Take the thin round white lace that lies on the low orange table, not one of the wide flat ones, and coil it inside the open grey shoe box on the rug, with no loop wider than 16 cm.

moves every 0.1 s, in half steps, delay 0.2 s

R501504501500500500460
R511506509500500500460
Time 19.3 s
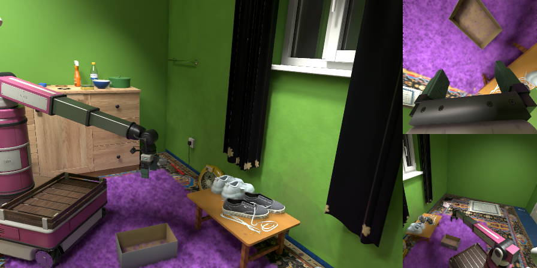C516 R440654590500600500522500598094e417602598

R526510522500500500460
R545516537499498499481
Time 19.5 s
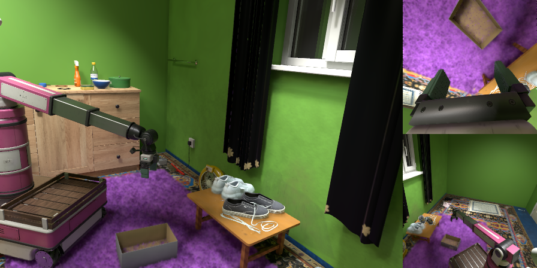C516 R441654591500600500522500598052e417602599

R561520552
R572524561500496497500
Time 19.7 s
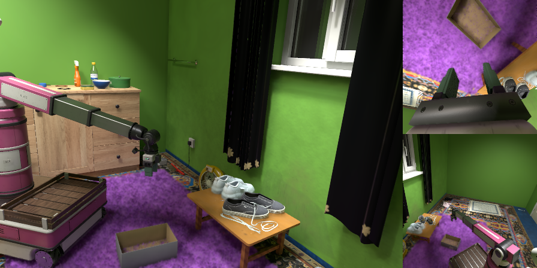C516 R445655595501600500521500598042e421604602

R576526566500496497500
R575526567500496497500
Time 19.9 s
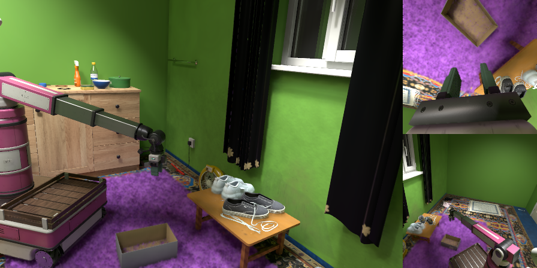C516 R455658603502600499519500598042e428606608

R576526569500496497500
R576526569500498497500
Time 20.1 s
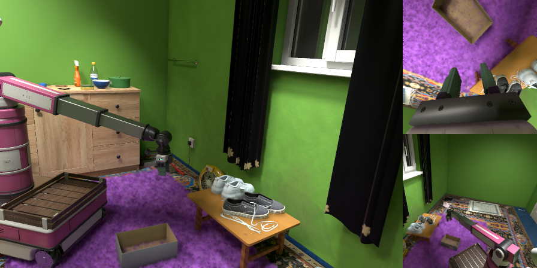C516 R461660609503600499518500598042e436608614

R576526569499498496500
R576526566499496496500
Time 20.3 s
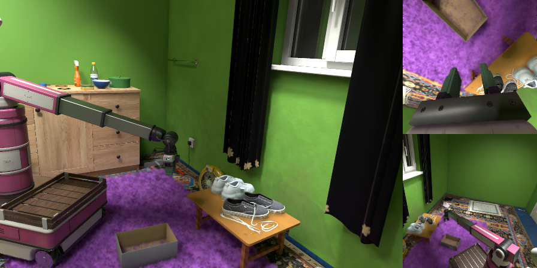C516 R469662616504600499518500598042e443610621

R576526566500496497500
R578526567500496497500
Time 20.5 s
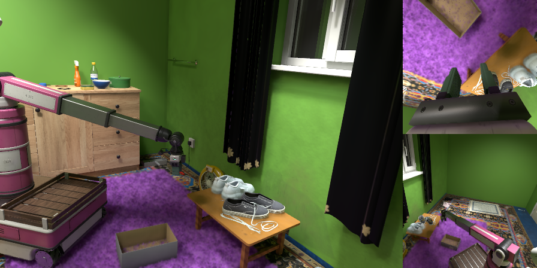C516 R480665625506600499516500599042e451613628

R576526569500496497500
R576526569500496497500
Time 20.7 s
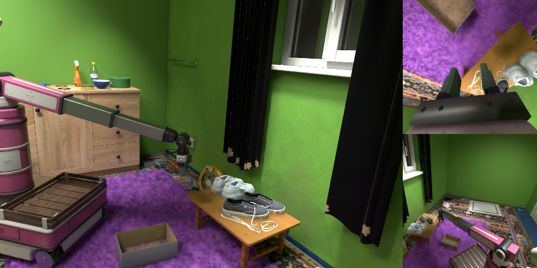C516 R488668632507600499514500599042e458615634

R576526569500498497500
R576526566500498497500
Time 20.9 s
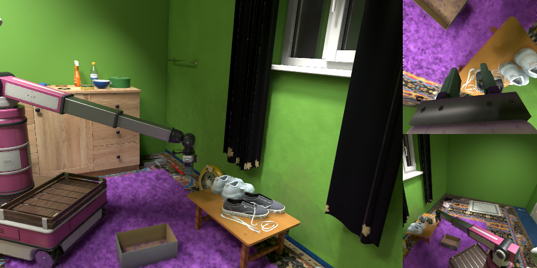C516 R494670638507600499513500599042e466617641

R578526567500496497500
R578526567499496496500
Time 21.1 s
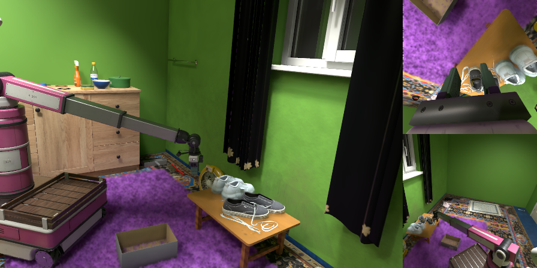C516 R502672645508600499513500599042e474620648

R576526569499496496500
R571534560
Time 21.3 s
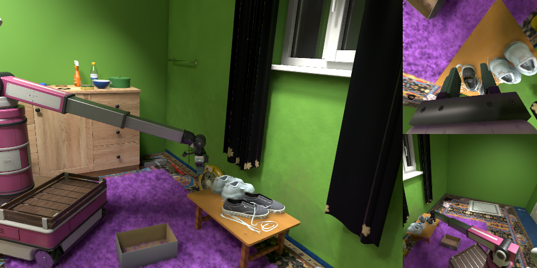C516 R511674653510600499511500599042e481622654

R566544551500498497500
R554560538500498497500
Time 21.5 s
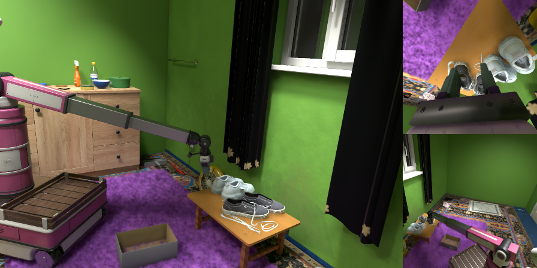C516 R518677659511599498510501599042e489625661

R537576520
R522578507
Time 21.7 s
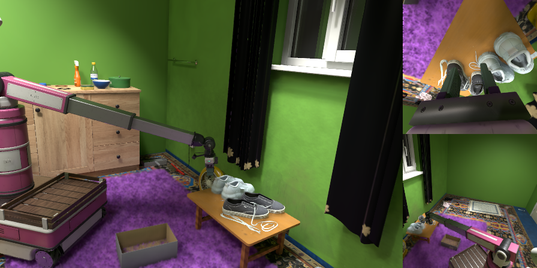C516 R525683664512599498509501600042e494631665

R515564502
R508540500
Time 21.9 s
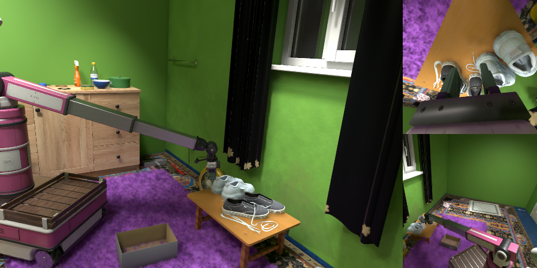C516 R527691665512599498509500600042e497638665

R504520499
hold
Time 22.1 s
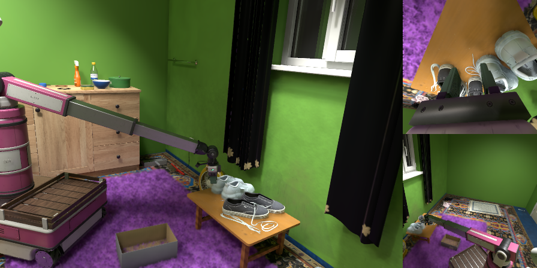C516 R528696665512599499509500600042e498642666

R500504500
hold
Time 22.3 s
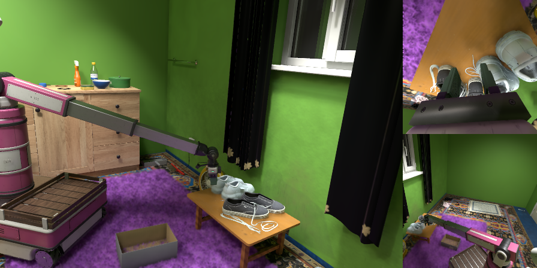C516 R528696665512599499509500600042e498643665

hold
R501506501
R503508500
R503510500
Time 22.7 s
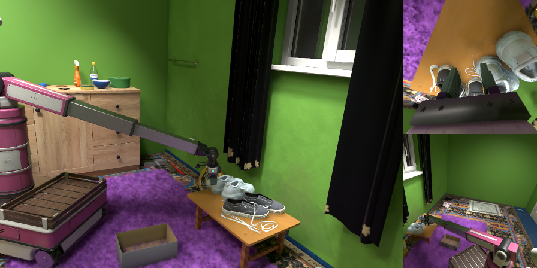C516 R528696665512599499509500600042e498643665

hold
hold
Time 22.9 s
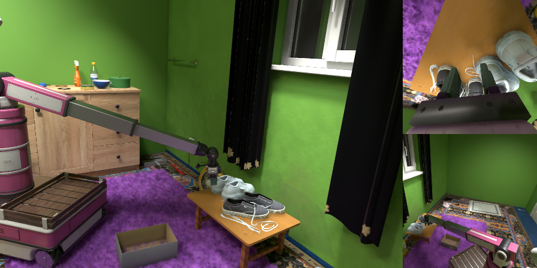C516 R528697665512599499509500600042e498643665

hold
R507520502501500501478
R513540502
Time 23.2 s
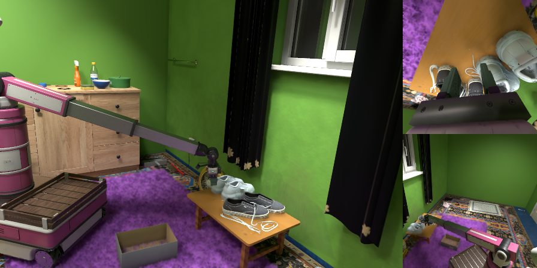C516 R528697665512599499509500600042e498643665

R518558502500500503500
R522568504500502506500
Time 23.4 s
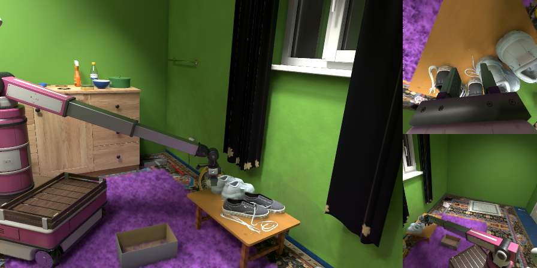C516 R530702665511599499509500600020e500647665

R524574502500502506500
R524574502500502506500
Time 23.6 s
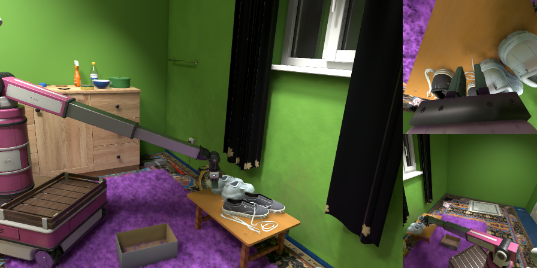C516 R532707665510600499510500600020e503653666

R523570501
R518564502500500503500
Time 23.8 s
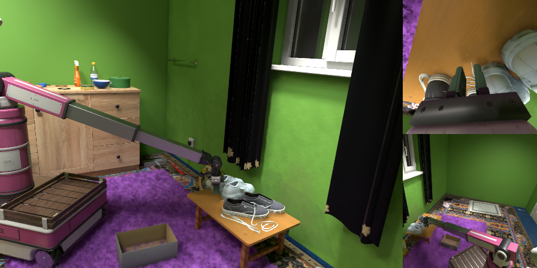C516 R534715665508600499510500599020e507660666

R511552501
R506538500
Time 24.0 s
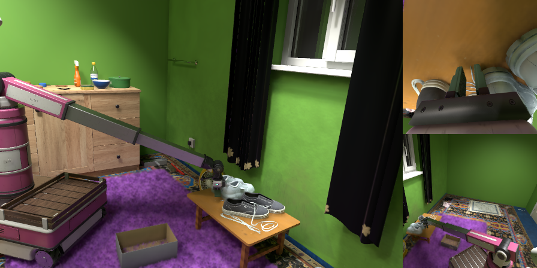C516 R537721665507600499511500599020e509666666

R504526499
R504520499
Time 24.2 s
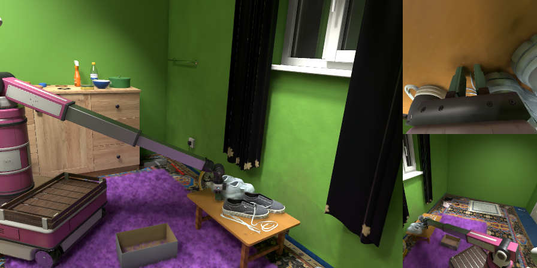C516 R537726665507600499510500599020e510670666

R503514500
hold
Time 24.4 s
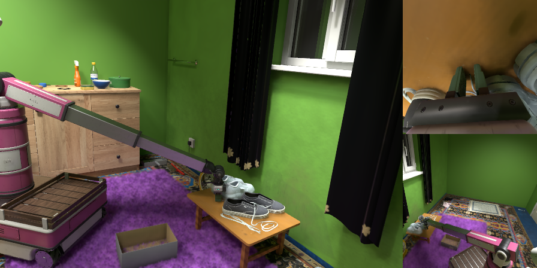C516 R537727665506600499510500599020e511671666

hold
R503508500500500500480
R503506500
hold
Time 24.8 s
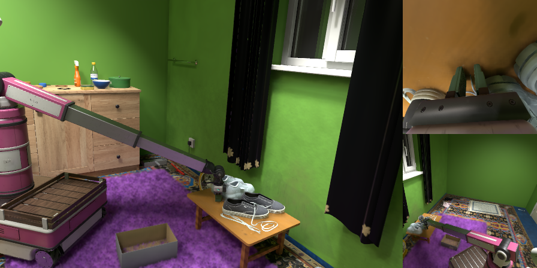C516 R538727665506600499510500599020e511671666

hold
hold
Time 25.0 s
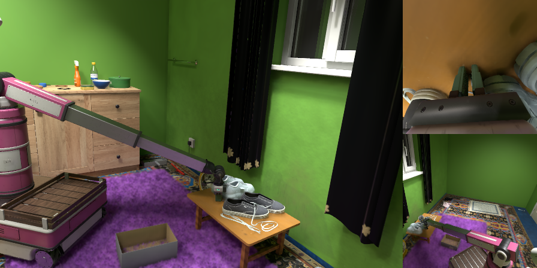C516 R538727665506600499510500599002e511671666

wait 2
R499496501
R499482501
R503460500
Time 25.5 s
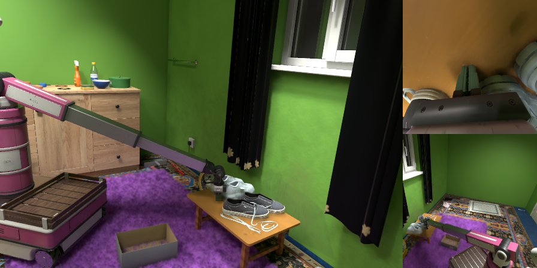C516 R538726665506600499510500599002e511671666

R510438502
R518414502
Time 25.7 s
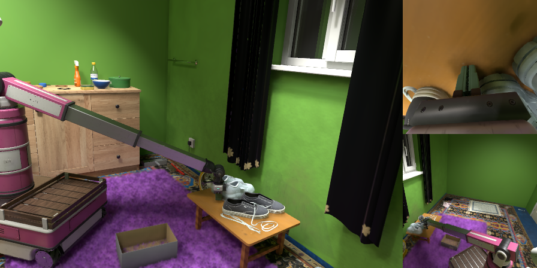C516 R538723665506600499510500599002e511666666

R524394502
R527374503
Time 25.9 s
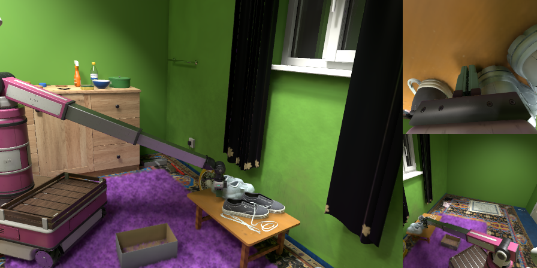C516 R539715666506600499510500599002e512658666

R524366502501498501500
R524362502501494501500
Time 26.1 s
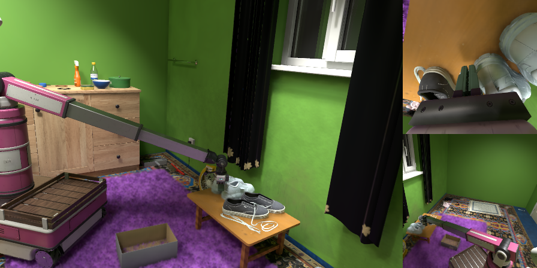C516 R542702666506600499510500599002e515645666

R525362501500492500500
R525362501499488499500
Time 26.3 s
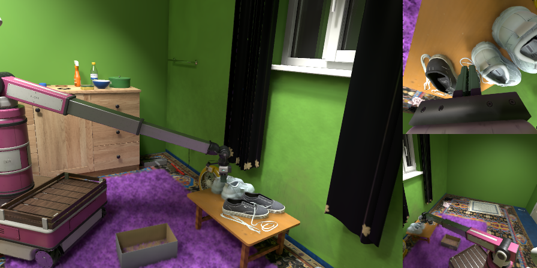C516 R545682666506600500508500600002e517630666

R524364500499486499500
R523364498500484497500
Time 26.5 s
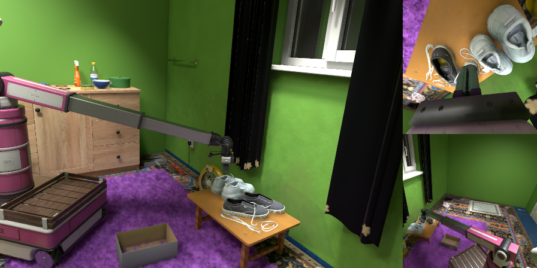C516 R547670666506600500506500600002e520615666

R521362500500480497500
R517362498499478499500
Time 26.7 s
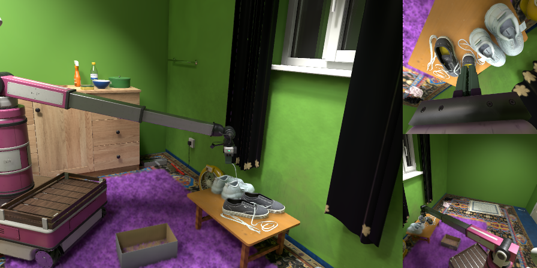C516 R550651666507600500498500600002e521601666

R516364496499476499500
R512364495497472497500
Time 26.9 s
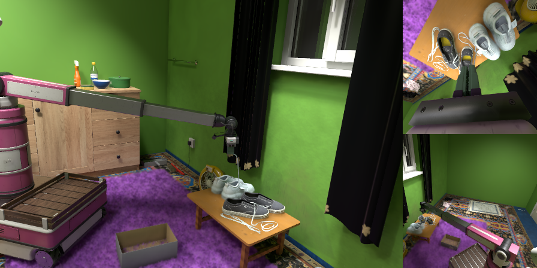C516 R551639666508600501492500600002e523587666

R509362495497472497500
R506362495497472497500
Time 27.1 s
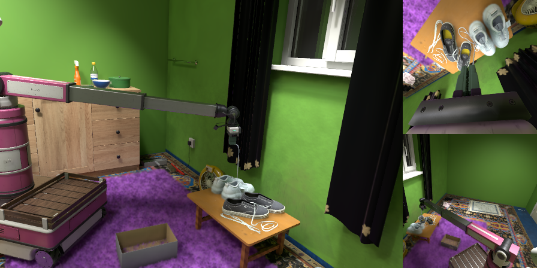C516 R553619665509600501480501598002e523572665

R505362493497472497500
R505362493497472497500
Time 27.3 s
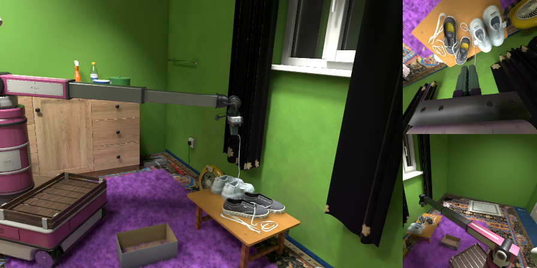C516 R553608664510600501472502596002e523558664

R506362495497472497500
R507364496496472496500
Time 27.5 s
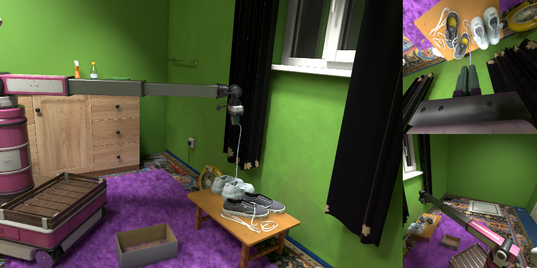C516 R553592664511599501462504592002e523543663

R506364495496472493500
R506362495495472488500
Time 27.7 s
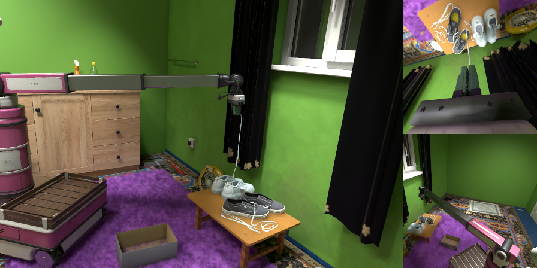C516 R554576663512599501452505588002e523529663

R507362496495472483500
R509362498495472477500
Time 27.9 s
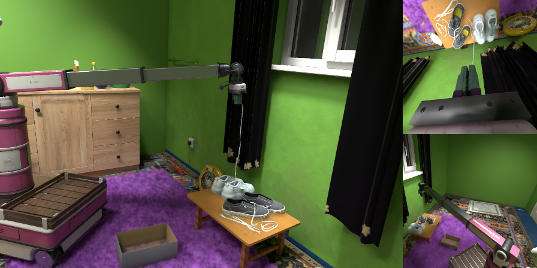C516 R554560662516599501443508582002e521515662

R510362496494472473500
R510362496491472470500
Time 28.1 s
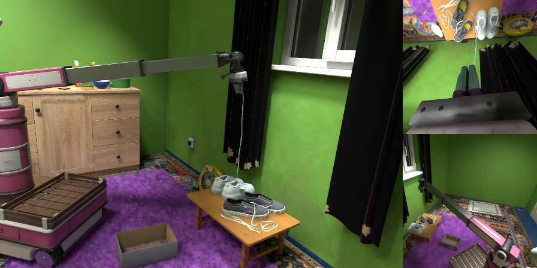C516 R555545662522597501436514575002e518501661

R509360498490474468500
R509360498489474467500
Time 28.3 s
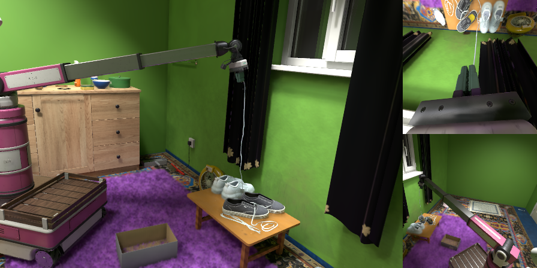C516 R556529661533595502430523568002e514488661

R507360496489474467500
R507360496487476468500
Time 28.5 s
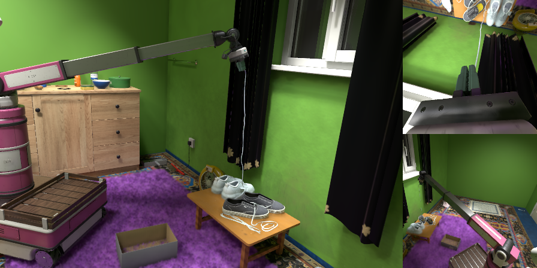C516 R556509660546589502427537557002e510475660

R504360496484478471500
R504370496484478477500
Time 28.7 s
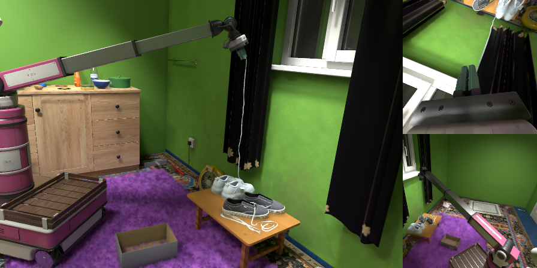C516 R557497660554584503427545550002e506463659

R503382494484478479500
R497406494482478484500
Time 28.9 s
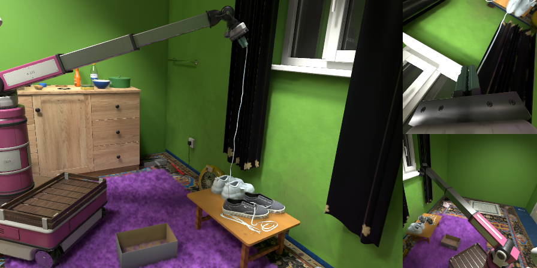C516 R557481659562578503428556541002e503451659

R489428491481480488500
R481452485478482493500
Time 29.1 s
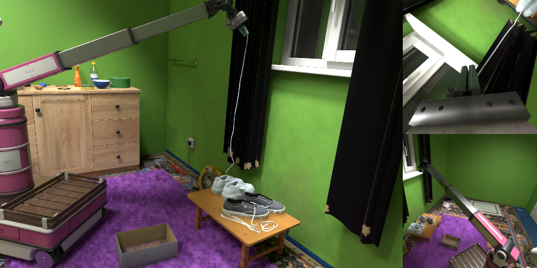C516 R557468658567574503429563531002e500443658

R475476482477484499500
R470494479479484503500
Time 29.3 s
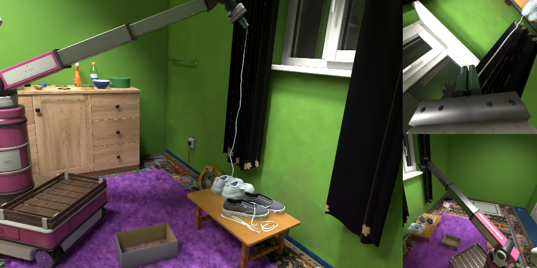C516 R555460657570571503430568521002e497437656

R466502477478484506500
R459506473477486507500
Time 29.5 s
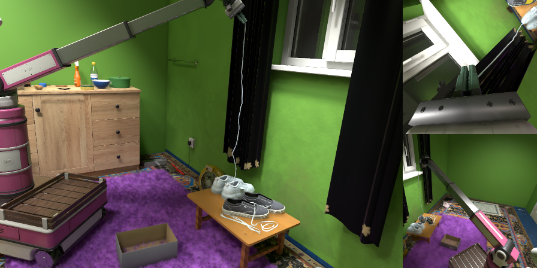C516 R550458654569572501428569508002e494436655

R450508469477486510500
R439506466477486510500
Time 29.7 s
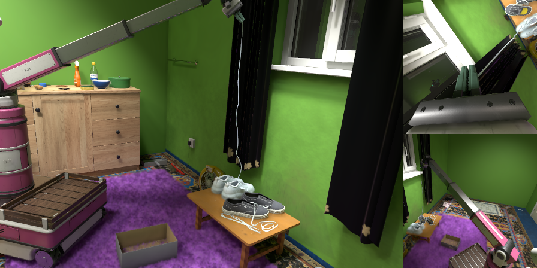C516 R547458652568573499427568501002e490435653

R430506461475486512500
R414508454475488512500
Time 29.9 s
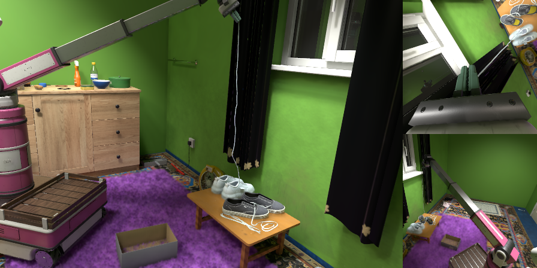C516 R539458647565576495424564488002e485434651

R400506447477488510500
R384504438478490509500
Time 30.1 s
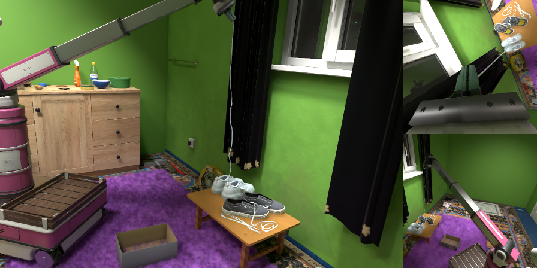C516 R530458642562578491422559479002e477434648

R370506432478490509500
R356514426476490509500
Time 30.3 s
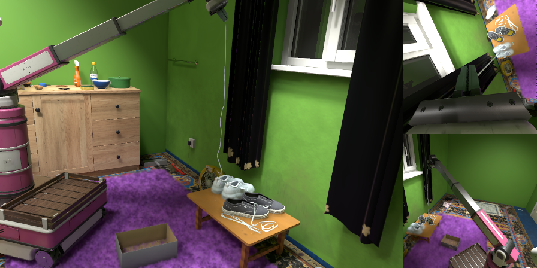C516 R517458635560579487422555471002e466434643

R346522421476490509500
R349536421478492509500
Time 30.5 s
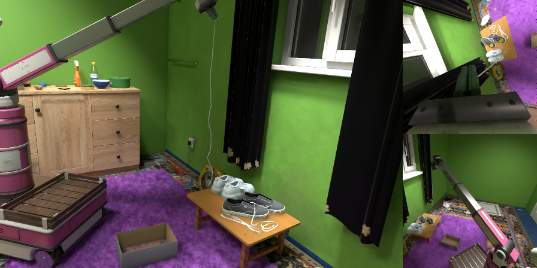C516 R501459627558580483421549463002e451435638

R360552427483492511500
R373568432484494512500
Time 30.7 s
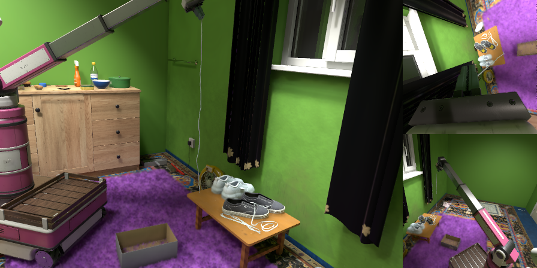C516 R488461620557580479421545458002e435438632

R385582440485494514500
R402596446488494514500
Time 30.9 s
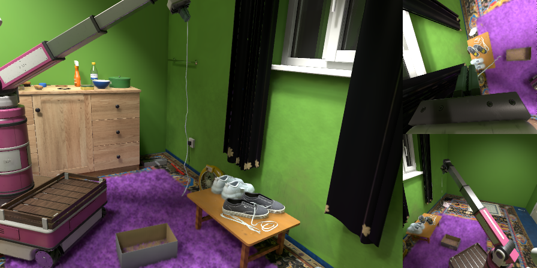C516 R473467612554580476421539453002e422444627

R416604452491496517500
R428606460494500517500
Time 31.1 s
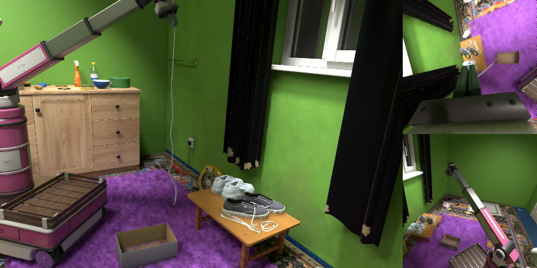C516 R460476605551581473420533449002e412453622

R438604468495500515500
R447598472497502514500
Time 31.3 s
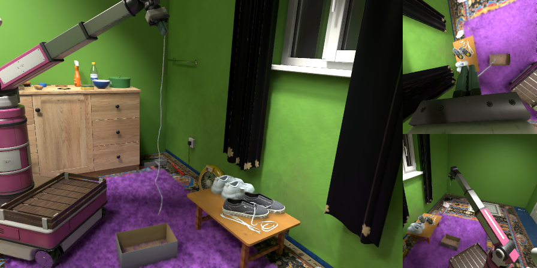C516 R451487600546584471419526447002e406463619

R454588474498504513500
R464572479500504508500
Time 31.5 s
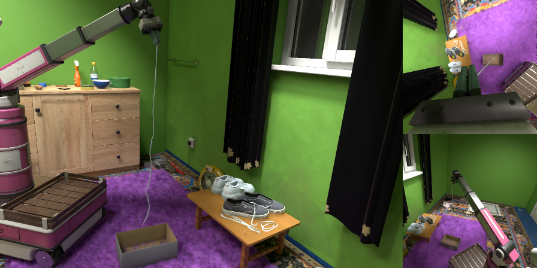C516 R444498596542585469418521447002e401472616

R471558486501504507500
R478540491500504506500
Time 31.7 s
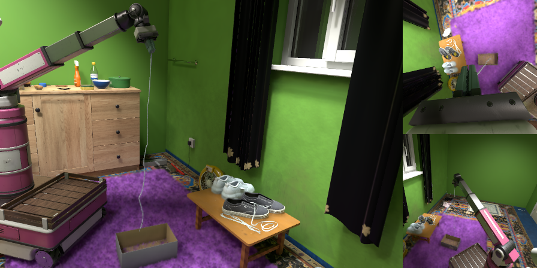C516 R439508593538587468416517448002e398479614

R485526492498502504500
R493514495
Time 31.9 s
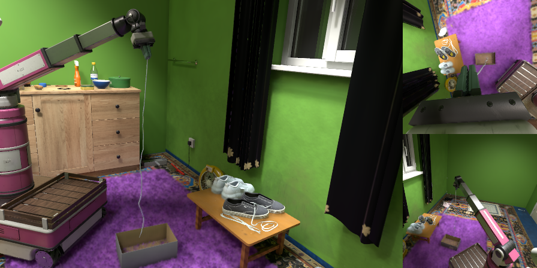C516 R436512592536588468415516449002e396482614

hold
hold
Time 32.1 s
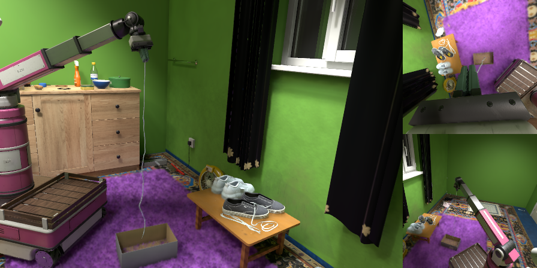C516 R435514591535588467415515450002e396483613

hold
hold
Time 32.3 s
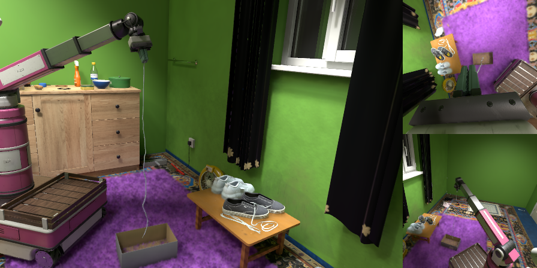C516 R435514591535588467415515450002e396483613

hold
R506502503
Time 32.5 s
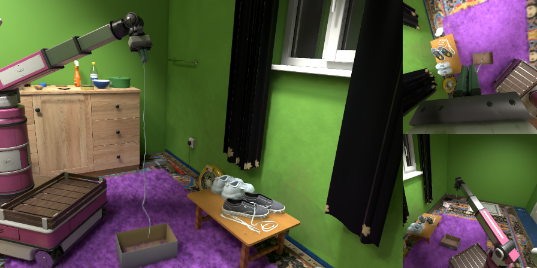C516 R435514591535588467415515450002e396483613

hold
hold
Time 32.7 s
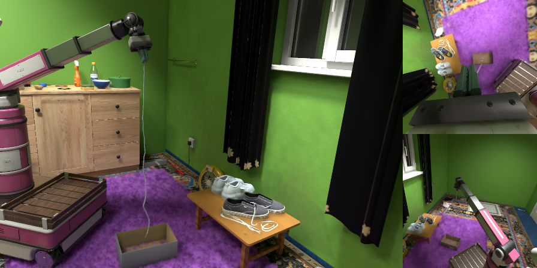C516 R435514591535588467415515450002e396483613

hold
hold
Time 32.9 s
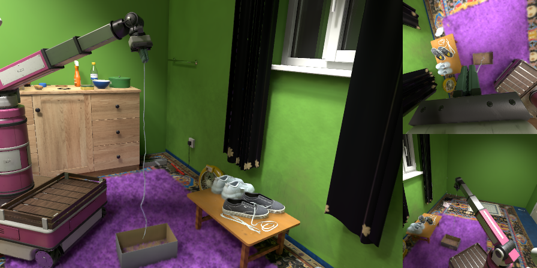C516 R435514591535588467415515450002e396483613

hold
hold
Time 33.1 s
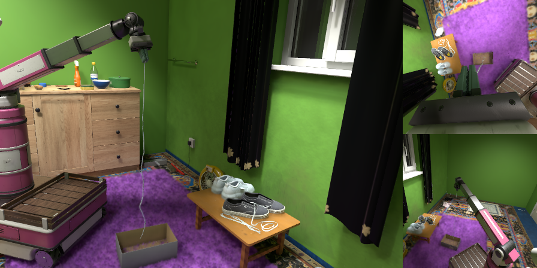C516 R435514591535588467415515450002e396483613

hold
hold
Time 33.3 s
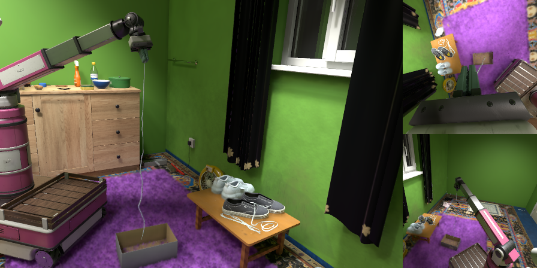C516 R435514591535588467415515450002e396483613

hold
hold
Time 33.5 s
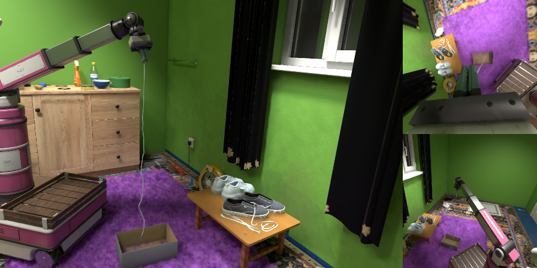C516 R435514591535588467415515450002e396483613

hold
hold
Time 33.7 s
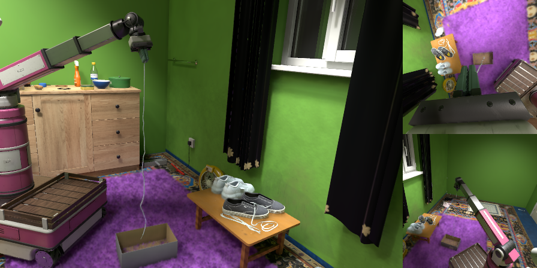C516 R435514591535588467415515450002e396483613

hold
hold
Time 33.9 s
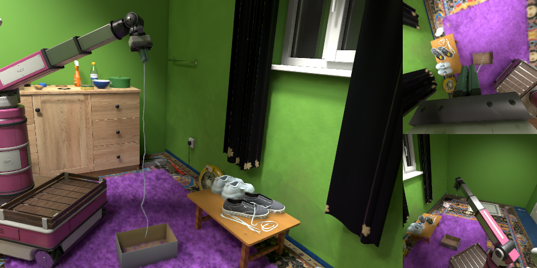C516 R435514591535588467415515450002e396483613

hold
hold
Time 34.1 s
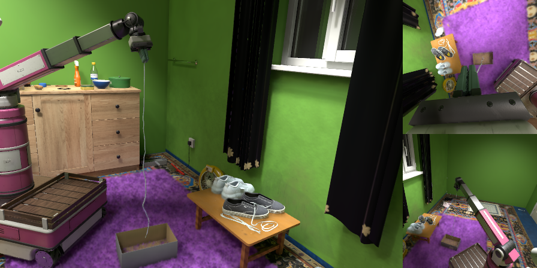C516 R435514591535588467415515450002e396483613

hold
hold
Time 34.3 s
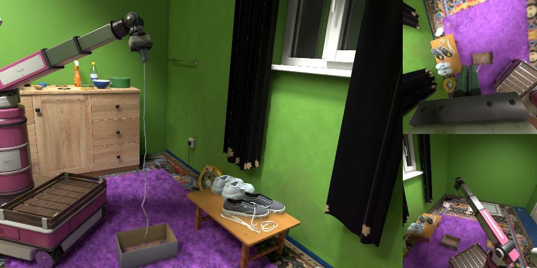C516 R435514591535588467415515450002e396483613

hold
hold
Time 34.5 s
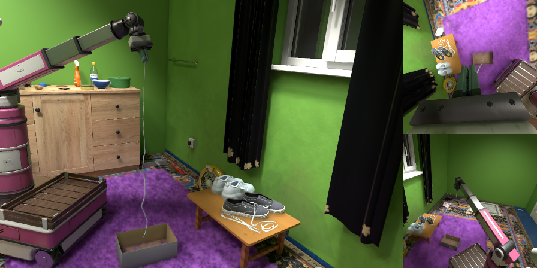C516 R435514591535588467415515450002e396483613

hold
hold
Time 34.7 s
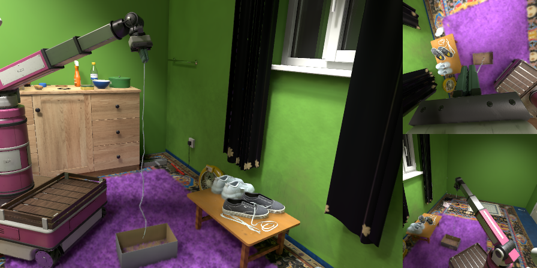C516 R435514591535588467415515450002e396483613

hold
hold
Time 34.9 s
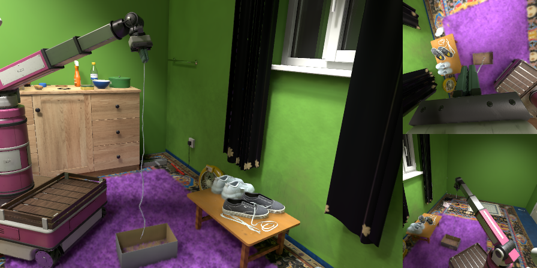C516 R435514591535588467415515450002e396483613

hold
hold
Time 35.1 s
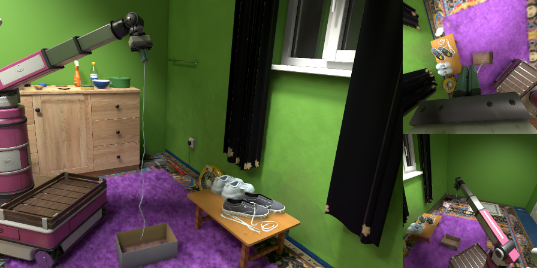C516 R435514591535588467415515450002e396483613

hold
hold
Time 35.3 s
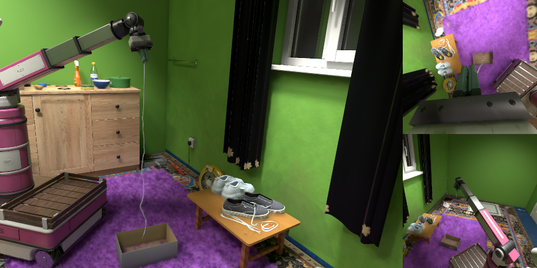C516 R435514591535588467415515450002e396483613

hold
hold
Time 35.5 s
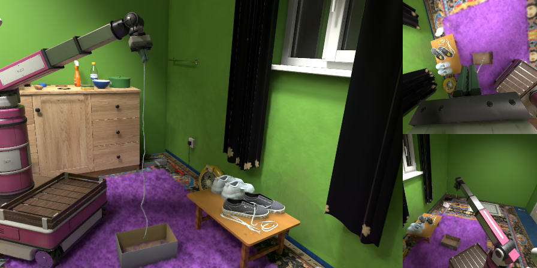C516 R435514591535588467415515450002e396483613

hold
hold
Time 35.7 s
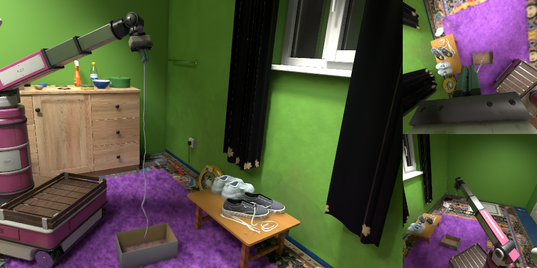C516 R435514591535588467415515450002e396483613

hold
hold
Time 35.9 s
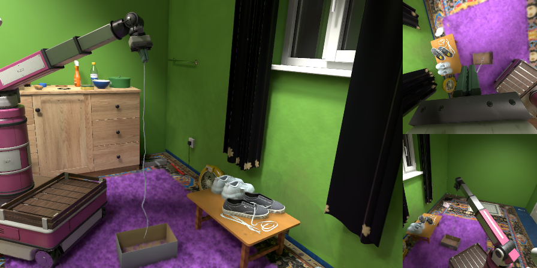C516 R435514591535588467415515450002e396483613

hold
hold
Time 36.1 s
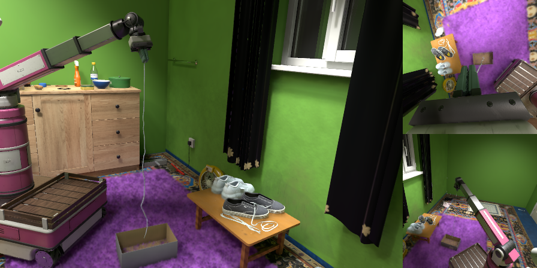C516 R435514591535588467415515450002e396483613

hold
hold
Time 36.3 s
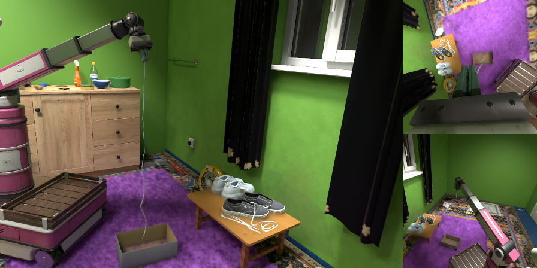C516 R435514591535588467415515450002e396483613

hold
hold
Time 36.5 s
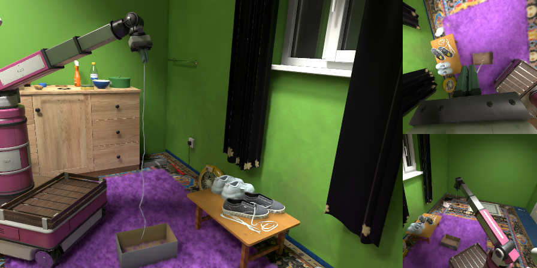C516 R435514591535588467415515450002e396483613

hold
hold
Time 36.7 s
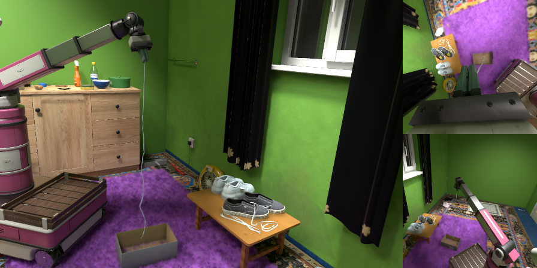C516 R435514591535588467415515450002e396483613

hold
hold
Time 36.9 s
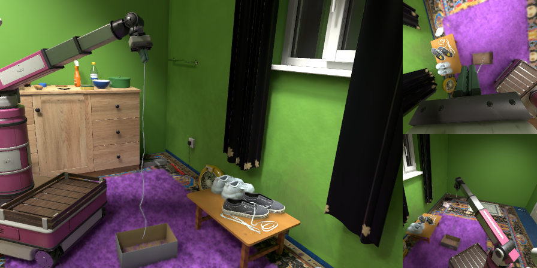C516 R435514591535588467415515450002e396483613

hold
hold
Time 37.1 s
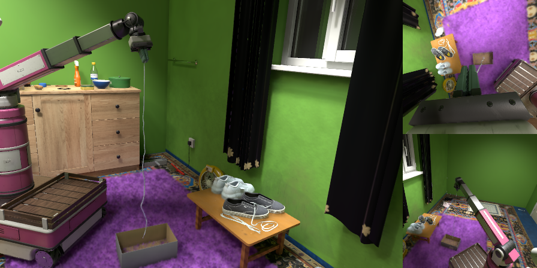C516 R435514591535588467415515450002e396483613

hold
R504514502503500503500
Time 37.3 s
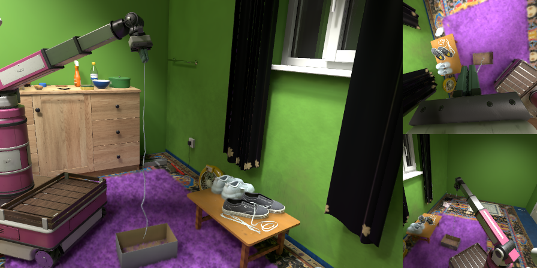C516 R435514591535588467415515450002e396483613

R504528502507500507500
R506550500512498513500
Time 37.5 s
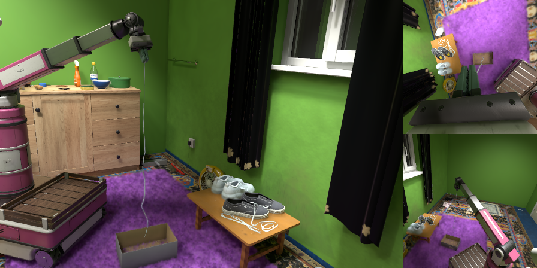C516 R435514591534588468415515450002e396484613

R506568500518496519500
R507578499523496522500
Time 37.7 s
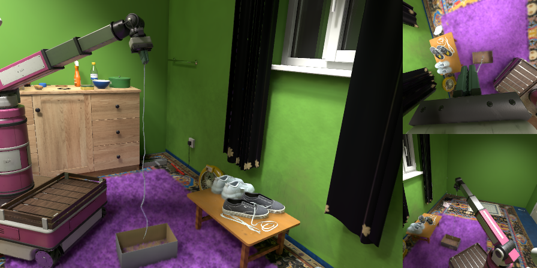C516 R435519591530591472414513450002e398486611

R508580500527496524500
R508578503524492524500
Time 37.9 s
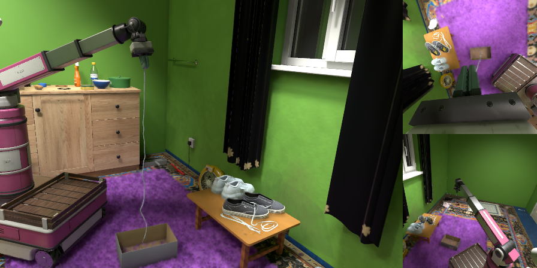C516 R436528591523595480414510450002e402492607

R507572507519488521500
R506564516513482518500
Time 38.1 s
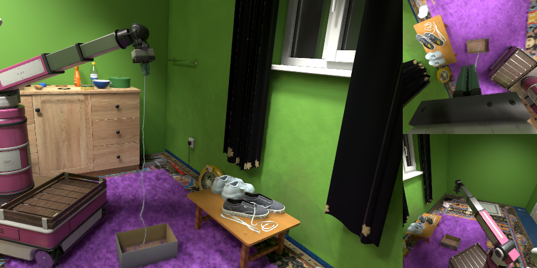C516 R436534591516598488414508449002e407498603

R505554523508476512500
R504548529504468507500
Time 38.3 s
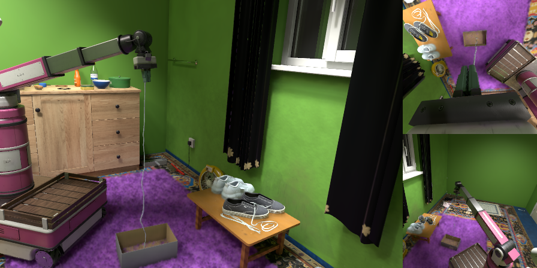C516 R437541591510599495417505445002e410503601

R503544533500464506500
R505542536498462504500
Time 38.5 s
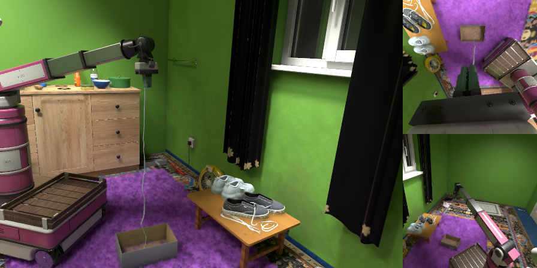C516 R437547594506600498423504437002e411508603

R512540537500464503500
R519536539500468503500
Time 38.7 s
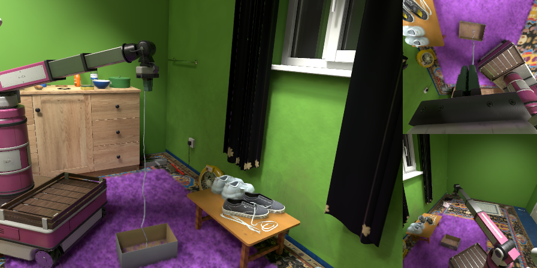C516 R437552599504600499435502424002e412512606

R525536539500470503500
R529534538500476503500
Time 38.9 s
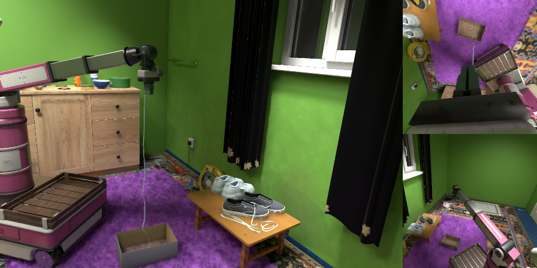C516 R438555602503600499443501418002e414515610

R532530535500482500500
R535528530500492500500
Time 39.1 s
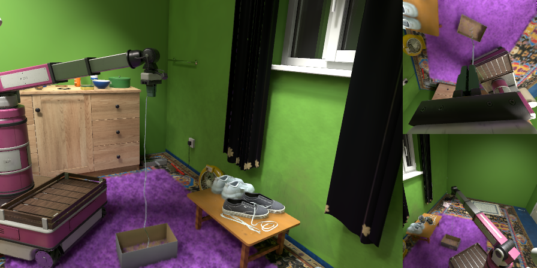C516 R442559607502600500454501411002e417518613

R537528523500502503500
R535526514500514503500
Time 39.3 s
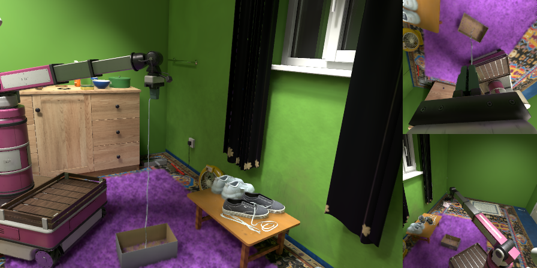C516 R445561610503600499457501410002e420520616

R531526507501524501500
R523526495501534501500
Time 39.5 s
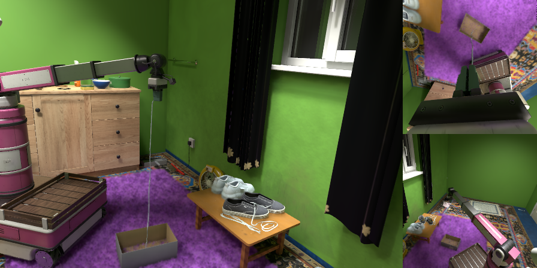C516 R449564612501600499453500412002e425522617

R516526485501542501500
R507526472500550503500
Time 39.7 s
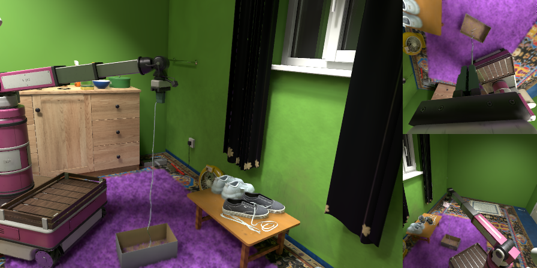C516 R452567611501600500443500418002e427525617

R497528464499560501500
R488532460500568500500
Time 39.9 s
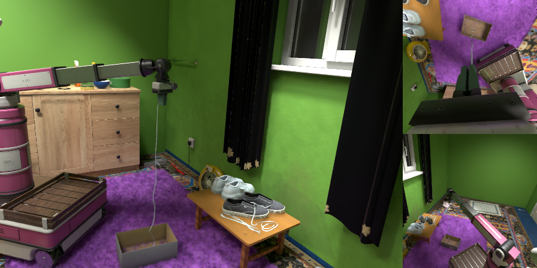C516 R452569610500600500432500426002e428527614

R482536460500572500500
R476538462499578501500
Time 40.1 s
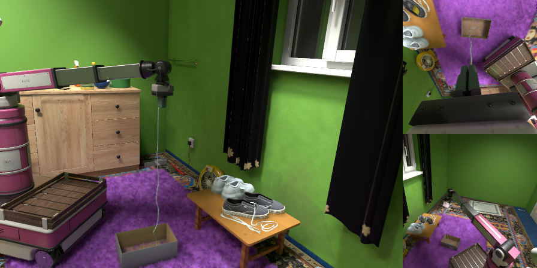C516 R451572604500600500413500450002e427529610

R469538466499582501500
R460542471500586500500
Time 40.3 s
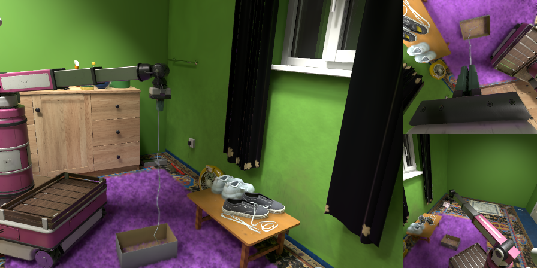C516 R449575601500600500405500470002e424533606

R454546482500590500500
R446548495499590501500
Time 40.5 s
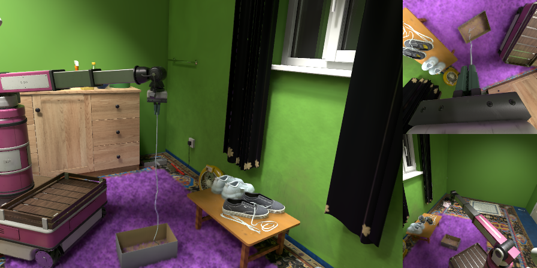C516 R445579597500600500400500501002e420537603

R443550506499590501500
R438554518500588500500
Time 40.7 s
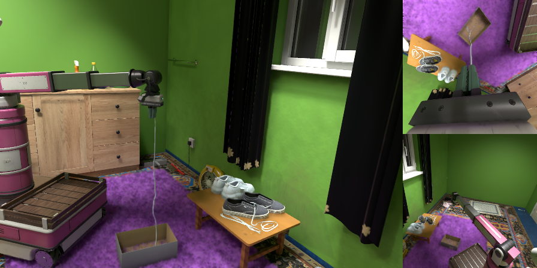C516 R438585595500600500409500542002e414541603

R436556528500586500500
R439556540499584501500
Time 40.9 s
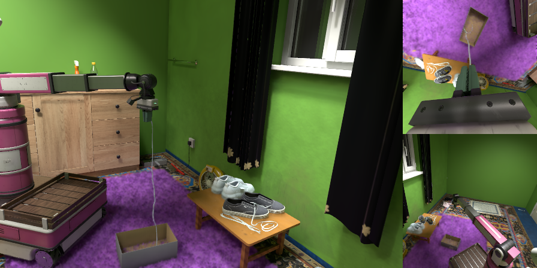C516 R431591597500600500428500569002e407546604

R444558546499582501500
R451556550500578500500
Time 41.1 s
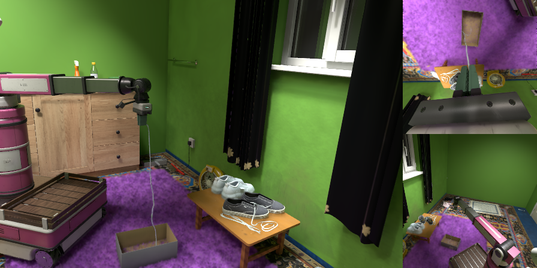C516 R426595600500600500446500584002e400551608

R459556553500576500500
R471554551501572501500
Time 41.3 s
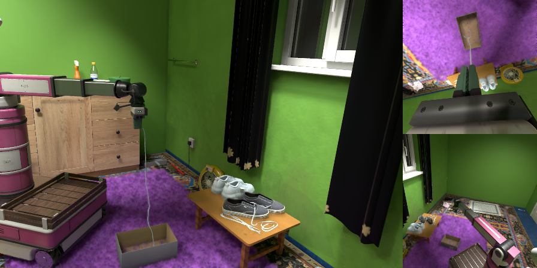C516 R419603606500600500481501598002e394556613

R485552549501566501500
R502548544500560500500
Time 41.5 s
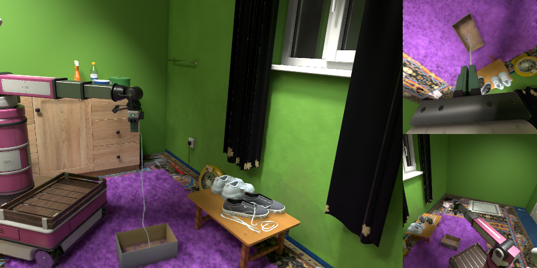C516 R415607611500600499502501600002e390561618

R517544539500558500500
R533542530501554501500
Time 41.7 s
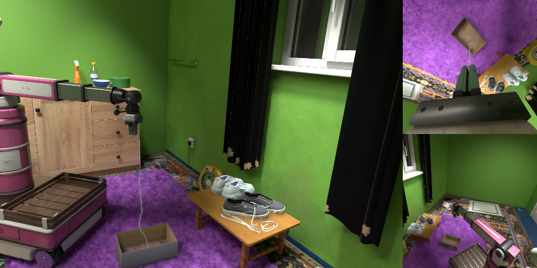C516 R415613617500600500530500595002e390566622

R546538526503550503500
R559532520503548503500
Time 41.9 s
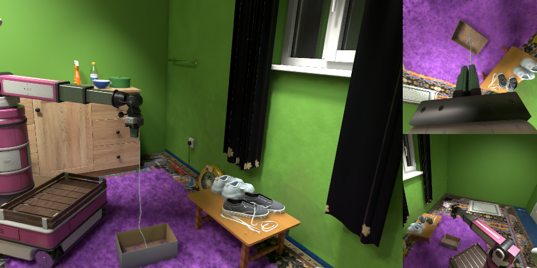C516 R418618620500600500549500587002e393569625

R569530516503546503500
R575528508503542503500
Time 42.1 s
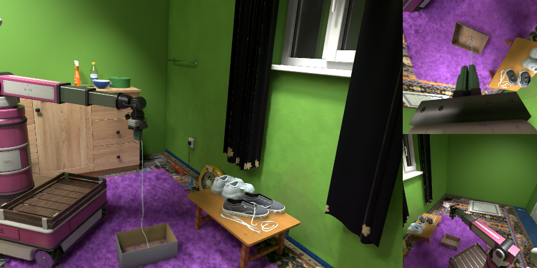C516 R422620622499600501561500579002e400572626

R578528499503540503500
R580530489503540503500
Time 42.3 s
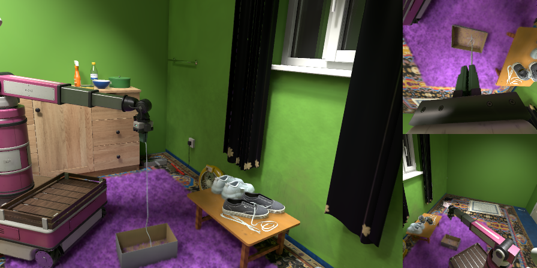C516 R429623623498600502573500568002e408575626

R576532479503540503500
R564534466504538502500
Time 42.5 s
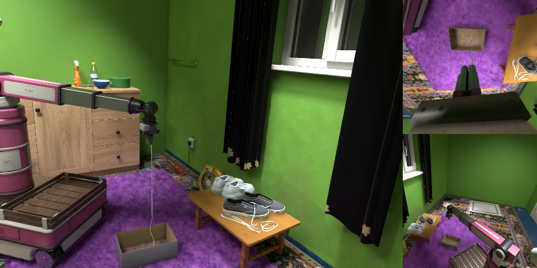C516 R440627622497600504585500553002e417578625

R550536454503536500500
R532538443503534500500
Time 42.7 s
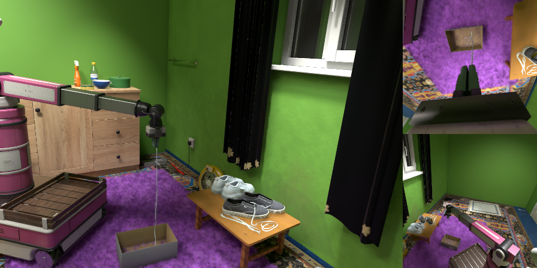C516 R446629620497600506590500543002e424581621

R511540438504530502500
R484542436504526502500
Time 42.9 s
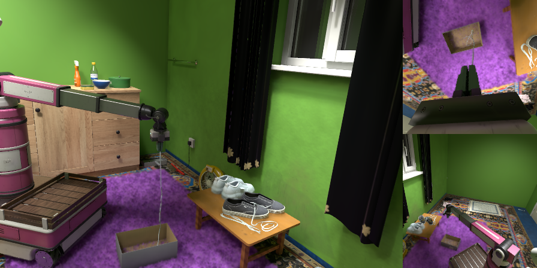C516 R450633614498600507595500530002e428584614

R459544437503522500500
R436544442503518500500
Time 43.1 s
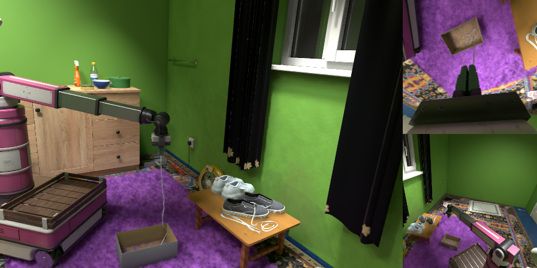C516 R450638605498599510598500517002e426588607

R419540450503510500500
R410538461503500500500
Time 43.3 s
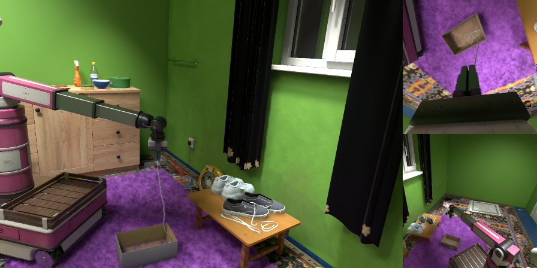C516 R443642599499599511599500510002e420592601

R405538473504492502500
R407536487503484503500
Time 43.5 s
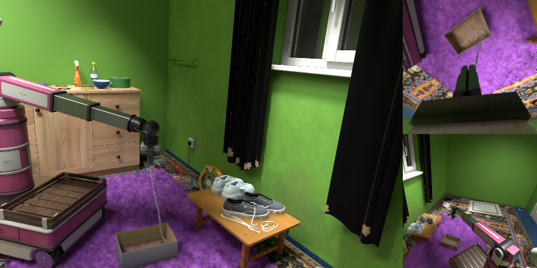C516 R433646594499599513600499510002e410595596

R415536502503476503500
R426534514503466500500
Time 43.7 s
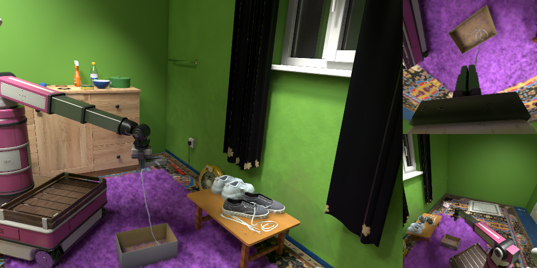C516 R423650593498599514599500515002e400598594

R438536524504460502500
R456540535503458503500
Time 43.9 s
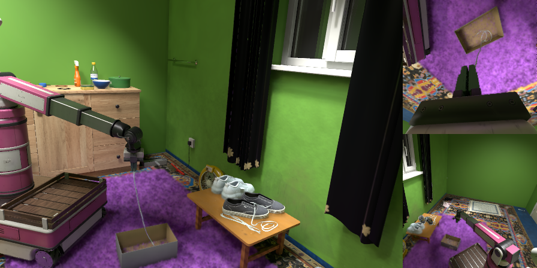C516 R416652593497599515597500523002e393601595

R473540538503458503500
R490538536504462502500
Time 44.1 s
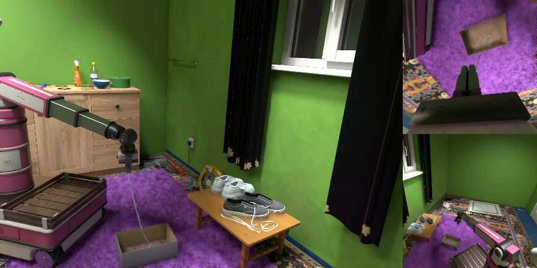C516 R409657597493599515591500542002e389605598

R503536533504468502500
R510528523503476503500
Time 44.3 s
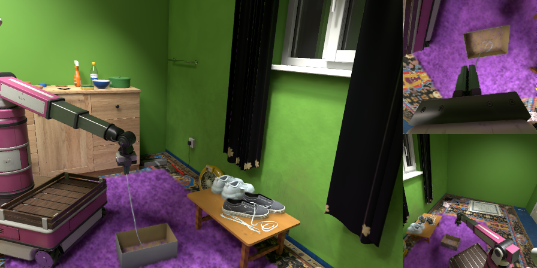C516 R407661601490598515584500555002e389608602

R509518513503484503500
R505510506
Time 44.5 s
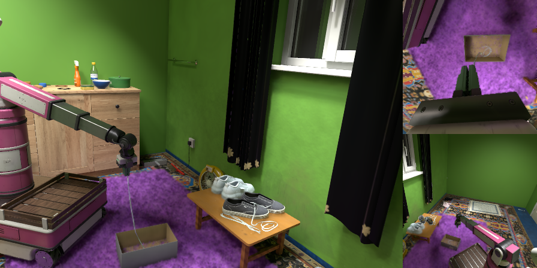C516 R408664604488598515578500563002e391611604

hold
hold
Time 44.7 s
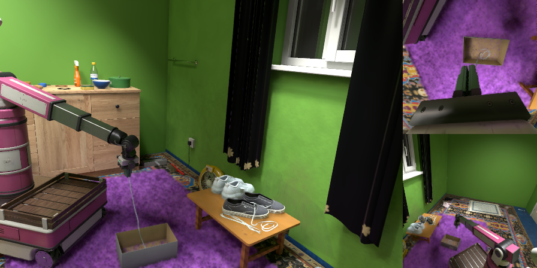C516 R408665604487598516576500565002e392612604

R501504501
hold
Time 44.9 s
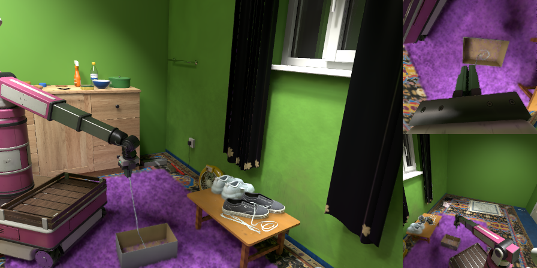C516 R408665605487598516576500565002e392612604

hold
R500504500
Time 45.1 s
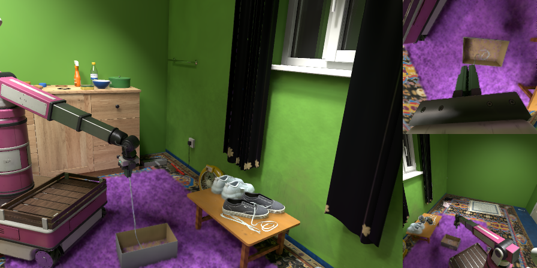C516 R408665605487598516576500565002e392612604

hold
hold
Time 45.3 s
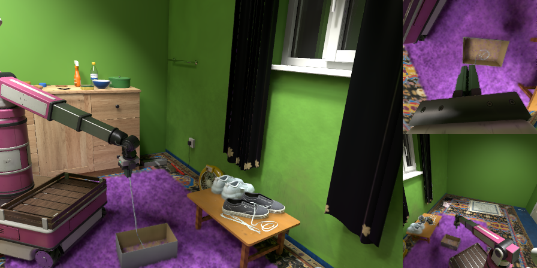C516 R408665605487598516576500565002e392612604

hold
hold
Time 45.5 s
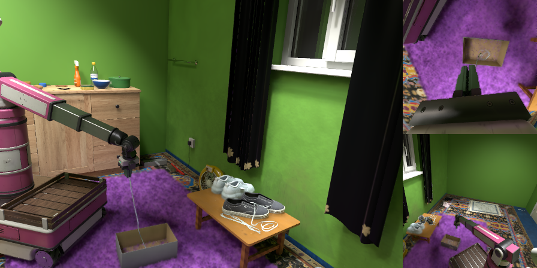C516 R408665605487598516576500565002e392612604

hold
hold
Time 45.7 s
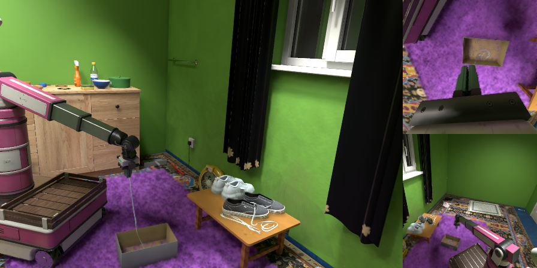C516 R408665605487598516576500565002e392612604

hold
hold
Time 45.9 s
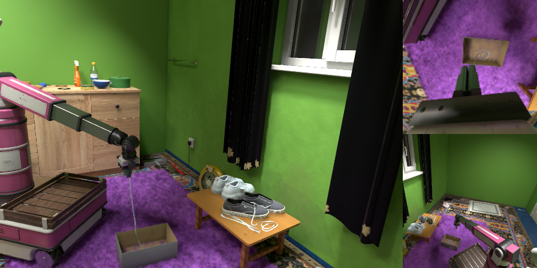C516 R408665605487598516576500565002e392612604

hold
hold
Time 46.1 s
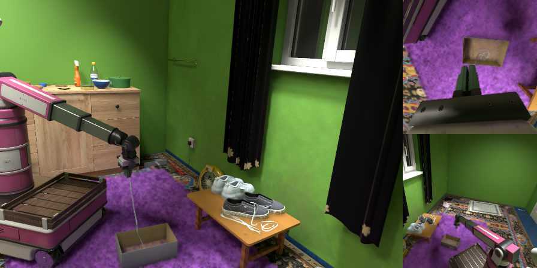C516 R408665605487598516576500565002e392612604

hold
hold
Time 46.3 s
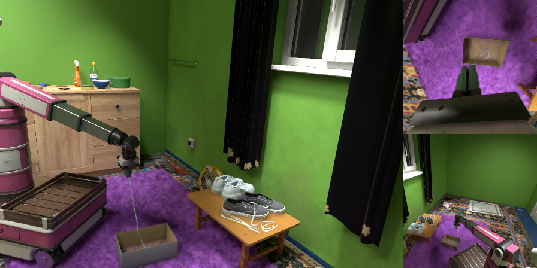C516 R408665605487598516576500565002e392612604

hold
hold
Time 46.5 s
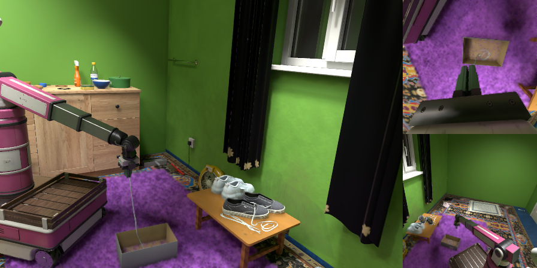C516 R408665605487598516576500565002e392612604

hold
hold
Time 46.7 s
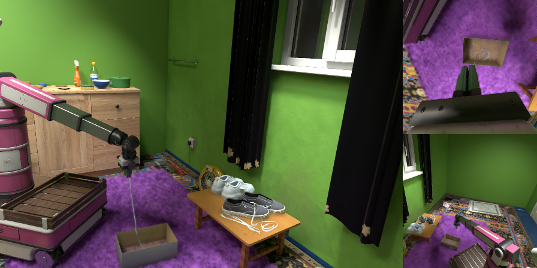C516 R408665605487598516576500565002e392612604

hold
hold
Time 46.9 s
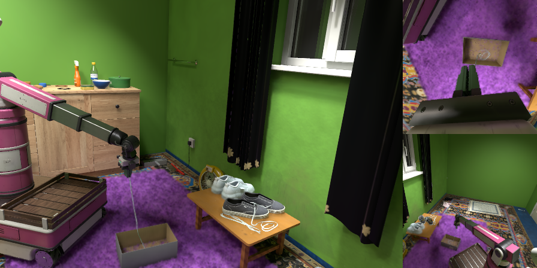C516 R408665605487598516576500565002e392612604

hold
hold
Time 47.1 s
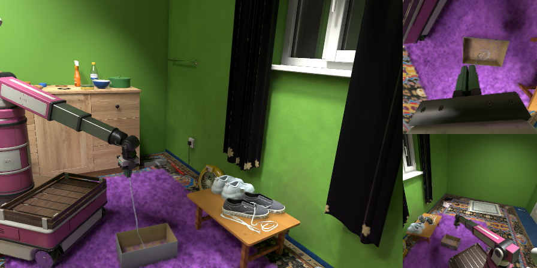C516 R408665605487598516576500565002e392612604

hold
R505510506500494500500
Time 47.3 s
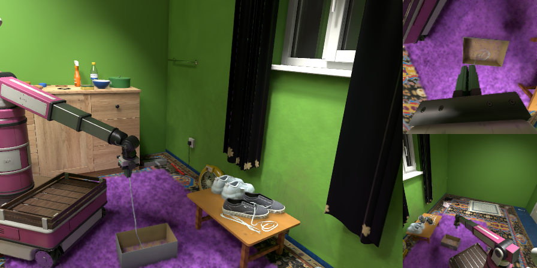C516 R408665605487598516576500565002e392612604

R512518513499490499500
R527532524497482500500
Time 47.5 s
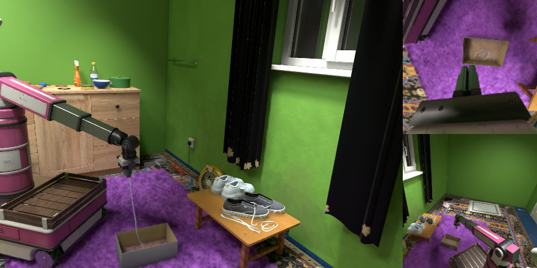C516 R408665605487598516576500565002e392613605

R547548533497476500500
R573568539499474499500
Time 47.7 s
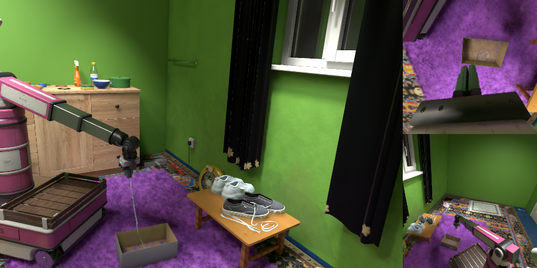C516 R410667607486598514572500569002e395615608

R593582542500476497500
R600590536499484499500
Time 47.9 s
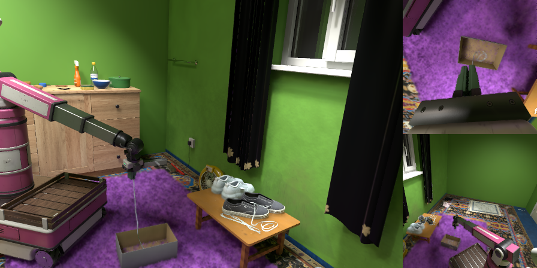C516 R416673610485598512565500576002e402621612

R599590528497496497500
R589590514497508497500
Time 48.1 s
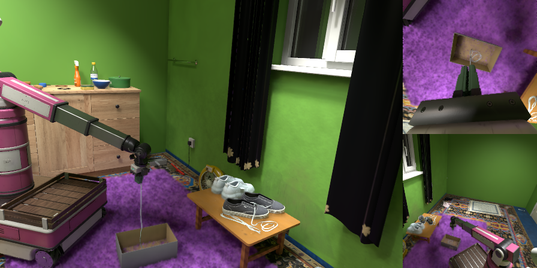C516 R429685616485598510558500582002e413630616

R575588502500520497500
R557582486500530497500
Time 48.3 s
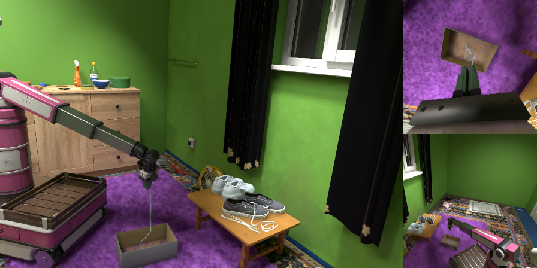C516 R437692617486599510558501581002e423639618

R540578469497540497500
R523572451496552498500
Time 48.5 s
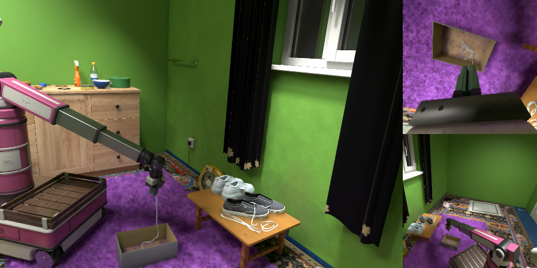C516 R444701617488599511565500576002e428647616

R508566438497564500500
R496558430499576499500
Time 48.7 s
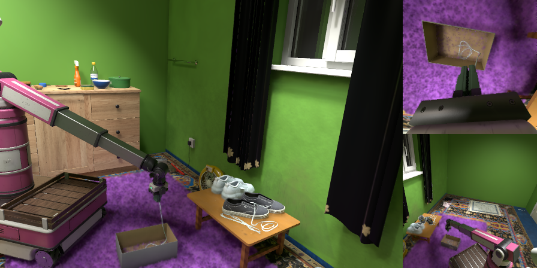C516 R448711611491599512581500559002e430654611

R490550430496584498500
R487544439497588500500
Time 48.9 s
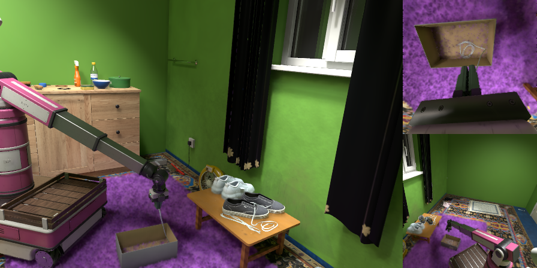C516 R448716606494599513591500542002e428660603

R487538444497590500500
R487528453496590501500
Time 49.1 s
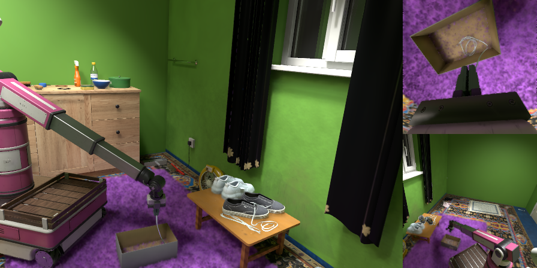C516 R447722597500599513600500502002e425664597

R486524458497588503500
R485520465497582503500
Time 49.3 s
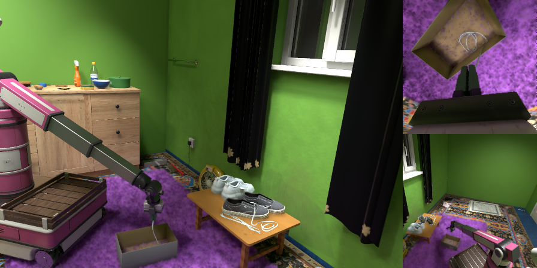C516 R445724591504599512595500469002e422666593

R483516470498576504500
R480512472497566506500
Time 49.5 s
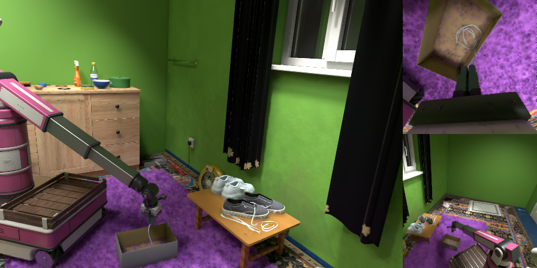C516 R444726588506599510585501447002e419668590

R476512473497556506500
R471516477497544506500
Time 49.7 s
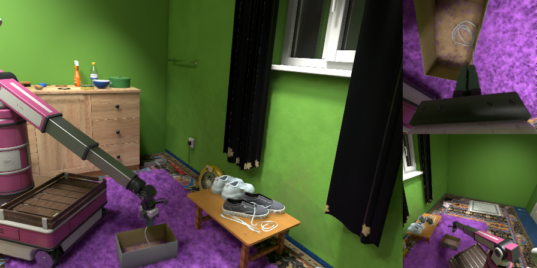C516 R441727584507600507563501422002e417669588

R471522480498534507500
R472526485500528508500
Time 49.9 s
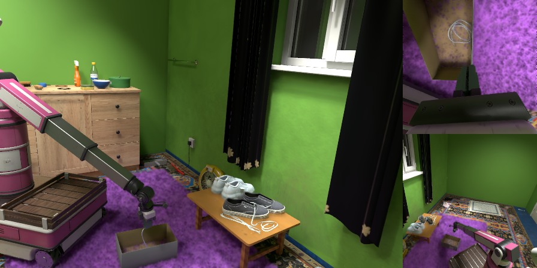C516 R438729581506600505548502413002e414670587

R475532488500522508500
R482538492501514510500
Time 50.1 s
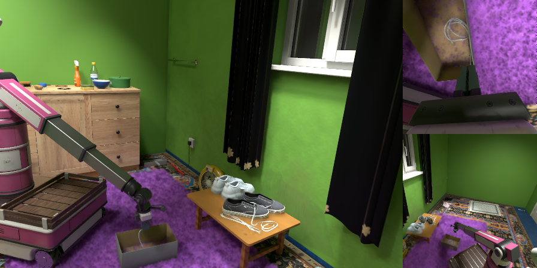C516 R435731580504600505539503408002e413672585

R490544498502506511500
R501550510502502511500
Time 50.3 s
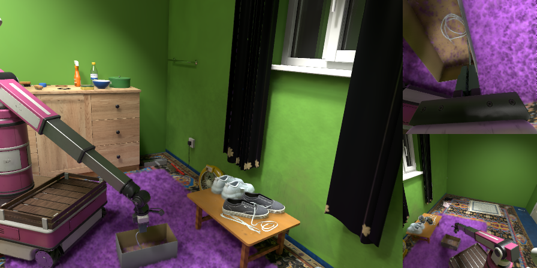C516 R433735579500600505533504406002e412675585

R507554523501500513500
R510556537502500514500
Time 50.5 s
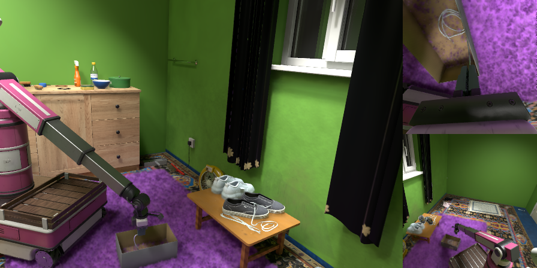C516 R433740579496600506532507405002e414680585

R512558549502502514500
R518558552502504514500
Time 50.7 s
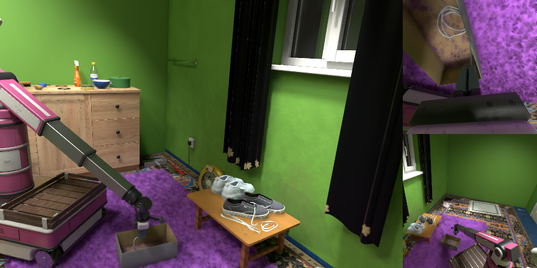C516 R433744582492600506532508405002e418686588

R526558549501502516500
R541558541501502516500
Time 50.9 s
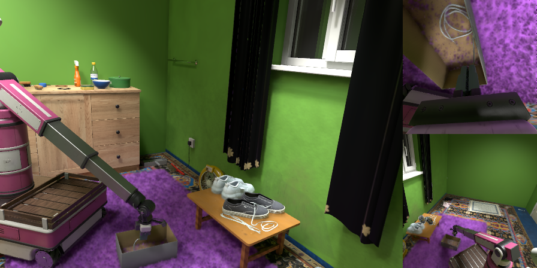C516 R435752589486599507530511405002e422692592

R552560533501502516500
R562558532499502514500
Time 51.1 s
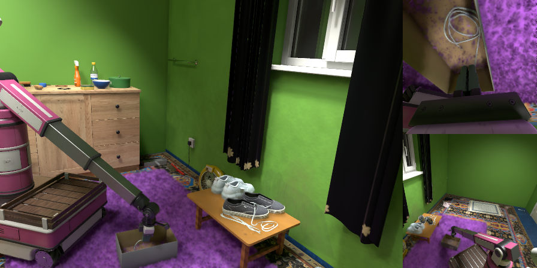C516 R438756593481598507529512405002e429698596

R568552533498504513500
R561532528498504510500
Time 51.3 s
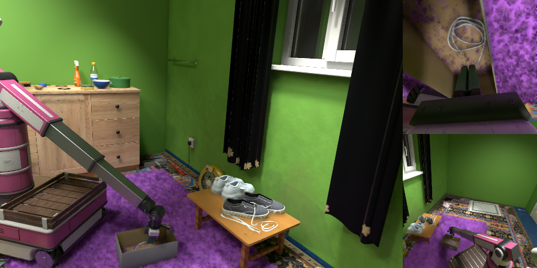C516 R446764597475596507527514405002e438705599

R549514523498504504500
R529504514497504503500
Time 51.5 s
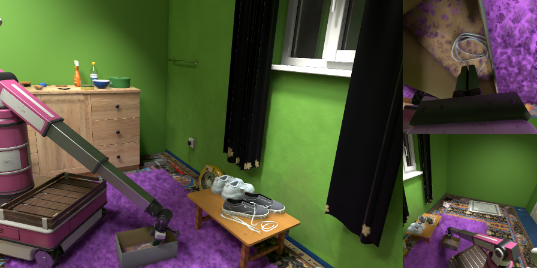C516 R453767600471595507525515404002e446709602

R515504508
R507504505
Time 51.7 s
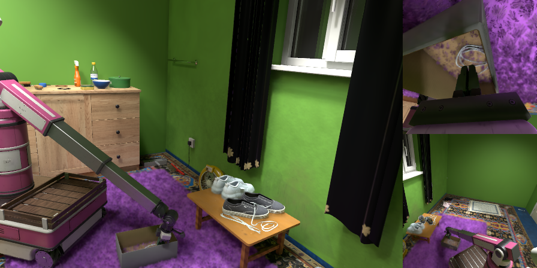C516 R457767602470595506523514404002e450709604

hold
hold
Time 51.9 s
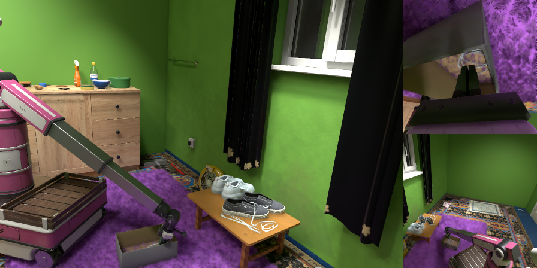C516 R457768602470595506523514404002e451710605

hold
hold
hold
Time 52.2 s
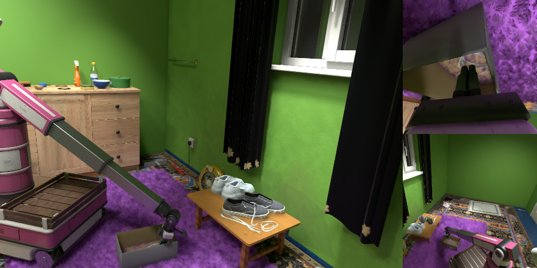C516 R457767603470595506523514404002e451709605

R499504499
hold
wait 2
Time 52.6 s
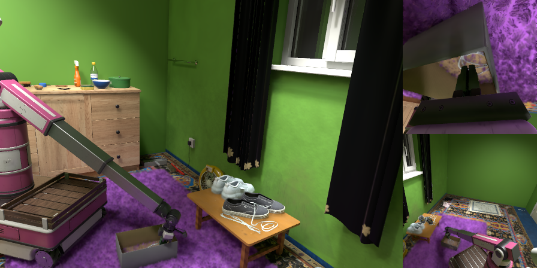C516 R457767602470595506523514404002e451709605

R500504500499500501525
hold
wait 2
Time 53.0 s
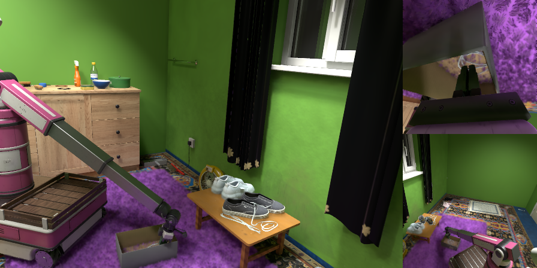C516 R457767602470595506523513404011e451710605

hold
hold
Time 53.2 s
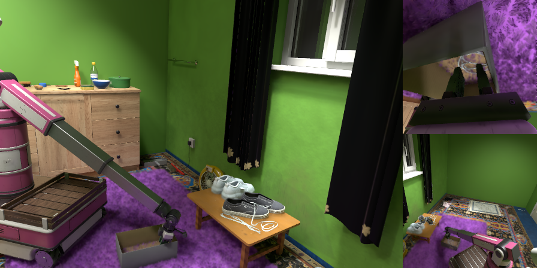C516 R457767602470595506523513404027e451710605

hold
hold
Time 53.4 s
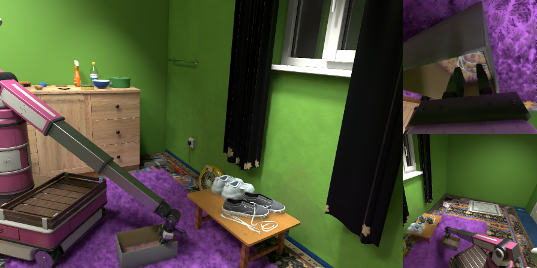C516 R457767602470595506523513404027e451710605

R500492500
R500472500
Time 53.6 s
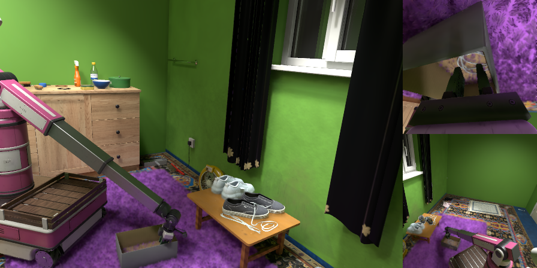C516 R457767602470595506523513404027e451710605

R500446500
R500420500
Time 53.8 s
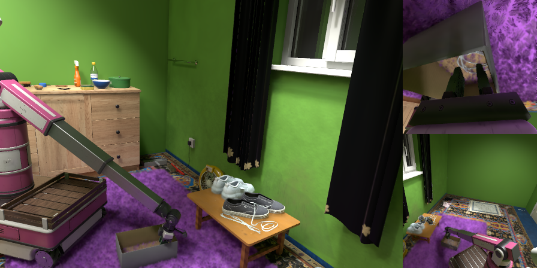C516 R457764602470595506523513404027e451707605

R499406499
R496406498
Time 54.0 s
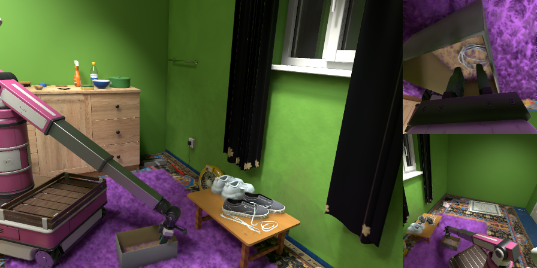C516 R457758602470595506523513404027e451698605

R492410497503496494500
R487416495506490486500
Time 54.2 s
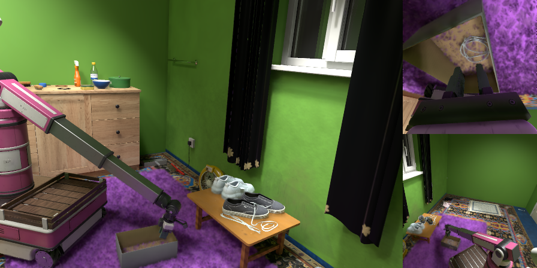C516 R457747602470595506523513404027e450688605

R483420494507484478500
R478426493508482473500
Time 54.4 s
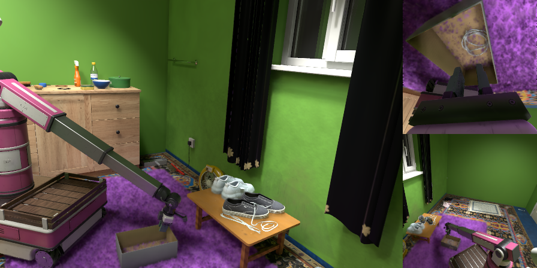C516 R456737602473596507525514404027e446678604

R475430490510480472500
R475430490510480472500
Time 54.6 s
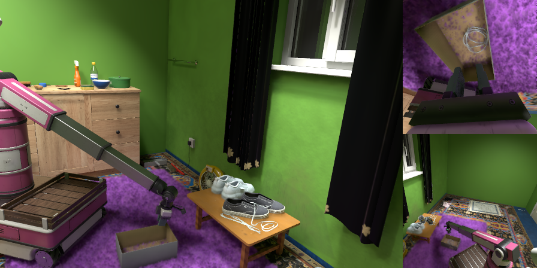C516 R454728601481598508533514407027e439669603

R473432492510480472500
R473432492510480472500
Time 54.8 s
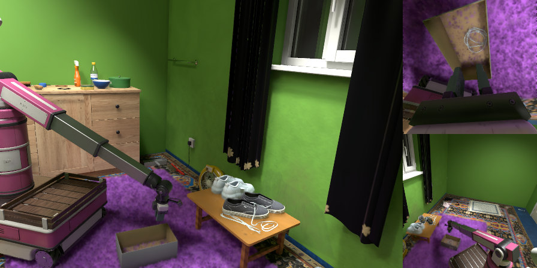C516 R450718600493599511543513411027e431661601

R473430492508480471500
R473430492510480469500
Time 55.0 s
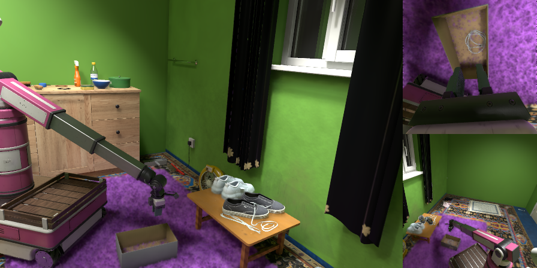C516 R448712599501599514549512414027e424654598

R473430492510480472500
R473430492510480472500
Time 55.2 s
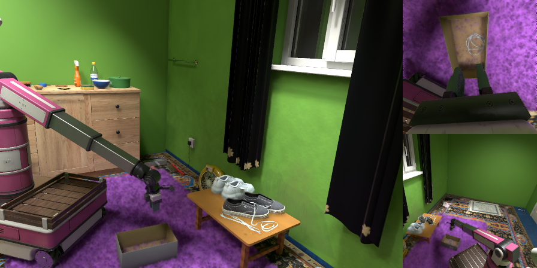C516 R444702598513597519559508419027e416647596

R478440493508482476500
R482454495507486480500
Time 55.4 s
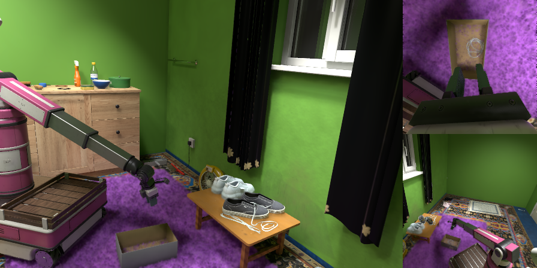C516 R441694597521595524565504424027e409640593

R490474498505492487500
R497492500
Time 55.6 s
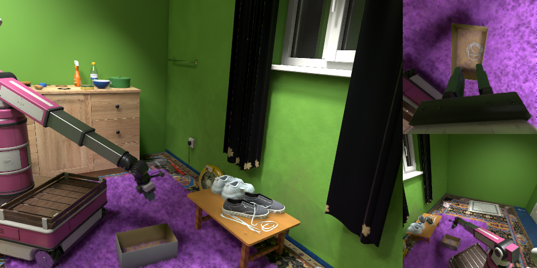C516 R440689596526593527569502427027e404636591

hold
R501504501
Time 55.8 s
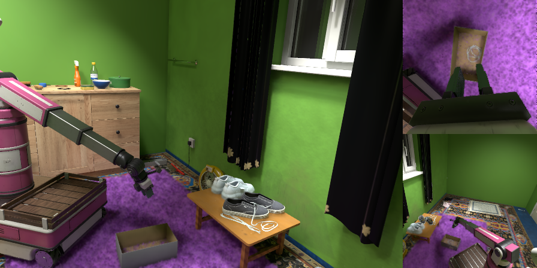C516 R438687596529591529571500429027e402635590

hold
hold
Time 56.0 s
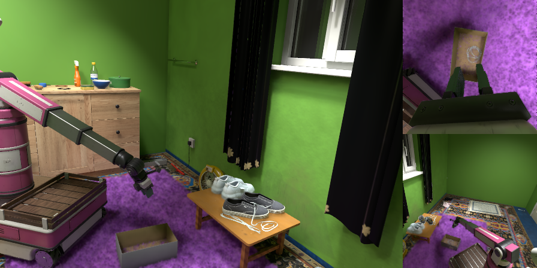C516 R439687596529591529571500429027e402635590

hold
hold
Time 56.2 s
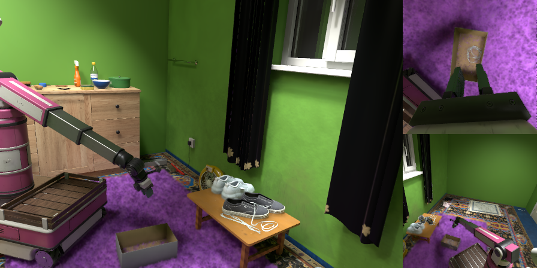C516 R439687596529591529571500429027e402635590

hold
hold
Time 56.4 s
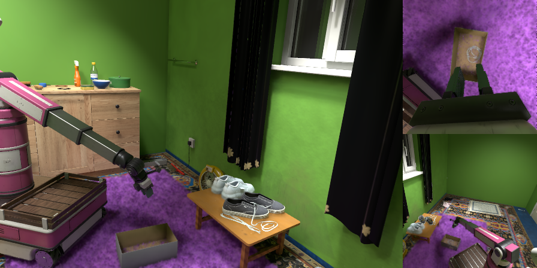C516 R439687596529591529570500429027e402635590

hold
hold
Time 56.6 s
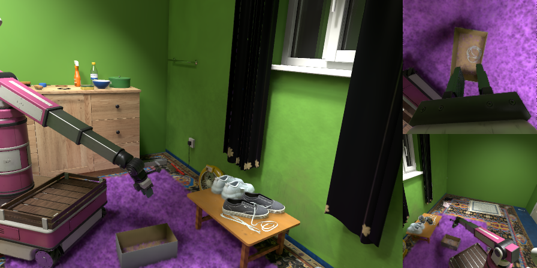C516 R439687596529591529570500429027e402635590

done
